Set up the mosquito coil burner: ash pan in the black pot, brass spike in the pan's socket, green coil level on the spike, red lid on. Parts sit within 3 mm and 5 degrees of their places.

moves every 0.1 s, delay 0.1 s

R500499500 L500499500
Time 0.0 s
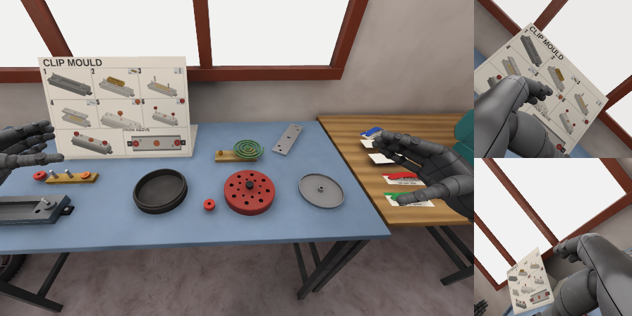C542 R567556310401502512511467594096t515488623i521606624m504606625r487607622l472604602e598624232 L410557326573511567567508426096t515512623i521394624m504394625r487393622l472396602e404623237

Rm500498500
Ri498500500m500481499r500489501l500498501
Ri496500500m500456485r500458494l502476507
Ri495500500m502446462r502437467l506446496
Rm502460457r503451448l507440468
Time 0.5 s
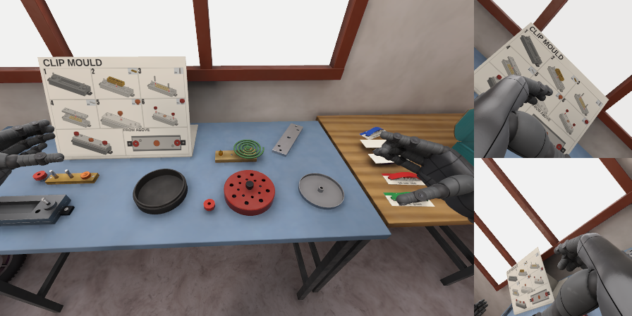C542 R567556310401502512511467594085t515488623i518605624m504571617r487575620l473588608e598624232 L410557326573511567567508426096t515512623i521394624m504394625r487393622l472396602e404623237

Ri498500500m502483470l505463455
Rl501490466
Rm500499494l500500486
Ri500499500m500500495r500500495l500501494
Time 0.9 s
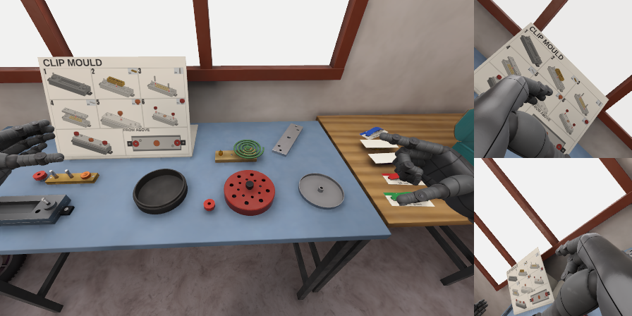C542 R567556310401502512511467594071t515488623i515605624m506543578r490540571l478538564e598624232 L410557326573511567567508426096t515512623i521394624m504394625r487393622l472396602e404623237

R500502502499501499500t500506501i500494501
R501505504497503497500t500511501i500489501
R502510508494506495500t500512501i500486501
R502513511492509492500t500513500i500486500
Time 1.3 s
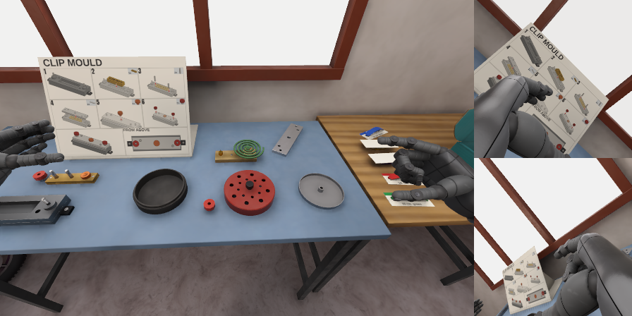C542 R567558311401504515513469594058t515496624i515596625m506543574r490540566l479539560e598623231 L410557326573511567567508426096t515512623i521394624m504394625r487393622l472396602e404623237

R502515512490511490500t500512500i500487500
R501514512489513489500t500513500i500487500
R501514512488513489500t500513500i500488500
R501512512488513489500t500511500i500488500
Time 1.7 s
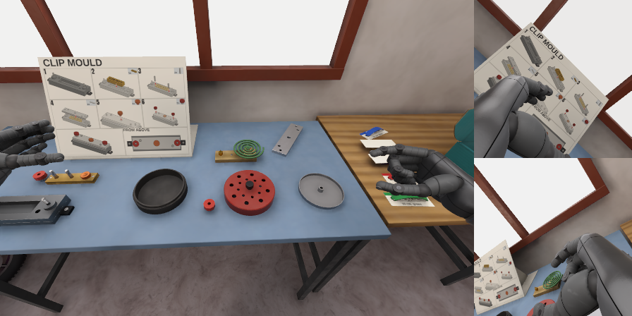C542 R568564316406520528524480595034t515512624i515578625m506543574r490540566l479539560e604619227 L410557326573511567567508426096t515512623i521394624m504394625r487393622l472396602e404623237

R502512511488513488500t500509500i500489500
R501512511488513488500t500509500i500496500
R501512511489513488500t500508500i500496500
R500511511489513489500t500505499i500492499r500501499l500500499
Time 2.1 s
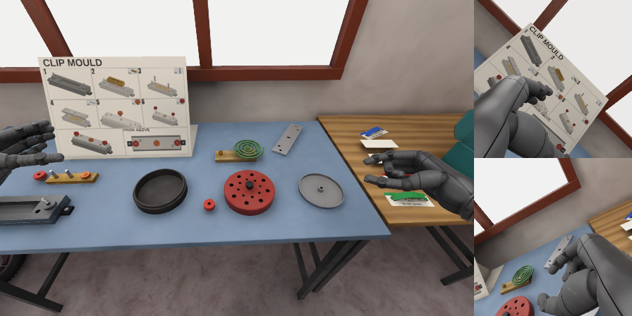C542 R569571321417540539538491592017t515524624i516568625m506543574r490540566l479539560e613612227 L410557326573511567567508426096t515512623i521394624m504394625r487393622l472396602e404623237

R500511511488513489500t500501500i500498500r500501500
R500511511488513489500t500503499i500497499
R500512511488513488500t501513497i501490497m500500498r500500498l501500498e519471525
R499512511488513488500t500501500i499502500m500500501r500499500l501500501
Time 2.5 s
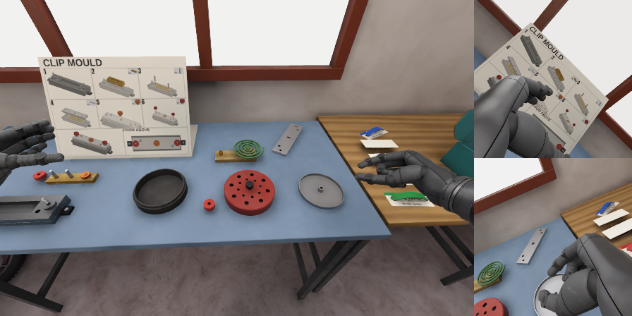C542 R569576326432558544553498585009t515528624i516563625m506543574r490541566l478539559e621603233 L410557326573511567567508426096t515512623i521394624m504394625r487393622l472396602e404623237

R499512511488513489500t500502500i500498500m500501500l501500500
R499513512488513489500t499494502i499507502m500500501r500500501l500500501
R499515512488512489500
R498516512489512488500
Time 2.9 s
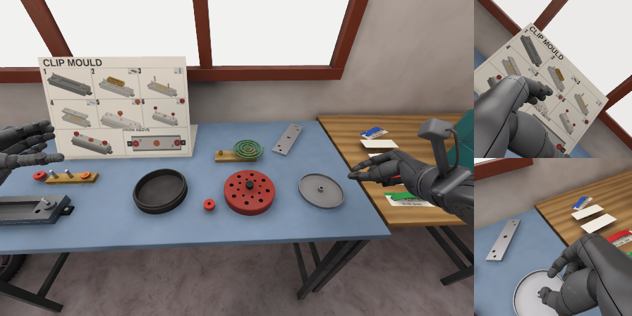C542 R570582331450575544568501574008t515530624i516563625m506544574r490540566l479539559e627590245 L410557326573511567567508426096t515512623i521394624m504394625r487393622l472396602e404623237

R497517511489512489500
R495516509490510491500
R495515507492508493500
R496512505495506495500
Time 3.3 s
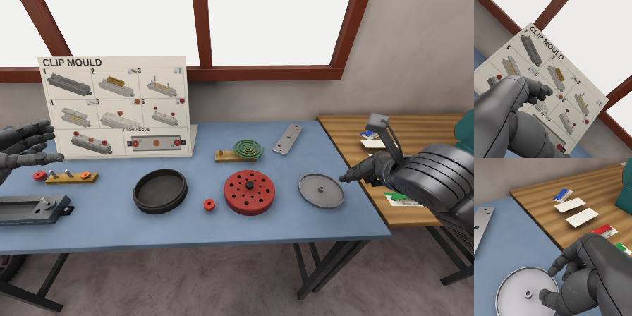C543 R570589335468586539578501562011t515529625i515565625m506543574r490540566l479539559e621589261 L410557326573511567567508426096t515512623i521394624m504394625r487393622l472396602e404623237

R498507502497503496500
R499502500
hold
hold
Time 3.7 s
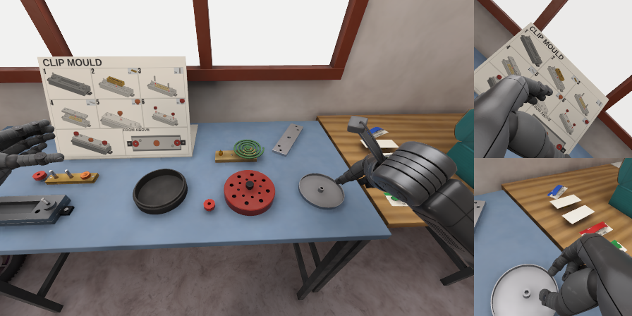C543 R569592336473589537581500559011t515529625i515565625m506543574r490540566l479539559e618590266 L410557326573511567567508426096t515512623i521394624m504394625r487393622l472396602e404623237

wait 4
R498506502
R495514505
R493524508500501500500
R492527509
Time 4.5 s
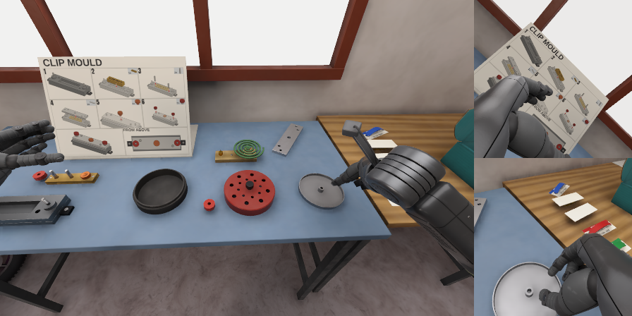C543 R568596337473589536580500559011t515529625i515565625m506543574r490540566l479539559e617592266 L410557326573511567567508426096t515512623i521394624m504394625r487393622l472396602e404623237

R493526508
R494518506
R497509503
hold
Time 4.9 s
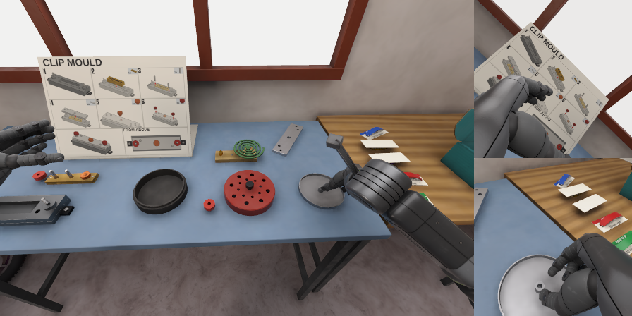C543 R565605340474589537581500559011t515529625i515565625m506543574r490540566l479539559e615596265 L410557326573511567567508426096t515512623i521394624m504394625r487393622l472396602e404623237

hold
R500499499500500501500
R500501500
R499503502
R499504502
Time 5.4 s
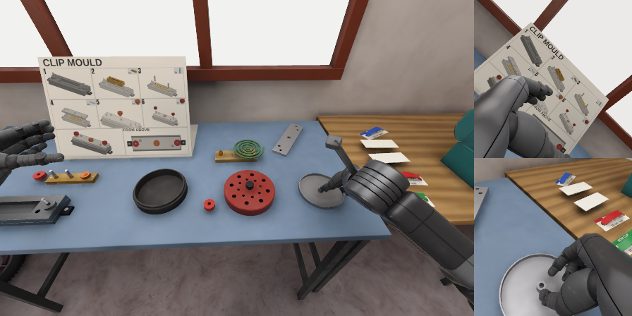C543 R565606341473589537581501559011t515529625i515565625m506543574r490540566l479539559e614597265 L410557326573511567567508426096t515512623i521394624m504394625r487393622l472396602e404623237

R498505502
R498505502
R498504502
R499504502
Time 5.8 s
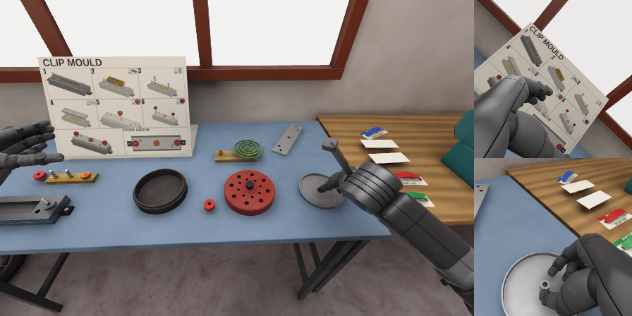C543 R564608342473589537581501559011t515529625i515565625m506543574r490540566l479539559e613598265 L410557326573511567567508426096t515512623i521394624m504394625r487393622l472396602e404623237

R499504501
R499505501
R500505500
R500505500
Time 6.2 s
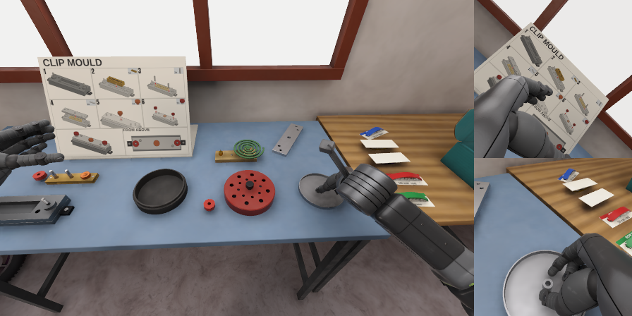C543 R564610343473589537581501559011t515529625i515565625m506543574r490540566l479539559e613599265 L410557326573511567567508426096t515512623i521394624m504394625r487393622l472396602e404623237

R500505499
R500505499
R500505499
R500499500
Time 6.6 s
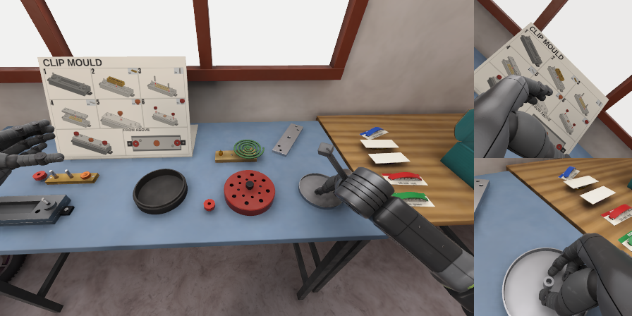C542 R564612343473589537581501559010t515529624i515565625m506543574r490540566l479539559e613600264 L410557326573511567567508426096t515512623i521394624m504394625r487393622l472396602e404623237

hold
hold
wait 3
R501499499t500504500i500497500
R501498499t500506500i500495500
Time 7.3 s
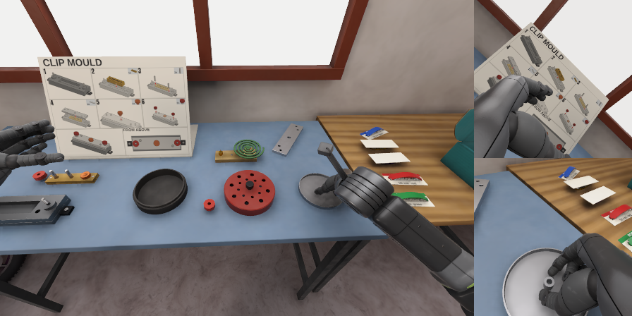C543 R564612343473589537581501559011t515529625i515565625m506543574r490540566l479539559e613600264 L410557326573511567567508426096t515512623i521394624m504394625r487393622l472396602e404623237

Rt500506500i500495500
Rt500505500i501494500
Rt500501500i500498500
Rt501510497i502490497m500500499r500500499l500500499
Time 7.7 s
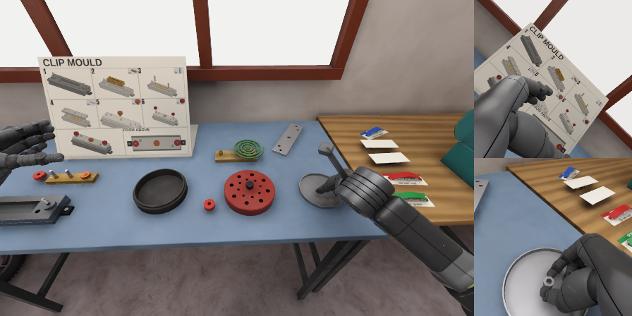C543 R564612343473589537581501559003t515533625i516561626m506543574r490540566l479539559e613600264 L410557326573511567567508426096t515512623i521394624m504394625r487393622l472396602e404623237

Rt502520492i503481492m500500497r500500497l500500498
R500495499t503526489i505476489l501500497
R500486499m500500497r500500497
R496474500500498500500i505476489m500500497r500500497l501501497
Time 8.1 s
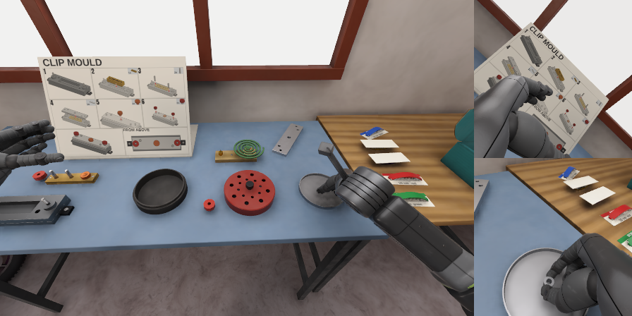C543 R564611343473589537581501559001t515535624i516558625m506543572r490540564l479539557e613599264 L410557326573511567567508426096t515512623i521394624m504394625r487393622l472396602e404623237

R490462500500496500500t503525490m500500497r500500497
R478460499500493500500m500500497r500500497l500500498
R462466499501490500500m500500497r500500497l500500498e478492532
R449479499500488500500e471497533
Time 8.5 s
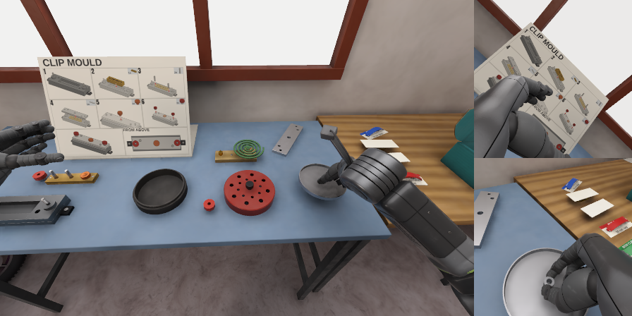C543 R560599343471589535578501562000t514536624i516558625m506544568r491540560l479540554e610597271 L410557326573511567567508426096t515512623i521394624m504394625r487393622l472396602e404623237

R442490499500487500500t505525490m500500497r499501498l500501498e467501530
R441496499500487500500e465503526
R440498499500486500500e465503523
R441498499501485501500m500501498r500501499l500501499e465502521
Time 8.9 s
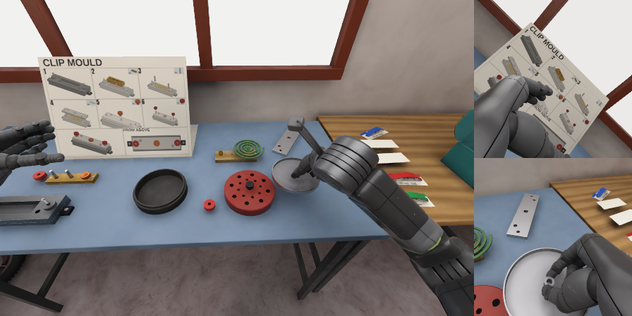C543 R538594342466589530566500575001t514536624i516558625m506544565r490541558l479540552e597596283 L410557326573511567567508426096t515512623i521394624m504394625r487393622l472396602e404623237

R442499498500484501500e466501518
R442498498500484501500e466500517
R441497499500484501500r500501499e465498516
R442499499501484500500e465497514
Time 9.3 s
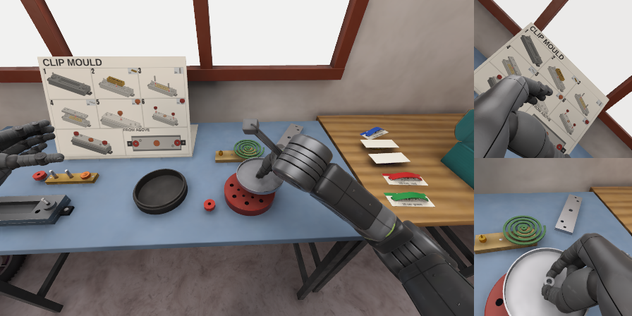C543 R514594342460589522549501587001t514536624i516558625m506545563r490541557l478541551e583596291 L410557326573511567567508426096t515512623i521394624m504394625r487393622l472396602e404623237

R442498499501484500500e464496513
R442498499500485501500e465493512
R441498499500485501500e471482515
R442497500500485501500t506525489r500501500e476472518
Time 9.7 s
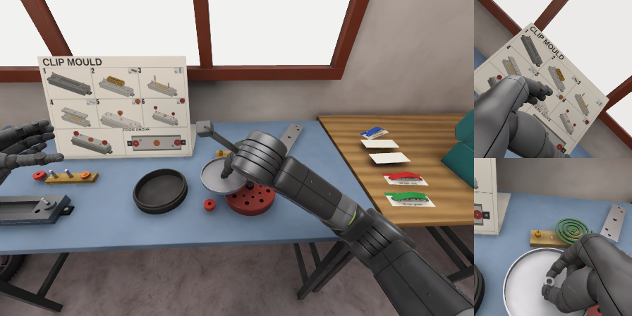C543 R490594341456589513529501596001t514536624i516558625m506545563r490542556l478541551e569594296 L410557326573511567567508426096t515512623i521394624m504394625r487393622l472396602e404623237

R442497499501486501500e472474515
R443499499500487501500e465484509
R443500499500488501500e459490504
R449504499500490501500e463493501
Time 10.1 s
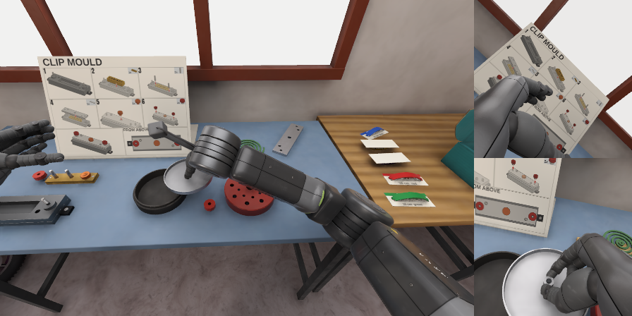C543 R466594341454589504510501600001t516536624i516559625m506545563r490543556l478541551e557585302 L410557326573511567567508426096t515512623i521394624m504394625r487393622l472396602e404623237

R459508499501492501500e473490501
R473512499501495501500e487487503
R488514500e498488504
R497512500e503492503
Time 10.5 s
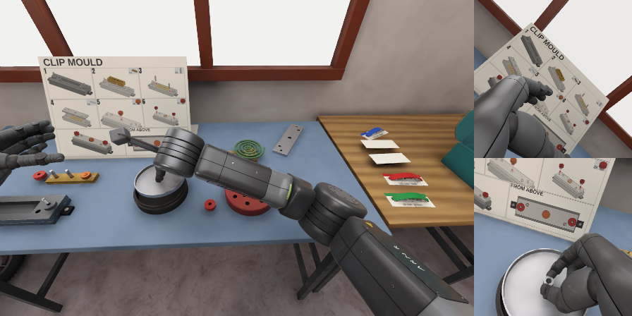C543 R449597340454589499498500600001t516536624i516559625m506545563r490543556l478541551e546581303 L411557326573511567567508426096t515512623i521394624m504394625r487393622l472396602e405623237

R501506500500500500500
hold
hold
Rt503524490
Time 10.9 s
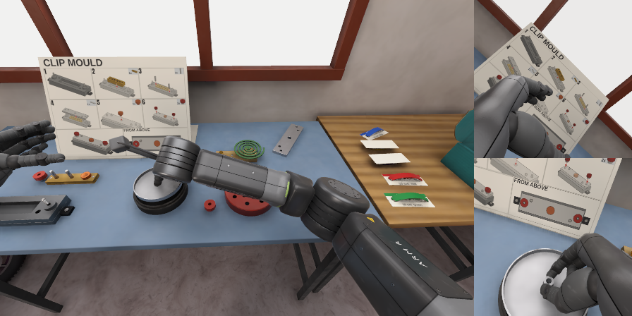C542 R448601340454589498497500600001t516536624i516559625m506545563r490543556l478541551e547579304 L411558326573511567567508426096t515512623i521394624m504394625r487393622l472396602e405623237

hold
hold
R502498500
R503498499
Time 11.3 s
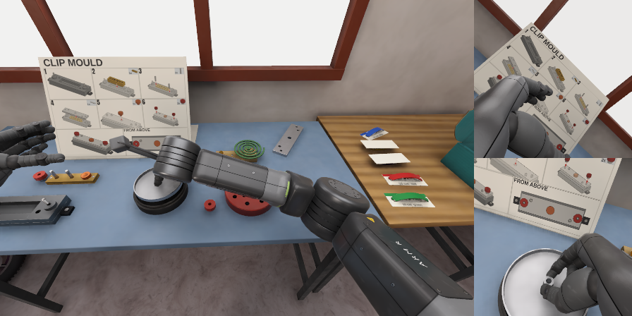C542 R448601341454589498497500600001t516536624i516558625m506545563r490543556l478541551e547579304 L411558326573511567567508426096t515512623i521394624m504394625r487393622l472396602e405623237

hold
hold
hold
hold
R499500499503500500500
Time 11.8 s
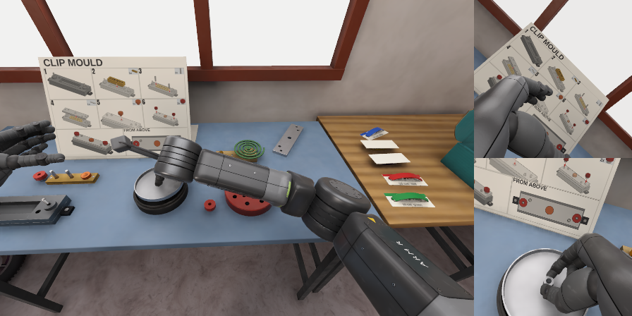C542 R448601341454589498497500600001t516536624i516558625m506545563r490543556l478541551e547580304 L411558326573511567567508426096t515512623i521394624m504394625r487393622l472396602e405623237

R498501499505500501500
R498503499504500501500
R500504499
R501504499501500500500
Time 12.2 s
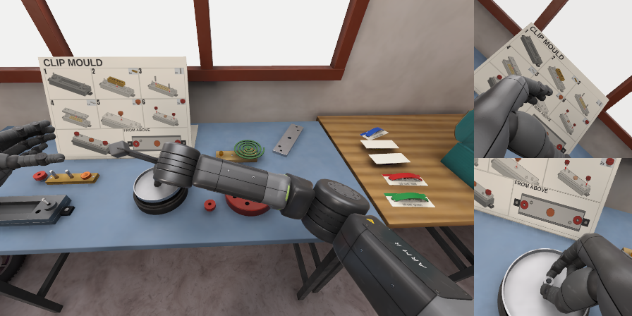C542 R447602341453588502497496600001t516536624i516558625m506545563r490543556l478541551e547581303 L411558326573511567567508426096t515512623i521394624m504394625r487393622l472396602e405623237

R502504499
R502504499
R501505499
R500505499
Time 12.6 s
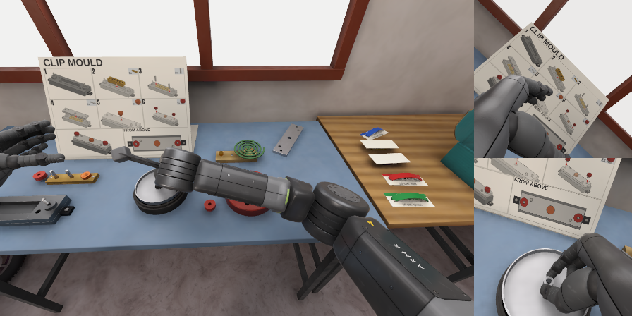C542 R447604341454589503497495600001t516536624i516558625m506545563r490543556l478541551e547582303 L411558326573511567567508426096t515512623i521394624m504394625r487393622l472396602e405623237

R501505499
R501504499
R501504499
R501504499t502524490i505475488
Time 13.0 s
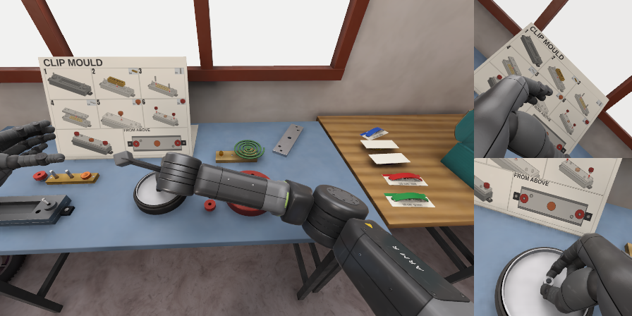C542 R447607341454589503497495600001t516536624i516558625m506545563r490543556l478541551e548583302 L411558326573511567567508426096t515512623i521394624m504394625r487393622l472396602e405623237

R501505499
R501505500
R501505499
R501504499
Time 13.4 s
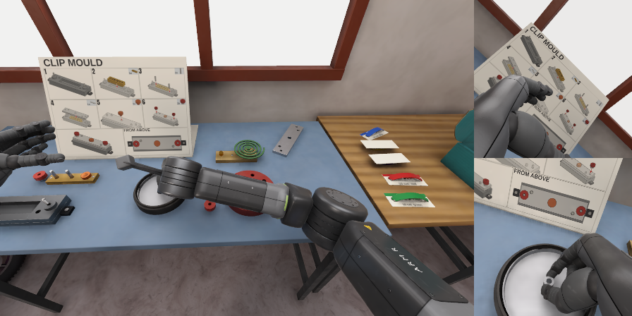C542 R447609341454589503497495600001t515536624i516558625m506545563r490543556l478541551e548585302 L411558326573511567567508426096t515512623i521394624m504394625r487393622l472396602e405623237

R501504499
hold
hold
R501498499
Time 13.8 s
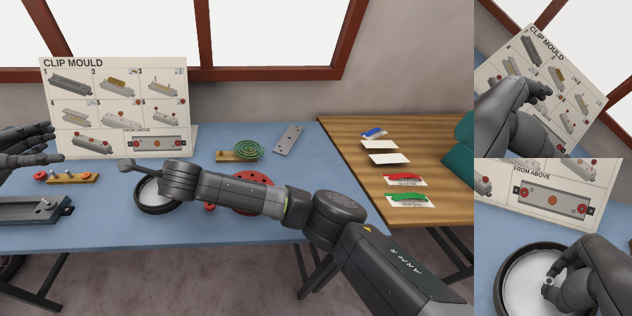C542 R447611341453588503497495600001t515536624i516559625m506545563r490543556l478541551e548586302 L411557326573511567567508426096t515512623i521394624m504394625r487393622l472396602e404623237

hold
hold
hold
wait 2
R501499499t501513496i502487495
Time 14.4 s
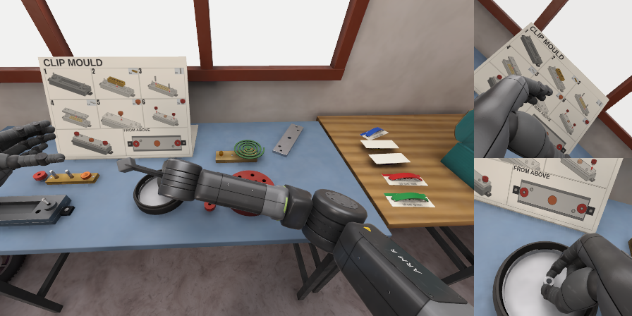C542 R447611341454588503497495600002t515535624i516559625m506545563r490543556l478541551e548586302 L411558326573511567567508426096t515512623i521394624m504394625r487393622l472396602e405623237

Rt500501500i500499500
Rt500499500i500501500
Rt500499500i500501500
Rt500498499i500501499
Rt500497500i500502500
Rt500492500i499506500m500498503r500499502l500500502
Rt500492500m500497505r500498506l500499503
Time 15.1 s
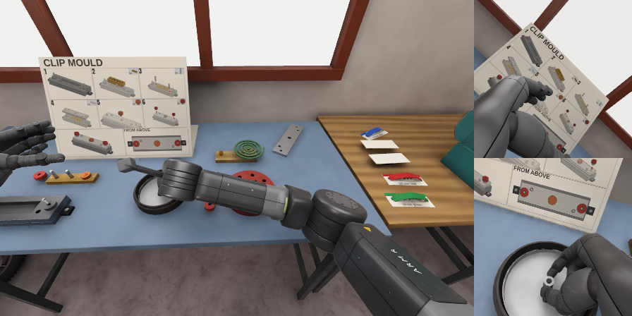C542 R447611341454589503497495600005t515533624i516562625m506545563r490543556l478541551e548586302 L411558326573511567567508426096t515512623i521394624m504394625r487393622l472396602e405623237

Rt500492501m500499507r500499505l501498506
Ri500501500r500499503
R501494499t499496501m500500503r500500502l500500503
R501486499m500500502r500500502l500500502
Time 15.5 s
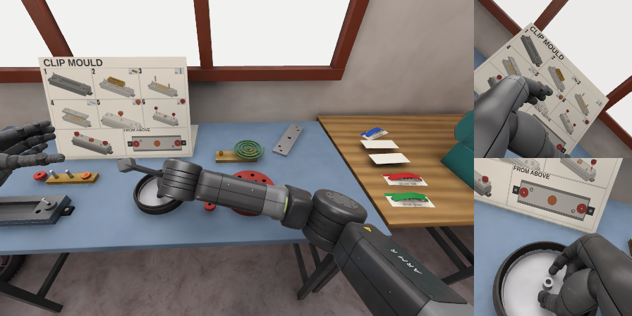C542 R447611341454588503497495600015t516526624i515567626m507543570r490541562l479540557e548586302 L411558326573511567567508426096t515512623i521394624m504394625r487393622l472396602e405623237

R502472501500501500500t499500500m500500502l500500502
R505458502500502500500t500503500m500500502r500500502
R514454508500504500500t500505499i500497499m500501503r500499503
R529463517499505500500t501510498i501491498m500501501r500499501e515479508
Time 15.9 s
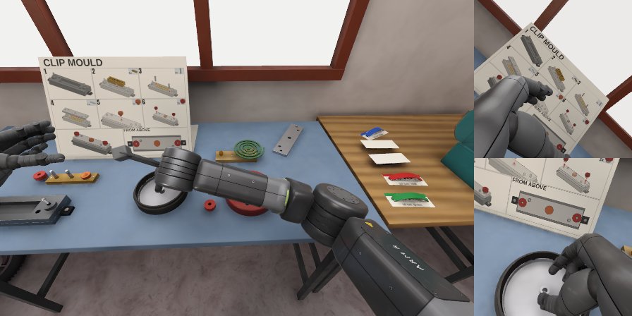C543 R448601341454589503499495600016t515524625i515567626m507542572r490541564l479540559e547581303 L411558326573511567567508426096t515512623i521394624m504394625r487393622l472396602e405623237

R542477526499507499500t500503499i500497499m500501501r500499501e526485507
R548488530499508499500t500507499i501494499m500500499r500500499l500500499e530492504
R549496530499508500500t499497501i499504501m499500501r500500501l500499501e531498501
R549498531499508500500
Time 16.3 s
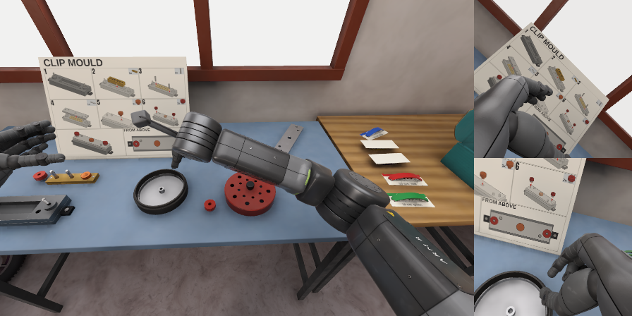C543 R462591350455589506508497600006t515531623i516562624m507543573r490540565l479540559e555575306 L411558326573511567567508426096t515512623i521394624m504394625r487393622l472396602e404623237

R550499531499509500500
R550500531498509499500
R549502532499508499500
R547505533499508499500e522498497
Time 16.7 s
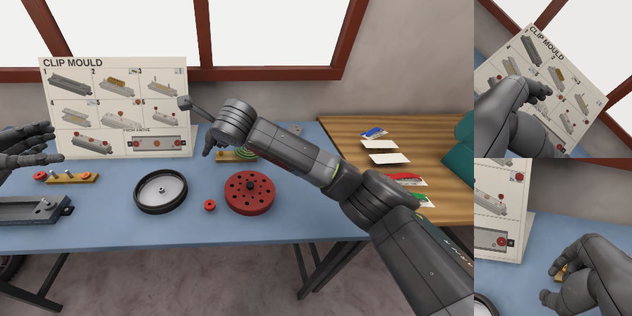C542 R481591363456589510519499598011t515528624i515565625m506543574r490540566l478539560e567575305 L410557326573511567567508426096t515512623i521394624m504394625r487393622l472396602e404623237

R533514529499507500500e512501497
R513524523499505500500e499506498
R497528514500504500500
R491523507
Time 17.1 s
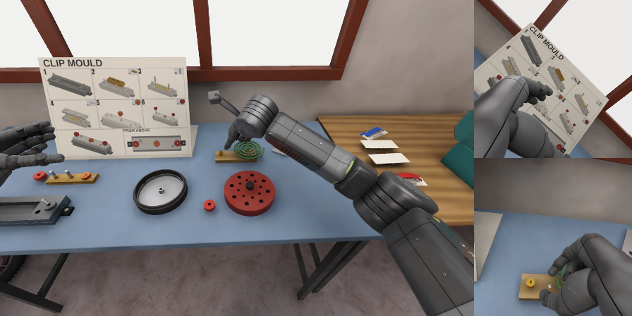C542 R494596375457590512528500596011t515528624i515565625m506543574r490540566l478539560e572576304 L410557326573511567567508426096t515512623i521394624m504394625r487393622l472396602e404623237

R493512503
R498505500500501500500
R500500499
hold
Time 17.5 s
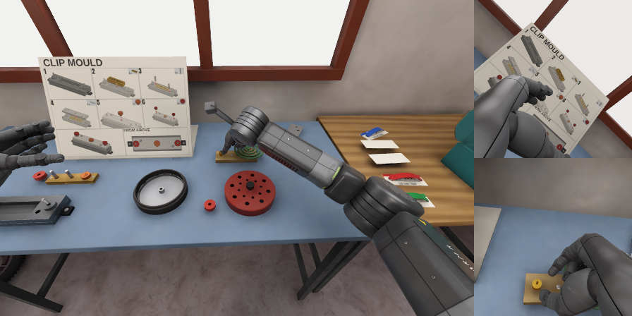C543 R492603378458590513530500595011t515528624i515565625m506543574r490540566l478539560e569579303 L410558326573511567567508426096t515512623i521394624m504394625r487393622l472396602e404623237

hold
R500499499
R499501500
R498502500
R498503500
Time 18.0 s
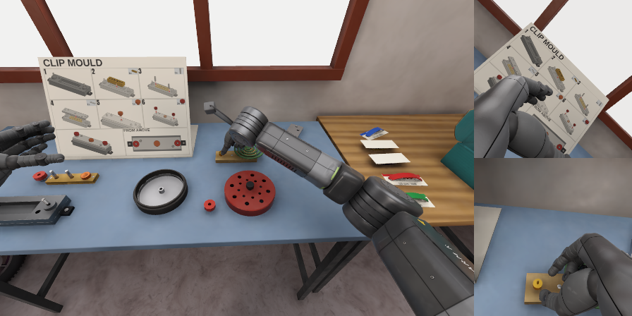C542 R491603378458590513531500595011t515528624i515565625m506543574r490540566l478539560e568579304 L410558326573511567567508426096t515512623i521394624m504394625r487393622l472396602e404623237

R497503501
R497504501
R497503501
R498503500
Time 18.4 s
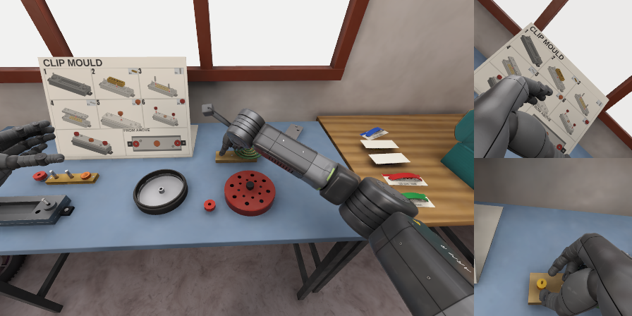C543 R490605378458590513531500595011t515528624i515565625m506543574r490540566l478539560e567580304 L410558326573511567567508426096t515512623i521394624m504394625r487393622l472396602e404623237

R497503501
R497504500
R497503500
R499504500
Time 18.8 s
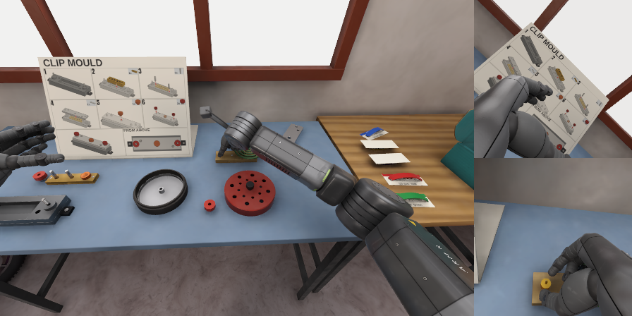C543 R488607379458590513531500595011t515528624i515565625m506543574r490540566l478539560e565580304 L410558326573511567567508426096t515512623i521394624m504394625r487393622l472396602e404623237

R500504500
R501505500
R501505499i501500500
R501504499
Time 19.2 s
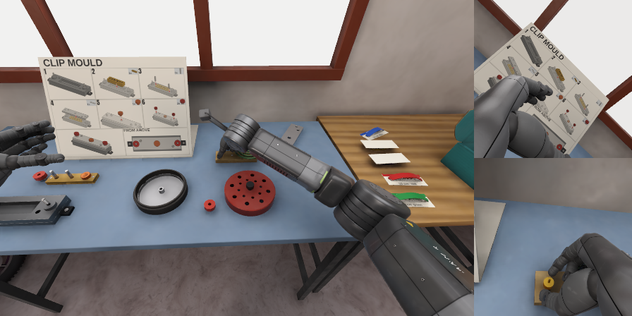C543 R488609379458590513531500595011t515528624i515565625m506543574r490540566l478539560e564581303 L410558326573511567567508426096t515512623i521394624m504394625r487393622l472396602e404623237

R501499499
Ri499501500
hold
hold
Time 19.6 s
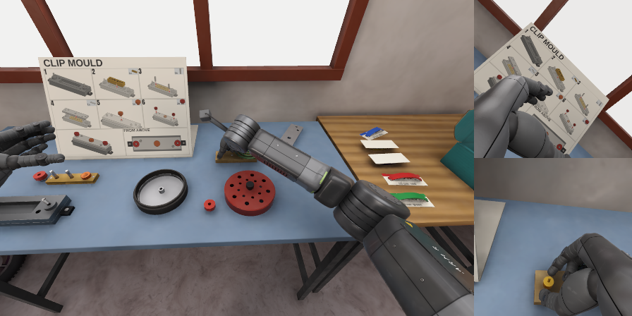C542 R488609379458590513531500595011t515528624i516565625m506543574r490540566l478539560e564581303 L410558326573511567567508426096t515512623i521394624m504394625r487393622l472396602e404623237

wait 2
Rt500504500i500497500
R501498499t500505500i500496500
Rt500505500i500496500
R501498500t500505500i500496500
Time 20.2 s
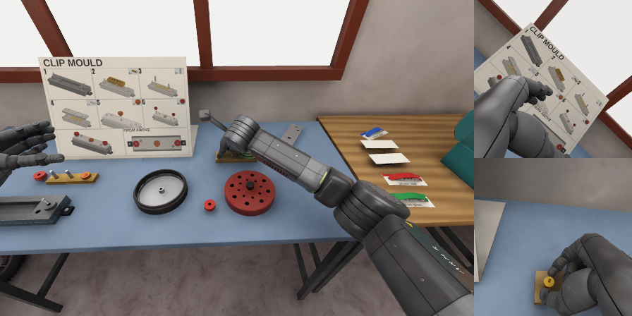C542 R488609379458590513531500595007t515531624i515563625m506543574r490540566l478539560e564581303 L410558326573511567567508426096t515512623i521394624m504394625r487393622l472396602e404623237

Rt500504500i500496500
Rt500502499i500498499
Rt500507498i501494498m500500498r500500498l501501498
Rt501511496i502490496m501500497r500500497
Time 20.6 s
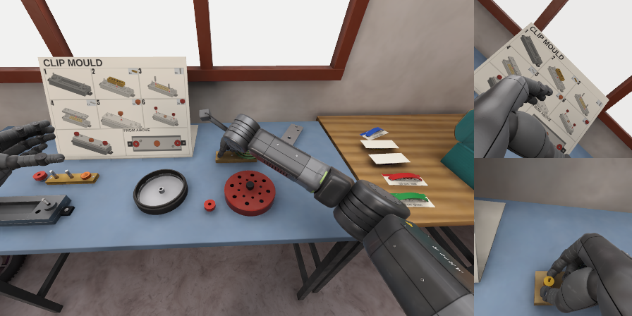C542 R488609379458590513531500595004t515533625i515561626m506543574r490540566l478539560e564581303 L410558326573511567567508426096t515512623i521394624m504394625r487393622l472396602e404623237

Rt501513496i502489496l501500497
Rt501513496i502488497m500500497r500500497l501500497
Rm500500497r500500497
Ri502489496m500500497r500500497l500500498
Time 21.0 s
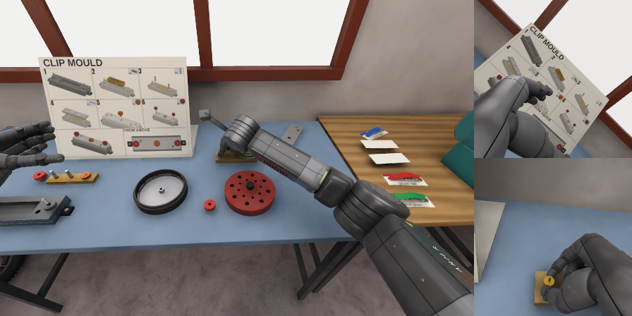C542 R488609379458590513531500595002t515534624i516560625m507543571r490540563l479539557e564581303 L410558326573511567567508426096t515512623i521394624m504394625r487393622l472396602e404623237

Rm500500497r500500497l500500498
R501498499
R501492499m500500497r500501497l500501498
R501485499
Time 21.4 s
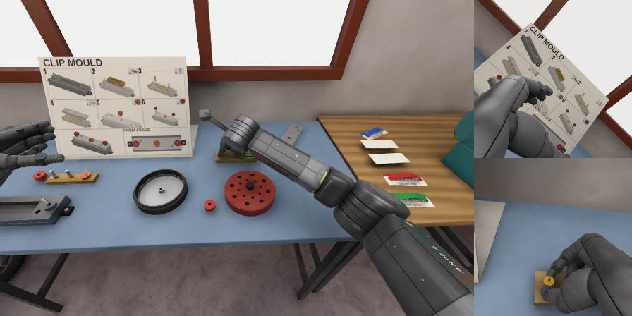C543 R488609379458590513531500595002t515534624i517559625m507544567r491540559l479539554e564581303 L410558326573511567567508426096t515512623i521394624m504394625r487393622l472396602e404623237

R499473498500499500500m500500497r499501498l500501498
R497464495500497500500
R487464486500495500500
R476471475500494500500t502513496m500501499r500501499l500501499e492488504
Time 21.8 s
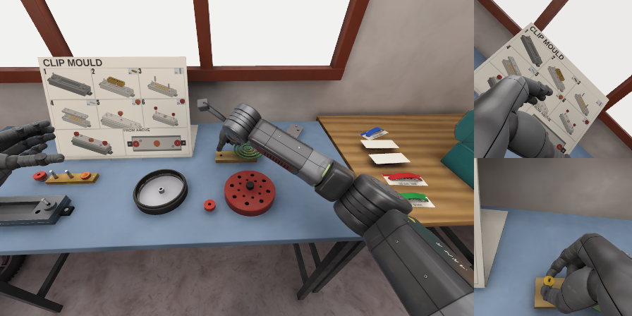C543 R487600379458590513529500596002t515534624i517559625m507544564r490541557l479541552e564577305 L410558326573511567567508426096t515512623i521394624m504394625r487393622l472396602e404623237

R465483466500492500500e487494503
R462492463500491500500e485499501
R462498462500491500500r500502499e483503500
R461499461500491501500e481503499
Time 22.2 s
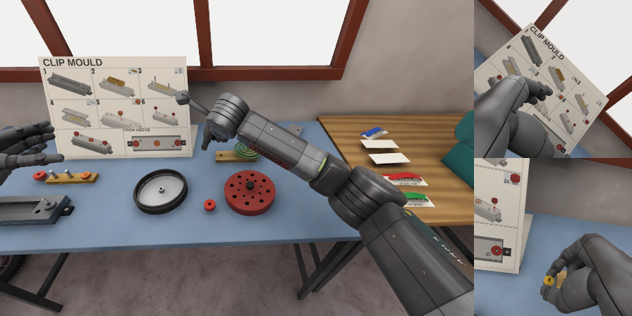C543 R475592367457590508519500598002t516535624i517560625m507545563r490542556l478542551e560574306 L410557326573511567567508426096t515512623i521394624m504394625r487393622l472396602e404623237

R461499461500491501500
R461499462500491500500
R463502463500491500500
R466506466500492500500e480500498
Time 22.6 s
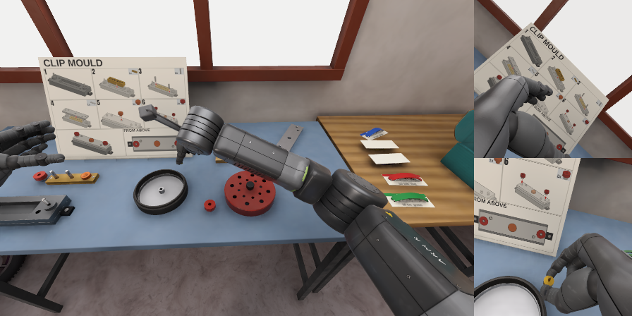C542 R459593352456590503507500600002t516535624i517560625m507545563r490543556l478542551e552576305 L410558326573511567567508426096t515512623i521394624m504394625r487393622l472396602e404623237

R475514474500494500500e489497500
R484520483500495500500e495500500
R494522492e499506498
R498518496e500509497
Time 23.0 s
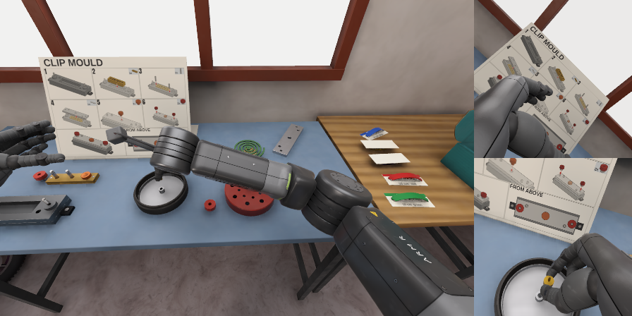C542 R448598341456590500498500600002t516535624i517560625m507545563r490543556l478542551e547576305 L411558326573511567567508426096t515512623i521394624m504394625r487393622l472396602e405623237

R501510499
hold
hold
hold
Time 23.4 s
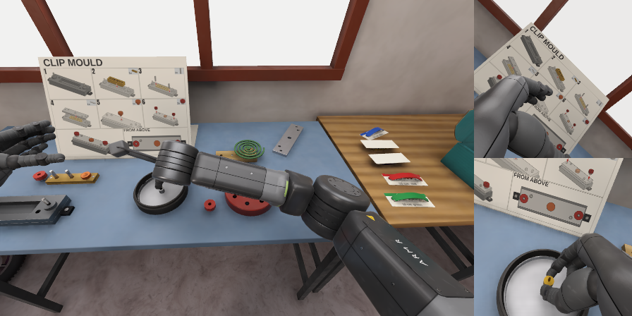C542 R448603340456590499497500600002t516535624i517560625m507545563r490543556l478542551e547578304 L411558326573511567567508426096t515512623i521394624m504394625r487393622l472396602e405623237

R501499499
R500500499
R499502499
R500504499
R501505499
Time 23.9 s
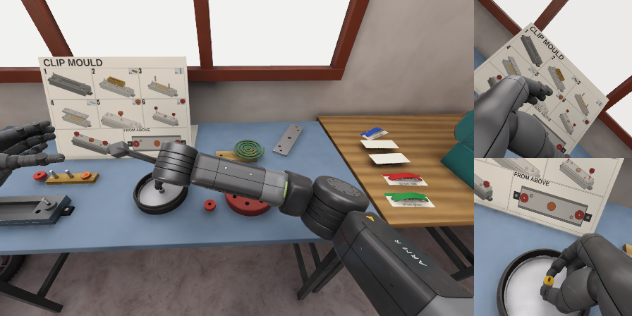C542 R447604341456590499497500600002t516535624i517560625m507545563r490543556l478542551e546579304 L411558326573511567567508426096t515512623i521394624m504394625r487393622l472396602e405623237

R501505500
R501505499
R501505499
R501504499
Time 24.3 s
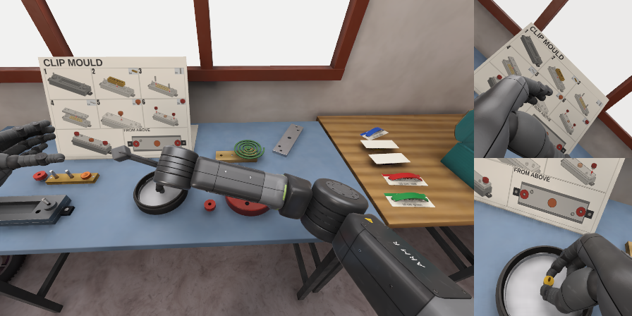C542 R447607340456590499497500600002t516535624i517560625m507545563r490543556l478542551e546580304 L411558326573511567567508426096t515512623i521394624m504394625r487393622l472396602e405623237

R501504500
R501504499
R501503499
hold
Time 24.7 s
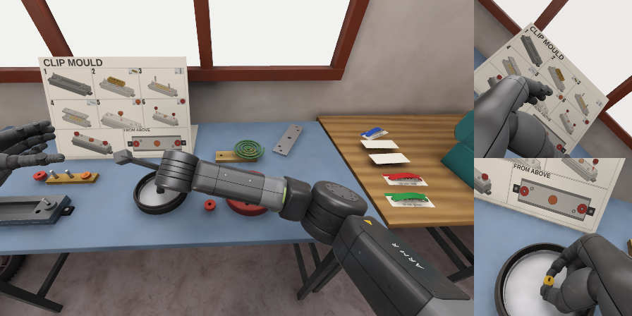C542 R447609341456590499497500600002t516535624i517560625m507545563r490543556l478542551e547581303 L411557326573511567567508426096t515512623i521394624m504394625r487393622l472396602e405623237

hold
Rt501507498i500494498
Rt500501500i500499500
Rt500499500i500501500
Rt500498500i501501500
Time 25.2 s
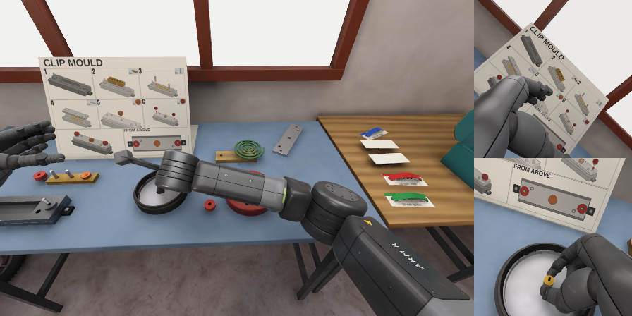C542 R447609341456590499497500600003t516534624i516560625m507545563r490543556l478542551e547581303 L411558326573511567567508426096t515512623i521394624m504394625r487393622l472396602e405623237

Rt500498500i500502500
Rt500498500i500503500
Rt499494500i499505500m500499504r500499502l500499501
Rm500499507r500498506l500498505
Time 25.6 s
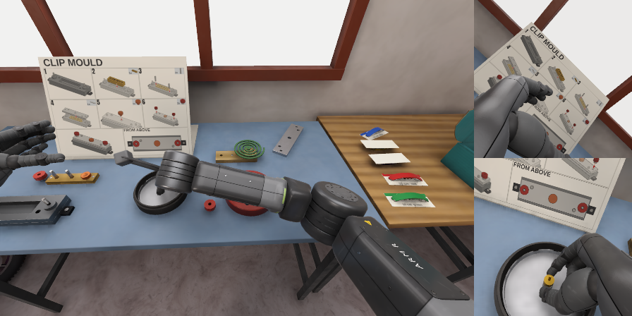C543 R447609341456590499497500600007t516532625i517563625m507545563r490543556l478542551e547582303 L411558326573511567567508426096t515512623i521394624m504394625r487393622l472396602e405623237

Rm500499507r500499504l500499504
Ri499501500m500500506r500497504l500499503
R501495499m500500504r500498504l500500502
R501487499
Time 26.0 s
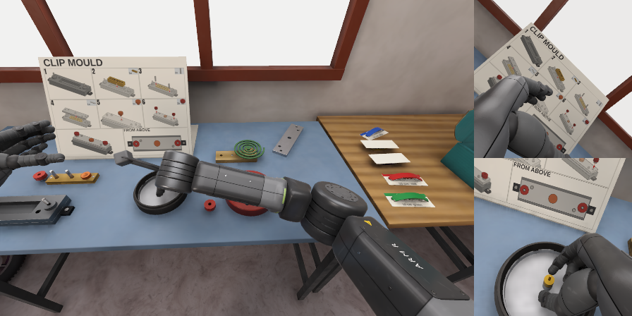C542 R447609340456590499497500600014t515527625i516567625m507543571r490541561l478540555e547582303 L411557326573511567567508426096t515512623i521394624m504394625r487393622l472396602e405623237

R502477500499501501500m499500502l501500502
R504466501497505502500r500501503l501499503e498483505
R509463503494509504500r500500502e499482505
R515465506492512505500r500501501
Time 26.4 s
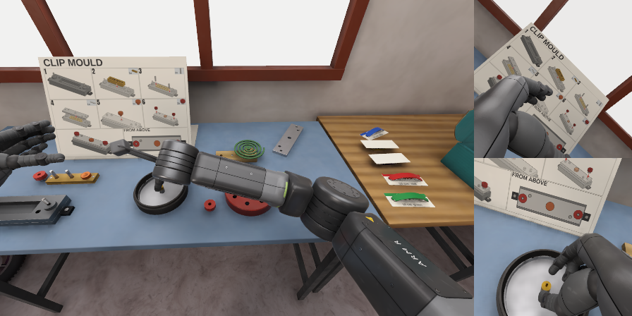C542 R448602341455589498500502600014t515526625i515567625m506543574r490540565l479539558e546578304 L411557326573511567567508426096t515512623i521394624m504394625r487393622l472396602e405623237

R521473509491515506500
R524480511491515506500
R526486512491515506500
R527490512491515506500
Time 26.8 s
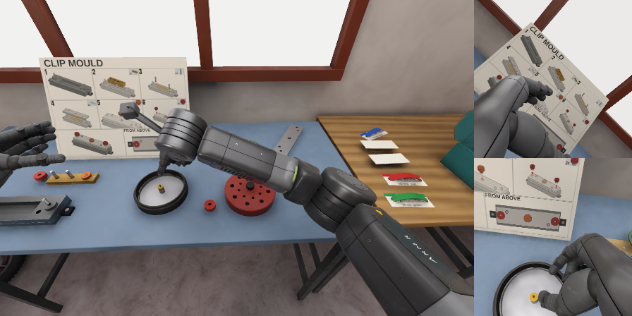C542 R454590344448585497518514597014t515526625i515567625m506543574r490540566l479539559e548574306 L411558326573511567567508426096t515512623i521394624m504394625r487393622l472396602e405623237

R528492512491514506500
R527492512492513505500
R523493510494510504500e512497502
R519494508496507503500
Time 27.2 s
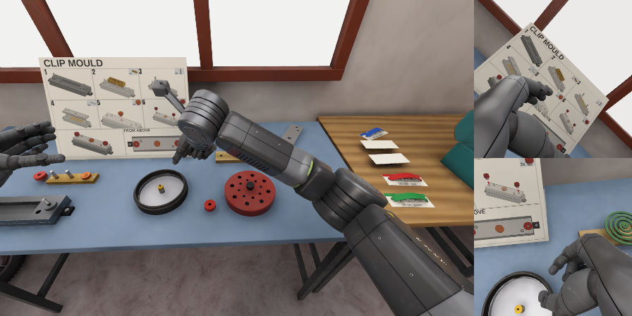C542 R465587349441580498534528590014t515526625i515567625m506543574r490540566l479539559e553575306 L411558326573511567567508426096t515512623i521394624m504394625r487393622l472396602e405623237

R513495505497504502500
R507497502
hold
hold
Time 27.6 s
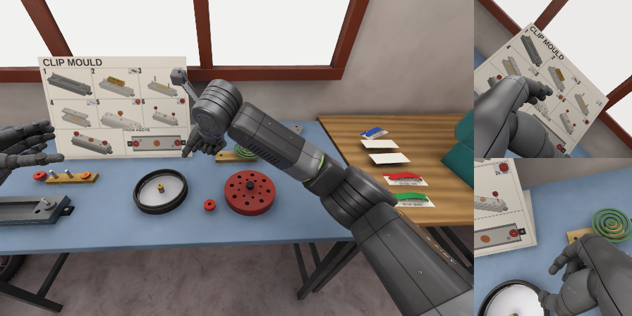C543 R470585352438578499540533586014t515526625i515567625m506543574r490540566l479539559e556574306 L410557326573511567567508426096t515512623i521394624m504394625r487393622l472396602e404623237

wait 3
Rt500497500i500505501m500500503
Rt500486502i500515502m499502518
Rt500473501i502527501m499521540
Rt500468498i506528499m499554545
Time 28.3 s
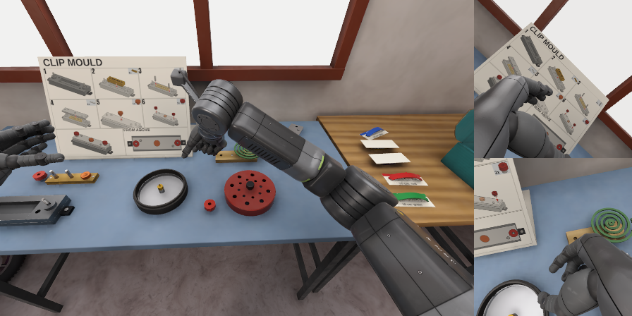C543 R470585352438579499540533586021t515522625i515574626m506542580r490540566l479539559e556574306 L410557326573511567567508426096t515512623i521394624m504394625r487393622l472396602e404623237

Rt500475496i505520497m501553529
Ri506511497m501536508
Rt500495499m501518500
hold
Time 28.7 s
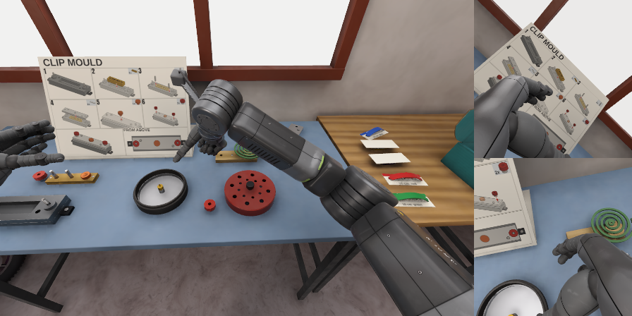C543 R470585352438579499540533586096t515489623i521603625m506597625r490540566l479539559e556574306 L410557326573511567567508426096t515512623i521394624m504394625r487393622l472396602e404623237

hold
hold
R509499502499503501500t500510501i500490501m500494500
R519500505497506502500t500515501i500484501m500488500
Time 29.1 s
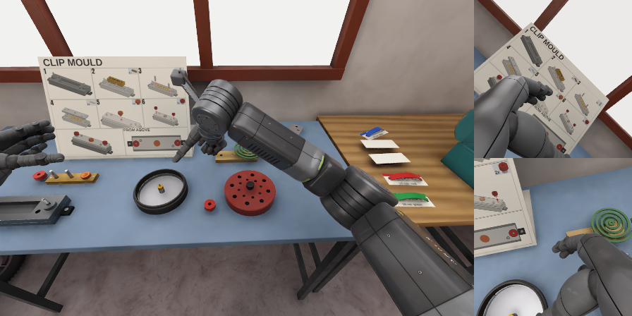C543 R470585352438579499540533586096t515488623i524605624m506606625r490540566l479539559e557574306 L410557326573511567567508426096t515512623i521394624m504394625r487393622l472396602e404623237

R530502509495509503500t500514501i500484501m500488500
R536503511493512505500t500512500i500486500m501488500e525501498
R539503511491514506500t500513500i500487500m501488500e529497498
R539503511490516506500t500513500i500487500m500488500e527498497
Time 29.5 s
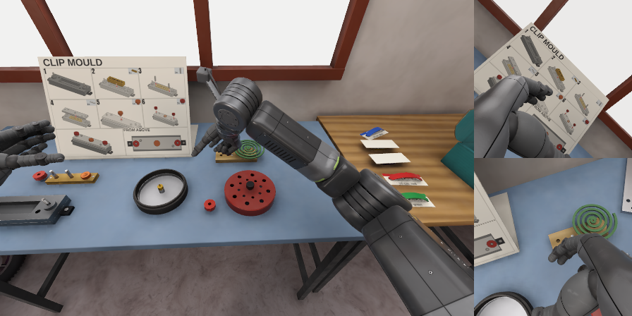C543 R481586356434575501549541577065t515507624i524584625m506590625r490540566l479539559e563576305 L411557326573511567567508426096t515512623i521394624m504394625r487393622l472396602e404623237

R538503510490516506500t500512500i500488500m500488500
R535503510490516506500t500510500i500489500m500488500
R533503509490515507500t500509500i500490500m500488500
R533502509490516507500t500509500i500496500m500488500
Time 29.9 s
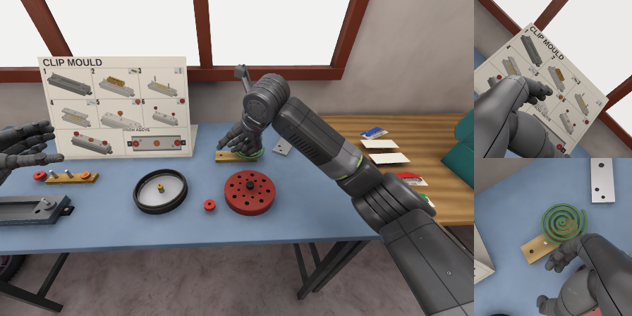C543 R495588361429570506560556558035t515521625i524569625m507574625r490540566l479539559e572576304 L410557326573511567567508426096t515512623i521394624m504394625r487393622l472396602e404623237

R533502509491516506500t500505500i500496500m500495500
R532502509491516506500t500504500m500495500
R532503508490516506500t500502499i500499500m500498500
R531503508490516506500t501511497i499495499m500494498r500500499l500500499
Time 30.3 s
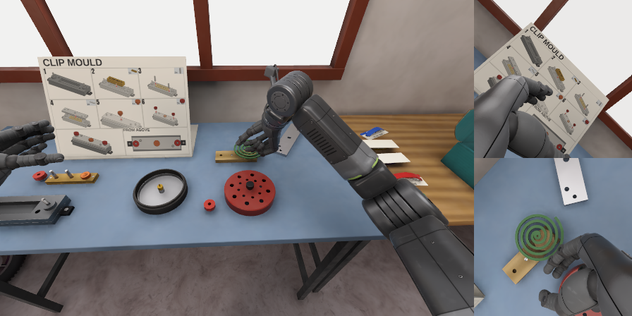C543 R508589365425564514565568536021t515528625i524564625m506565625r490540566l479539559e577578302 L410557326573511567567508426096t515512623i521394624m504394625r487393622l472396602e404623237

R532503508490516506500t500502500i500499500m500499500r499500500l500500501e512499496
R532503509491515507500t501508498i499496499m500496499r500500499l500500499
R533504510490516507500t499496502i500502501m500501501r500500501l500500501
R531509510490516506500
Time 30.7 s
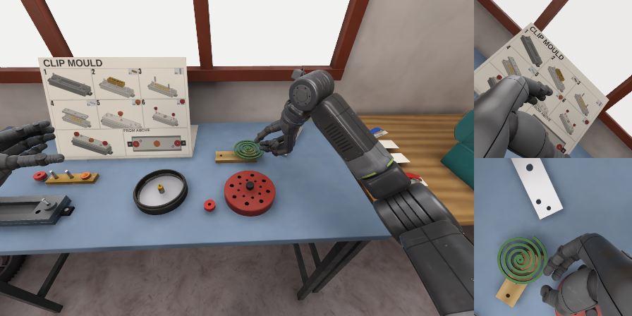C542 R520591369423560522563577512011t516535623i523560625m506561624r490540565l479539559e582579300 L410558326573511567567508426096t515512623i521394624m504394625r487393622l472396602e404623237

R527517511490516506500m500502501
R521525511491515506500
R511531509492514505500
R502530506493512504500
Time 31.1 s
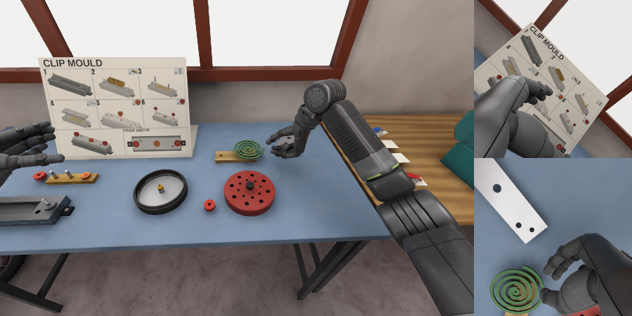C542 R530598374424557530556582488018t515530625i523563626m506563625r490540566l478539560e584581299 L410558326573511567567508426096t515512623i521394624m504394625r487393622l472396602e404623237

R496525503495508503500
R495518502497506503500
R496510500
R499503499
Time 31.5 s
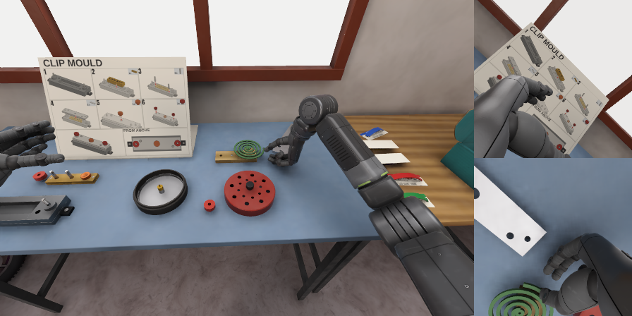C542 R529608376425556535551583476018t515530625i523563626m506563625r490540566l478539560e582586298 L410558326573511567567508426096t515512623i521394624m504394625r487393622l472396602e404623237

R501498499500500500500
hold
hold
R494498502
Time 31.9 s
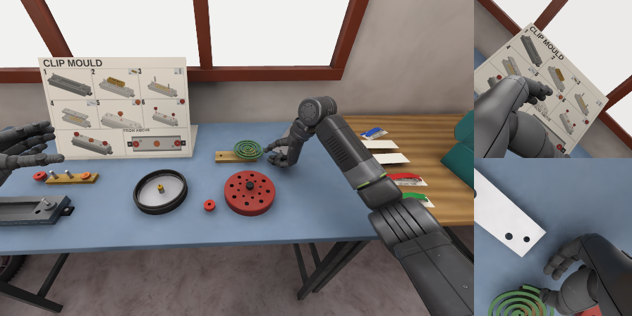C542 R529608376425556535550583476018t515530625i523563626m506563625r490540566l478539560e581586297 L410558326573511567567508426096t515512623i521394624m504394625r487393622l472396602e404623237

R489497505
R485497507
R486498506
R492499503
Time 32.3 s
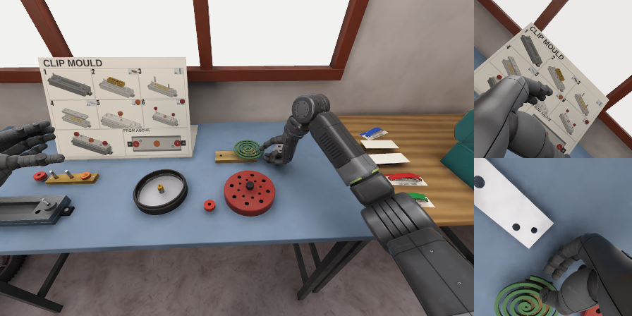C542 R524608378425556535550583476018t515530625i523563626m506563625r490540566l478539560e578585299 L410558326573511567567508426096t515512623i521394624m504394625r487393622l472396602e404623237

R497498501
hold
Rt500505500i501496500m500497500
Rt500508500i501494500m500495500
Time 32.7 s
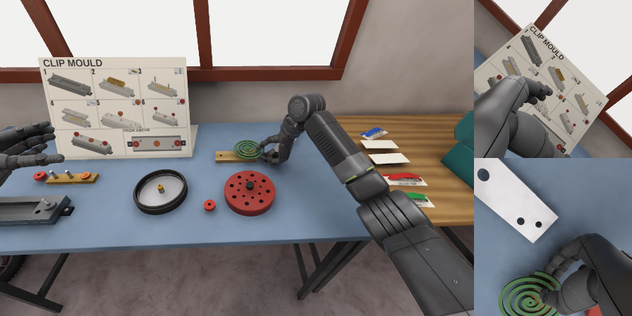C542 R522608379425556535551583476017t515530625i523563626m506563625r490540566l478539560e576584300 L410558326573511567567508426096t515512623i521394624m504394625r487393622l472396602e404623237

R501499499i500494500m500495500
Rt500507500i500493500m500494500
Rt500507500i500493500m500494500
Rt500502499i500498499m500494500
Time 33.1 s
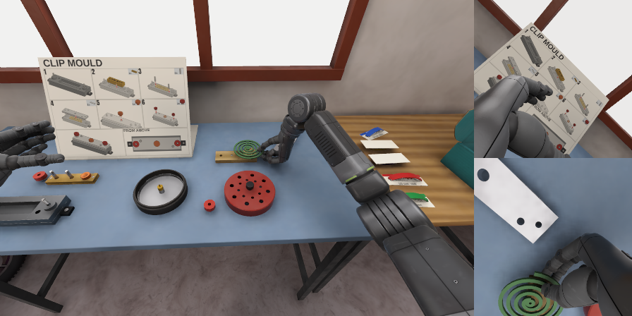C542 R523608379425556535551583476004t515537626i524556627m507557626r490540566l478539560e576584300 L410558326573511567567508426096t515512623i521394624m504394625r487393622l472396602e404623237

Rt501511496i498494497m499497498r500500499l500500499
Rt502520492i497492496m499495496r500500497l501500497
Rt503526490i497490496m499492495
Rt503523491i498489496m499491495r500500497l501501497
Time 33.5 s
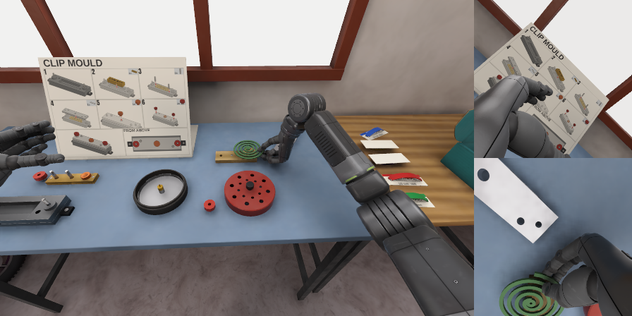C542 R522607379425556535550583476001t514539625i524555626m506556626r490540564l479539558e576584300 L410558326573511567567508426096t515512623i521394624m504394625r487393622l472396602e404623237

Rr500500497l501501497
Ri497488495r500500497
Rr500500497l500500498
hold
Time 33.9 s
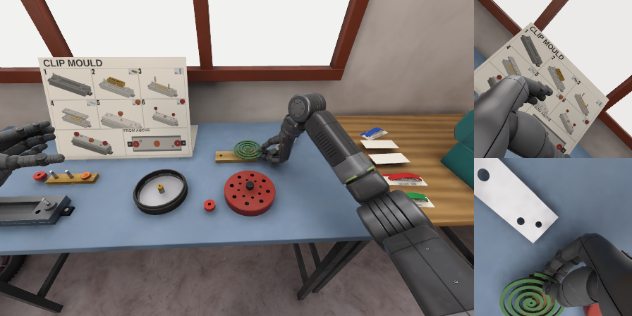C542 R523607379425556535550583476000t514540625i524555626m505556626r490540561l479540555e576584300 L410558326573511567567508426096t515512623i521394624m504394625r487393622l472396602e404623237

R501495499r500501497l500500498
R501487499
R499474499500499500500
R497461498500497500500r499501498l500501499e499478508
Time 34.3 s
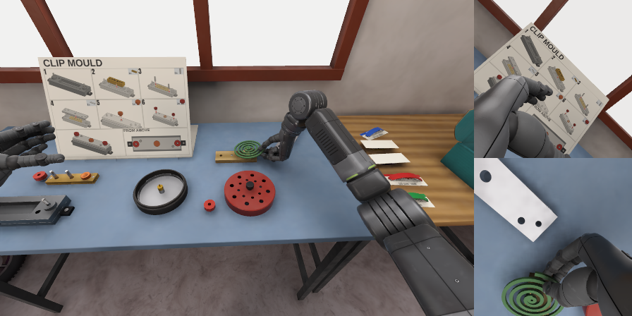C542 R523605379425556535550583476000t514541625i523554626m505555625r490541558l479540553e576583300 L410558326573511567567508426096t515512623i521394624m504394625r487393622l472396602e404623237

R488456492501495500500
R474459484501493501500
R460473476500491502500t503520492r500502499l500501499
R453487472500490502500
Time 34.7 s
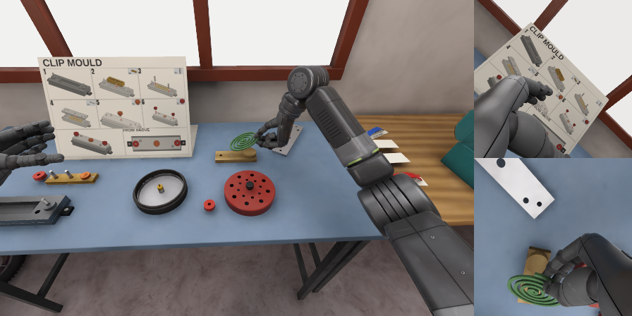C543 R515589374422555530551584480000t514541624i523554625m505555625r490542556l478541552e574576303 L410557326573511567567508426096t515512623i521394624m504394625r487393622l472396602e404623237

R450496470500489502500e481506501
R450500471500489502500e487500502
R449500471501489502500e491491504
R450500471501489503500e492486505
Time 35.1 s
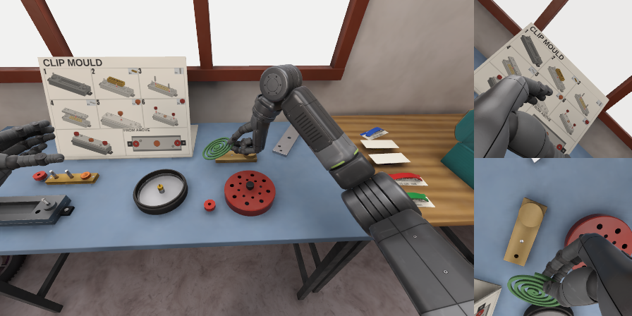C543 R495588363417553518552585488000t514541624i523554625m505555625r490543556l478542551e567577304 L410557326573511567567508426096t515512623i521394624m504394625r487393622l472396602e404623237

R450499470500489503500e484490504
R449500470500489502500e475497503
R449501471500489502500e469502501
R451504472500490502500e469503499
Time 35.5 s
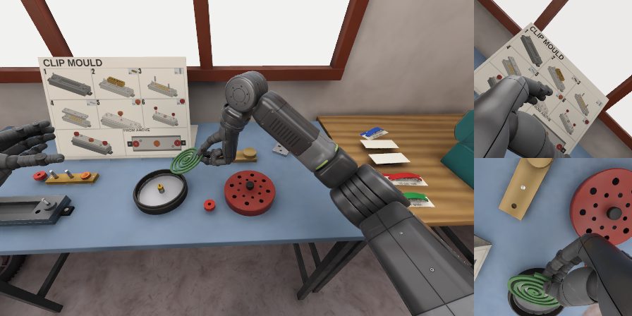C543 R474588351414551506551586496000t514541624i523554625m505555625r490543556l478542551e561573306 L410557326573511567567508426096t515512623i521394624m504394625r487393622l472396602e404623237

R459510475500492502500
R470519481500494501500
R483522489500496501500
R493520495
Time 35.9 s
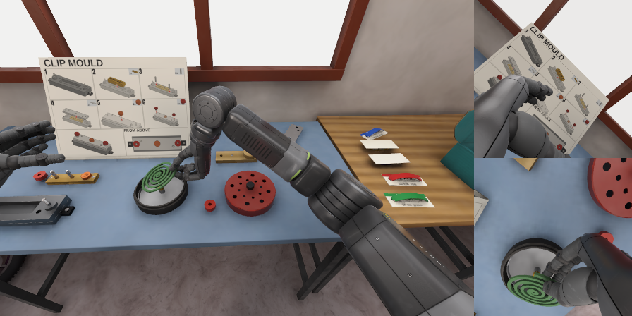C542 R459594342413549497549587501000t514541624i523554625m505555625r490543556l478542551e551576305 L411558326573511567567508426096t515512623i521394624m504394625r487393622l472396602e405623237

R499514498
hold
Rt502520492i499490496m500491495
hold
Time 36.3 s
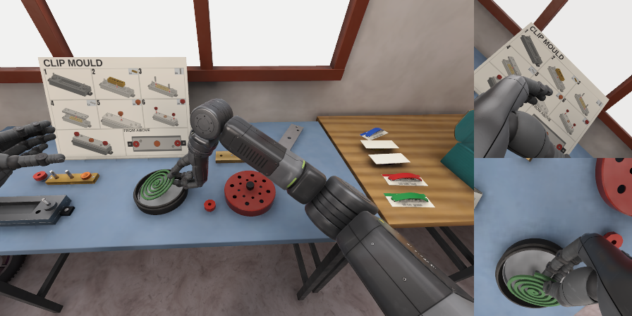C542 R458599341413549496549587502000t514541624i523554625m505555625r490543556l478542551e550579304 L411558326573511567567508426096t515512623i521394624m504394625r487393622l472396602e405623237

R501499500
hold
R502500501
R503501502
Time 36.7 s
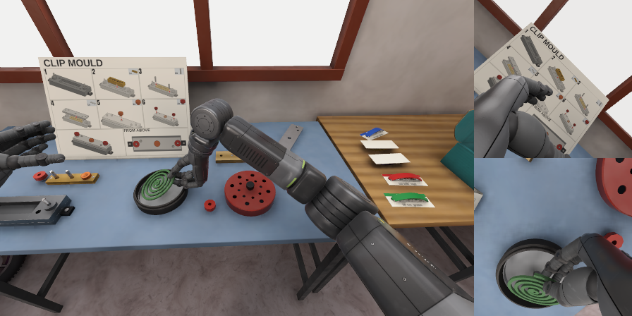C542 R458599341413549496549587502000t514541624i524553625m505555625r490543556l478542551e550579304 L411558326573511567567508426096t515512623i521394624m504394625r487393622l472396602e405623237

R504503502
R502503501
R501504499
R501504499
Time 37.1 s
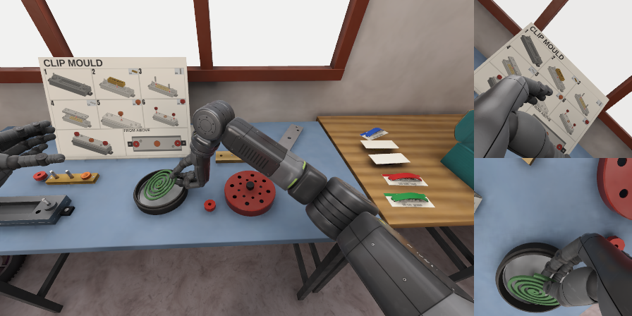C542 R459600342413549496549587502000t514541624i524553625m505555625r490543556l478542551e550580304 L411558326573511567567508426096t515512623i521394624m504394625r487393622l472396602e405623237

R501504499
R501504499
R501503499
hold
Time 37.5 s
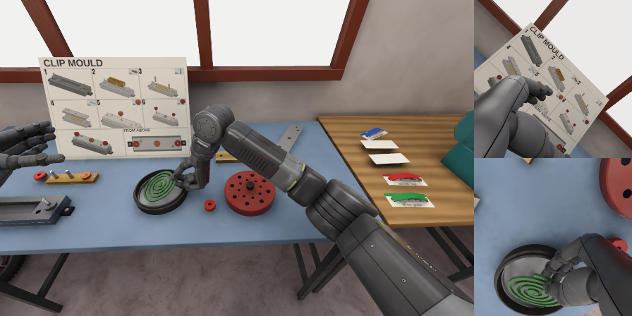C542 R459602342413549496549587502000t514541624i524553625m505554624r490543556l478542551e550581304 L411558326573511567567508426096t515512623i521394624m504394625r487393622l472396602e405623237

hold
Rt501514495i498494498m500495498
Rt500503499i500498499m500499499
Rt500499500i500501500m500501500
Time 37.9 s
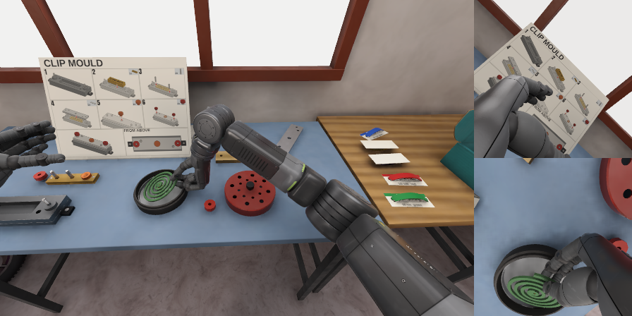C542 R459602342413549496549587502000t514540625i524554625m506554625r490543556l478542551e550581304 L410558326573511567567508426096t515512623i521394624m504394625r487393622l472396602e405623237

Rt500499500i500502500m500502500
Rt500499499i500502500m500503500
R501500499t500499500i500503500m500505501
Rt500494499i500505500m500510501r500499502l500499501
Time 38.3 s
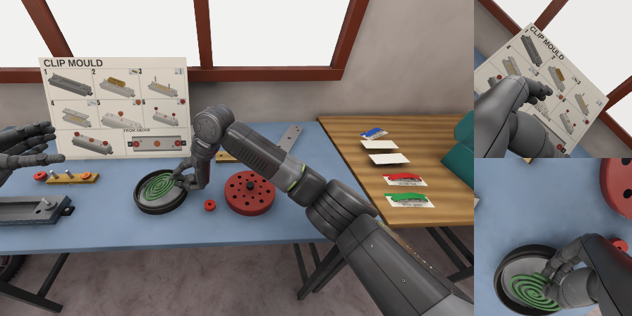C542 R459602342413549496549587502002t514537625i524556625m505554623r490543556l478542551e550581304 L411558326573511567567508426096t515512623i521394624m504394625r487393622l472396602e405623237

Rt501494499m501512502r500496504l501497503
Rt501496500m501514503r500499505l501498505
Rm501514504r500499503
R503502500m501515504r500501504l500500502
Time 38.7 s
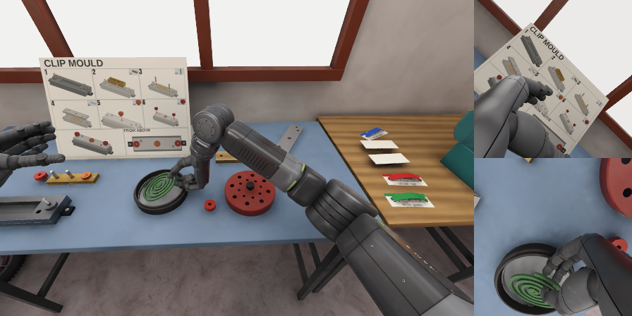C542 R458602342413548496548587502012t515532624i524560625m506557623r490541560l479539555e550581304 L411558326573511567567508426096t515512623i521394624m504394625r487393622l472396602e405623237

R507503500t500501500m501516504l500500502
R512503500m501516504r500500503
R517503500m501517504l500500502
R519500500m501518504r500500502
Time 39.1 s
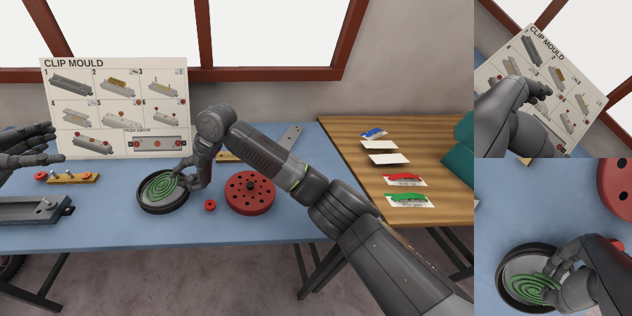C542 R461601343413548496548587502012t515533625i524561625m506559623r490541564l478539557e552581304 L411558326573511567567508426096t515512623i521394624m504394625r487393622l472396602e405623237

R518493500m501518504r500499502l501500502
R515485500502499499500m501517504
R514477500506497497500
R514472499511495496500m500505501e511481506
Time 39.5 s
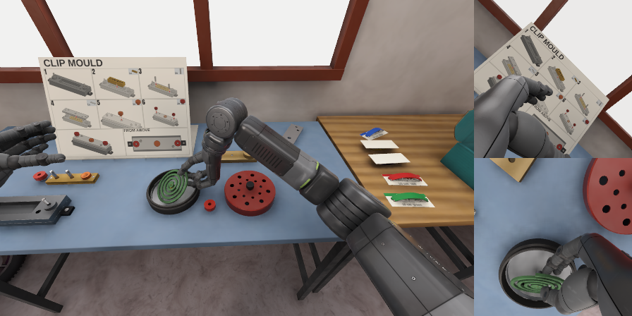C542 R467598343413550496550587504020t515533624i524561625m507575627r490540566l479539559e556581304 L411558326573511567567508426096t515512623i521394624m504394625r487393622l472396602e405623237

R512473498515494494500m499489499
R512479498516493493500m499485498
R510484497515493493500m500487498
R510487497513494494500m500493498
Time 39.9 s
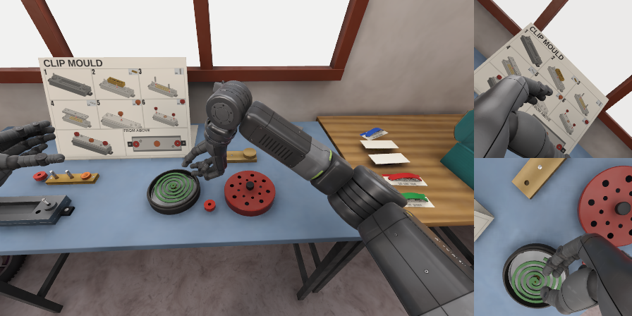C542 R471589343418557499555580525015t515533624i524561625m506565626r490540566l479539559e560574306 L410558326573511567567508426096t515512623i521394624m504394625r487393622l472396602e404623237

R509490496509495496500m500497499
R508492496506497497500
hold
hold
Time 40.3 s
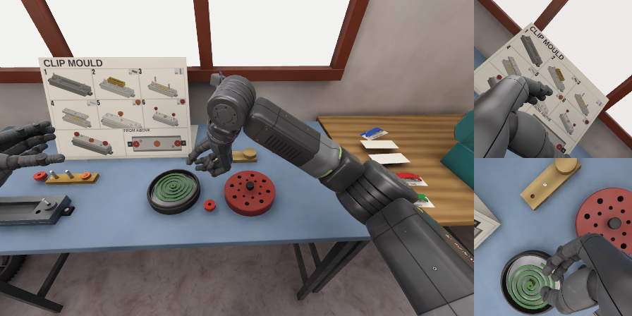C542 R474586341421562502558573537013t515533624i524561625m506561625r490540566l479539559e563571307 L410558326573511567567508426096t515512623i521394624m504394625r487393622l472396602e404623237

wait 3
Rt500497500i499504501m500499499
Rt500486502i499517503m499490490
Rt500471502i496531502m499482473
Rt500463499i493536498m499483462
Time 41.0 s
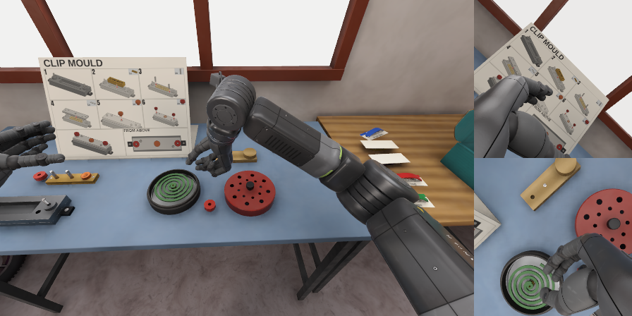C542 R474586341422562502558573537019t515528625i524567627m506557622r490540566l479539559e563571307 L410558326573511567567508426096t515512623i521394624m504394625r487393622l472396602e404623237

Rt500469496i493527495m501495463
Ri495514496m501501478
hold
Rm500500497
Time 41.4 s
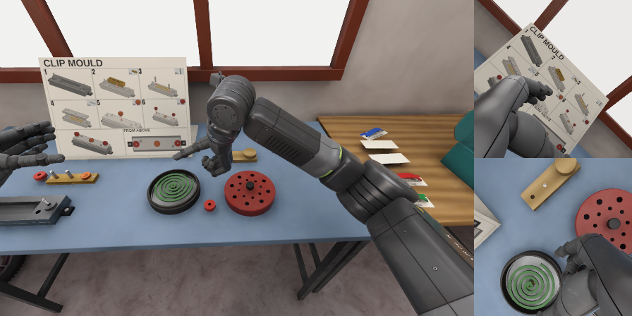C542 R474586341422562502558573537068t515490623i516603625m506543577r490540566l479539559e563571307 L410558326573511567567508426096t515512623i521394624m504394625r487393622l472396602e404623237

Rm500500499
hold
R505499499502499500500t501511502i500495502
R513500498504498498500t501517502i500490502
R523502496508496496500t500516501i499489501
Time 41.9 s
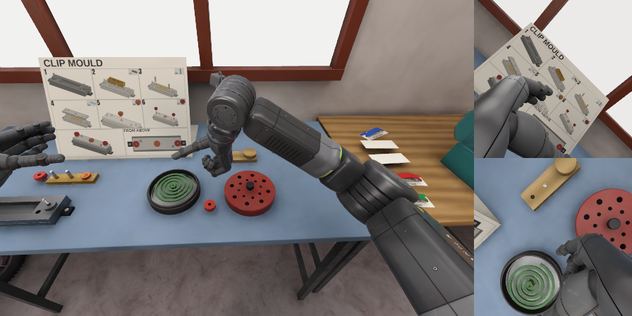C542 R475586341422562502558572538069t515490623i515605624m506544574r490540566l479539559e564571306 L410558326573511567567508426096t515512623i521394624m504394625r487393622l472396602e405623237

R531503494512494495500t500512500i500488500
R536503493515493493500t500511500i500489500
R536503494517492492500t500514500i500489500
R534503494517492492500t500513500i500489500e536497490
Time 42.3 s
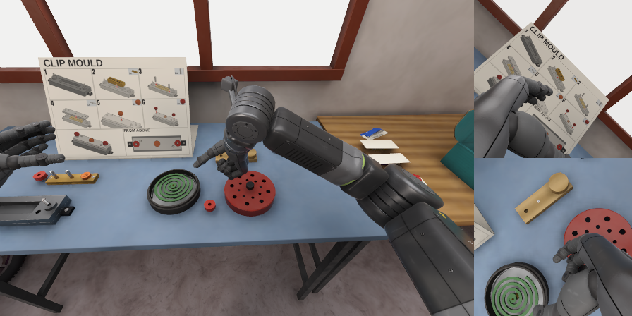C542 R486587340426567506559562552042t515509624i515588626m506544574r490540566l479539559e575572304 L410558326573511567567508426096t515512623i521394624m504394625r487393622l472396602e404623237

R533503494517492492500t500510500i500489500
R533503494517492492500t500503500i500488500
R532503494518492492500t500501500i500495500
R533505493518492492500t500499500
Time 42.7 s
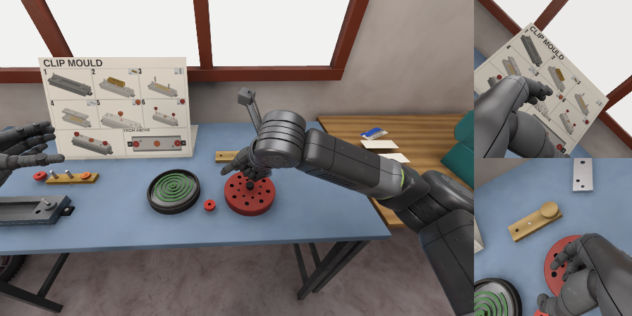C542 R499589338432572515558540571022t515522625i515574626m506544574r490540566l479539559e589571300 L410558326573511567567508426096t515512623i521394624m504394625r487393622l472396602e404623237

R534506494518492492500t501507499i501493499m500500499r500500499l500500499
R531511496516492492500t500501500i500497500m500500499r499500500l500500501
R524517498514493493500t500506499i500494499r500500499l500500499
R515520500512494494500t499499500i499501500m500500501r500500501l500500501e519507483
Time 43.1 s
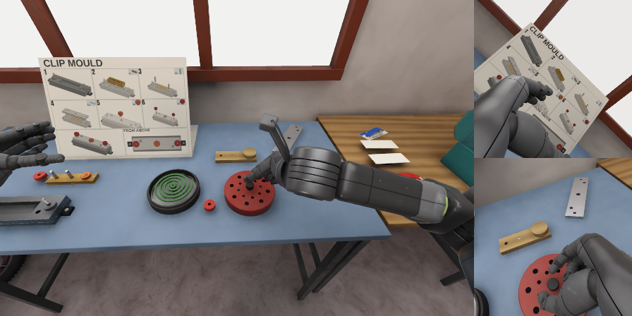C542 R512592337438574526553515584015t516525624i516568625m506543574r490540566l479539559e603573291 L410558326573511567567508426096t515512623i521394624m504394625r487393622l472396602e404623237

R504519502509496496500m500500501e508507491
R497513502506497497500
R496507501
R499501500501500500500
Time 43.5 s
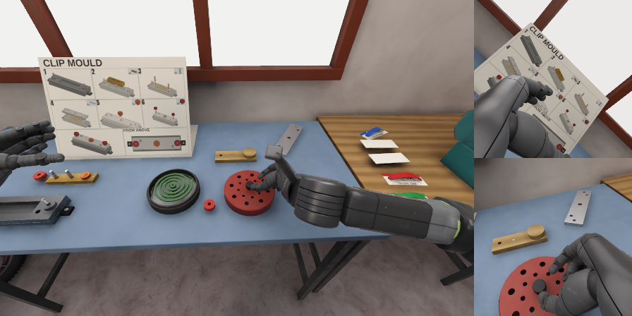C542 R515599338441575531548500588016t515525624i515569625m506543574r490540567l479539560e608576287 L410557326573511567567508426096t515512623i521394624m504394625r487393622l472396602e404623237

R500499499
hold
hold
R498503501
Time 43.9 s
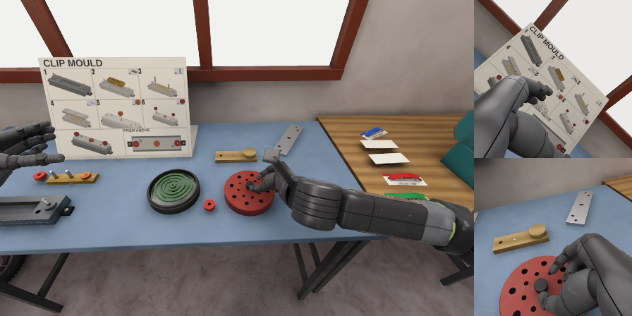C542 R514600338441574532547500588017t515525624i515569625m506543574r490540567l479539560e607577287 L410558326573511567567508426096t515512623i521394624m504394625r487393622l472396602e404623237

R495508503
R492511505
R492511505t500502500i500498500
R495508503t500504500i500496500
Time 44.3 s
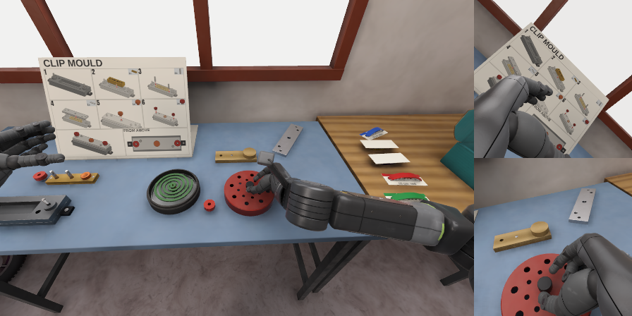C542 R512603340441575532547500588017t515525624i515569625m506543574r490540567l479539560e605578287 L410558326573511567567508426096t515512623i521394624m504394625r487393622l472396602e404623237

R499504500t500504500i500495500
Rt500504500i500495500
Rt500504500i500495500
Rt500504500i501495500
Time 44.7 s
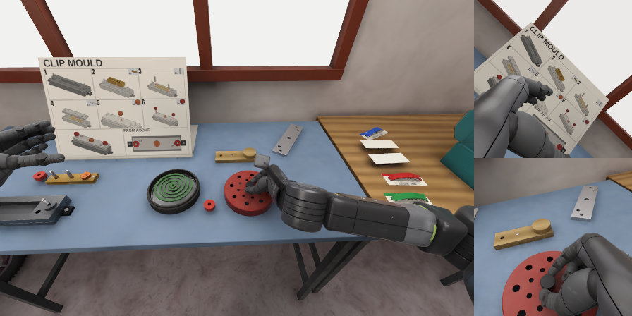C542 R511605340441575532547500588010t515529624i515564626m506543574r490540567l479539560e604580288 L410558326573511567567508426096t515512623i521394624m504394625r487393622l472396602e404623237

R501499500499500500500t500504499i501495499r500500499l500500499
Rt501514496i502485495m500500497r500500497l500500498
R500499500500500500500t502524491i504476490l501500497
R500495499t503527489i505474488m500500497r500500497
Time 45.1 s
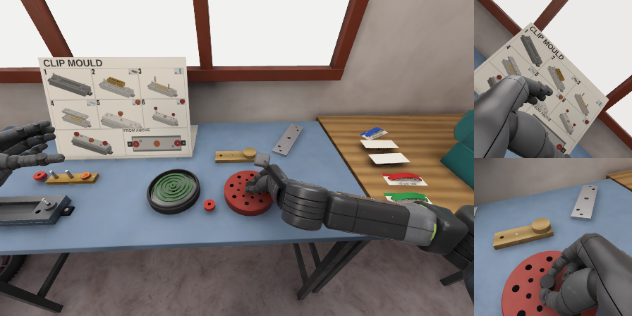C542 R511605340441575531548501588007t515530624i515562625m506543573r490540565l478539559e604580288 L410558326573511567567508426096t515512623i521394624m504394625r487393622l472396602e404623237

R500488499t503528489i505473488m500500497r500500497l501501497
R498476499m500500497r500500497
R493464499500498500500m500500497r500500497l500500498e493481512
R481460500500496500500m500500497r500500497l500500498e484479518
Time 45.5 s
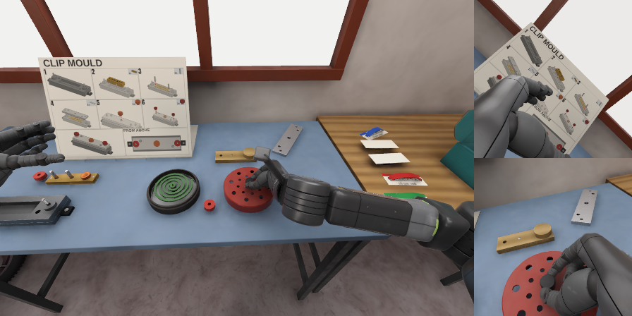C542 R510599340441575531547500588006t515531624i515561625m506544569r490540561l479540555e603578289 L410557326573511567567508426096t515512623i521394624m504394625r487393622l472396602e404623237

R465465501500495500500e471483524
R451478500500494500500m500500497r500501497l500501498e459491527
R444488500500493500500e453496525
R443496501500492500500m500500497l500501498e452499521
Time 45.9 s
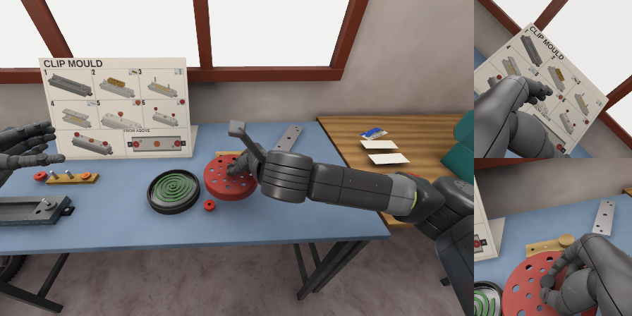C542 R495588340439575527541500591006t515531624i515561625m506544566r490541558l479540553e593572298 L410558326573511567567508426096t515512623i521394624m504394625r487393622l472396602e404623237

R443498501501492500500e453499517
R443500500501493501500m500501498r500501499l500501499e452499513
R444500500501493501500e453499510
R451503500500494501500e458501506
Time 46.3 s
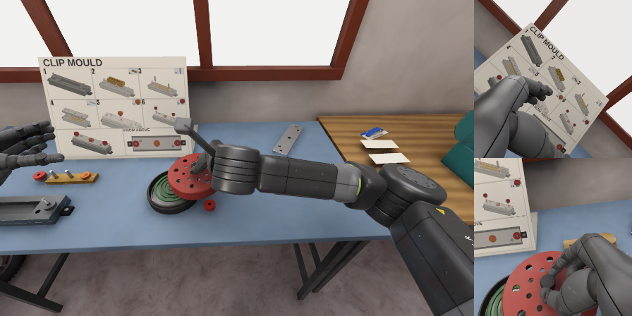C542 R472588341437575520531500595007t515531624i515561625m507544563r490541557l478541551e574571305 L410558326573511567567508426096t515512623i521394624m504394625r487393622l472396602e404623237

R461510500500495500500r499501499e466505503
R474514500e477507500
R486516500e488509499
R496512499e497508498
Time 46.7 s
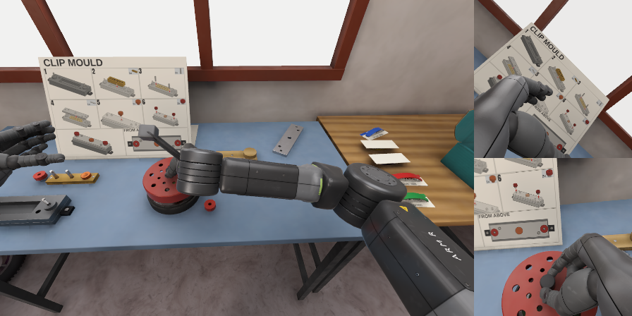C542 R457593341436575517525500597007t515531624i515561625m507545563r490542556l478542551e560572306 L411558326573511567567508426096t515512623i521394624m504394625r487393622l472396602e405623237

R501507499e501505499
hold
hold
hold
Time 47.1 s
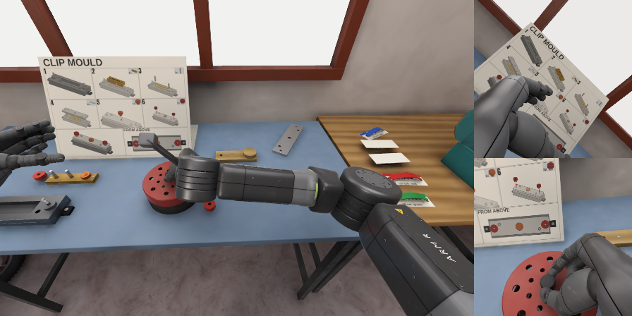C543 R457595341436575517525500597007t515531624i515561625m507545563r490542556l478542551e559574306 L411557326573511567567508426096t515512623i521394624m504394625r487393622l472396602e404623237

hold
R501499500
R501501500
R501503500
R501504499
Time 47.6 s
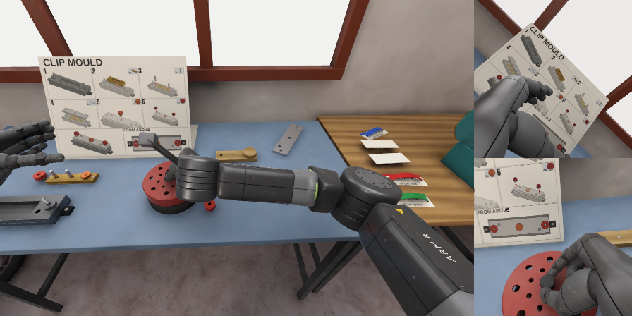C543 R457596341436575517526500597007t515531624i515561625m507545563r490542556l478542551e559574306 L410557326573511567567508426096t515512623i521394624m504394625r487393622l472396602e404623237

R501505499
R501505499
R501505499
R501504499
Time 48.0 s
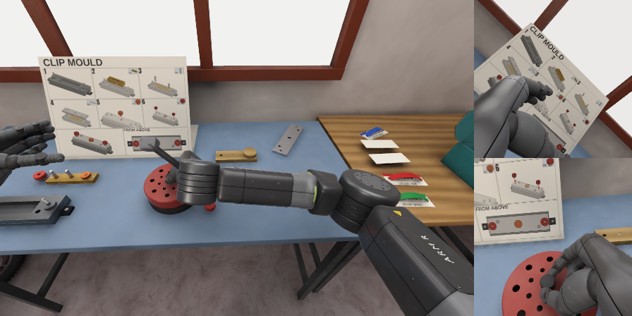C543 R457598341436575517526500597007t515531624i515561625m507545563r490542556l478542551e559576305 L411557326573511567567508426096t515512623i521394624m504394625r487393622l472396602e404623237

hold
R501502499500499500500
hold
hold
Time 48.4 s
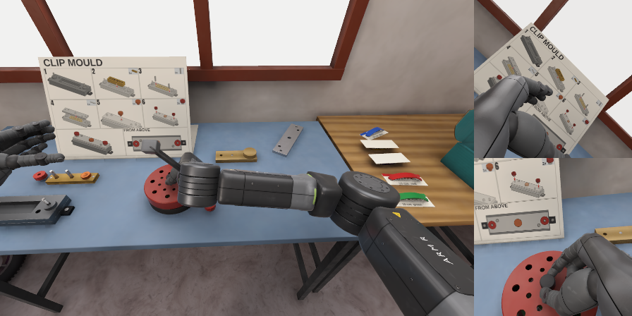C542 R457599341436575517525500597007t515531624i515561625m507545563r490542556l478542551e559577305 L410557326573511567567508426096t515512623i521394624m504394625r487393622l472396602e404623237

R501499499500500500500
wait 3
R501499499
hold
Rt502521492i504480492
Rt501507498i501493498
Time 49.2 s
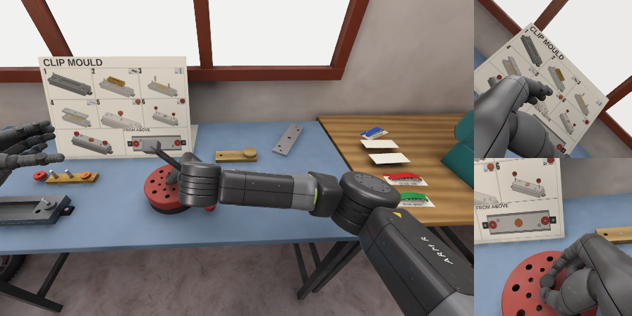C543 R457599341435575517525500597007t516531624i515561625m507545563r490542556l478542551e560577305 L410557326573511567567508426096t515512623i521394624m504394625r487393622l472396602e404623237

Rt500499500i500501500
Rt500499500i499501500
Rt500499500i500501500
Rt500498500i500502500
Rt500495500i500505500m500500502r500499501l500499501
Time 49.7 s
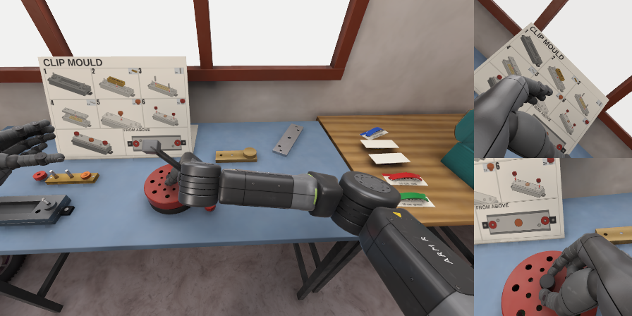C543 R457599341435575517525500597011t516529624i515564626m507545563r490542556l478542551e560577305 L410557326573511567567508426096t515512623i521394624m504394625r487393622l472396602e404623237

Rt500493500i500508500r501497503l500500503
Rt500495500i500506500m500498507r500499506l501498505
Rm500498508r500499505l501499503
R501497499m500499507l501498505
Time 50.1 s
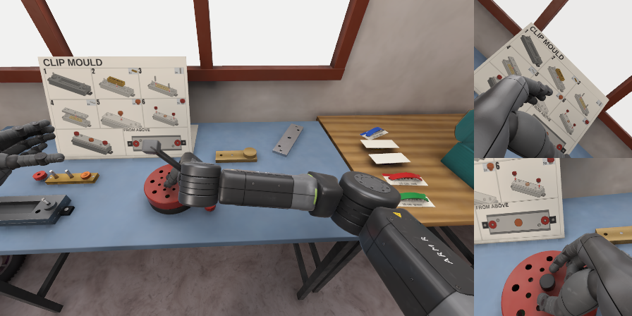C543 R457599341435575517525500597020t515522624i515571626m507543568r490540560l478540555e560577305 L410557326573511567567508426096t515512623i521394624m504394625r487393622l472396602e404623237

R501490499m500501504r500500502
R502479499m500501502r500500502
R508466495r500500502
R515459489t500497500i500503500m500500501r500500502l500500501e509479505
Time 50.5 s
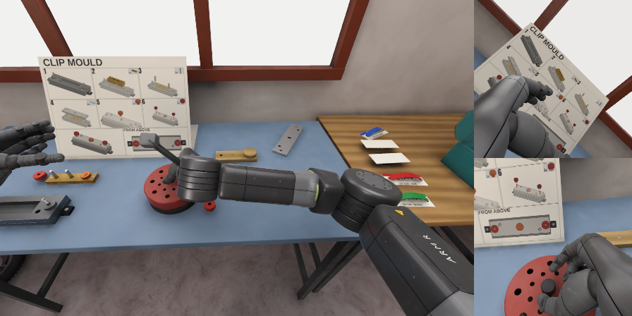C543 R457594341435575517525500597021t515522624i515572626m507544573r490540564l479539559e560575306 L410557326573511567567508426096t515512623i521394624m504394625r487393622l472396602e404623237

R527460482t500491500i500508500r500500502e520479503
R536466475t500488500i500512500e528484500
R539474474e530489498
R534479476
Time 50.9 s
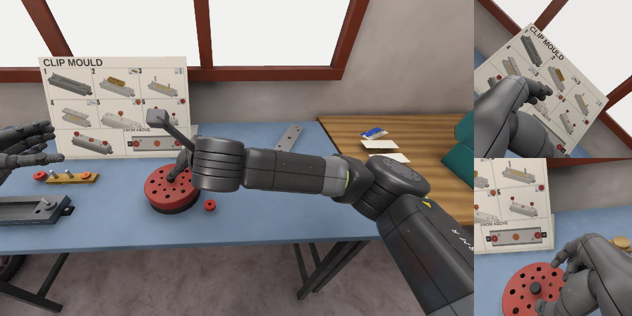C542 R468580333435574517525500597035t515512624i515582626m507543574r490540566l478539560e567568307 L411557326573511567567508426096t515512623i521394624m504394625r487393622l472396602e404623237

R525485483
R517489488
R509494493
hold
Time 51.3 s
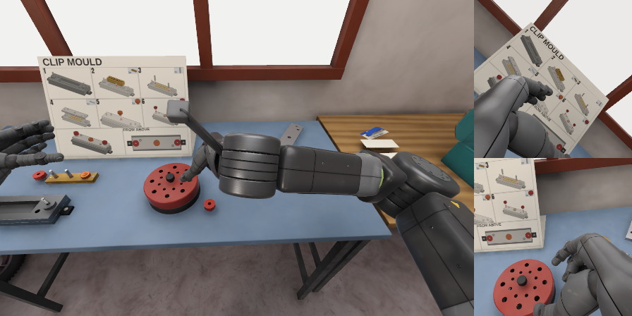C543 R477574327435574517525500597039t515510624i515584626m507543574r490540566l479539560e575565306 L410557326573511567567508426096t515512623i521394624m504394625r487393622l472396602e404623237

hold
R501499499
hold
hold
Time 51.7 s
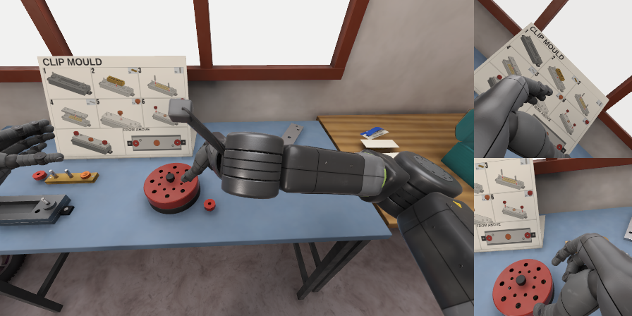C543 R477574327435575517525500597039t515510624i515584626m507543574r490540566l479539560e575565306 L410557326573511567567508426096t515512623i521394624m504394625r487393622l472396602e404623237

hold
hold
hold
hold
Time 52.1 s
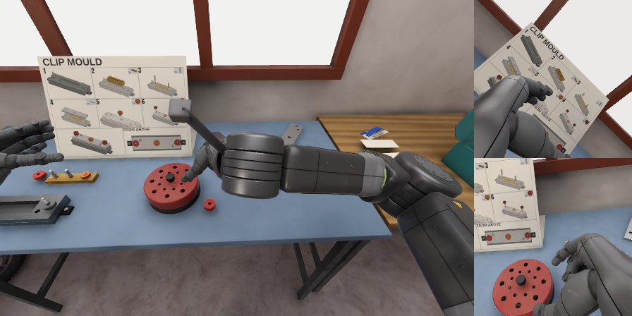C543 R477574327435575517525500597039t515510624i515584626m507543574r490540566l479539560e575565306 L410557326573511567567508426096t515512623i521394624m504394625r487393622l472396602e404623237

done
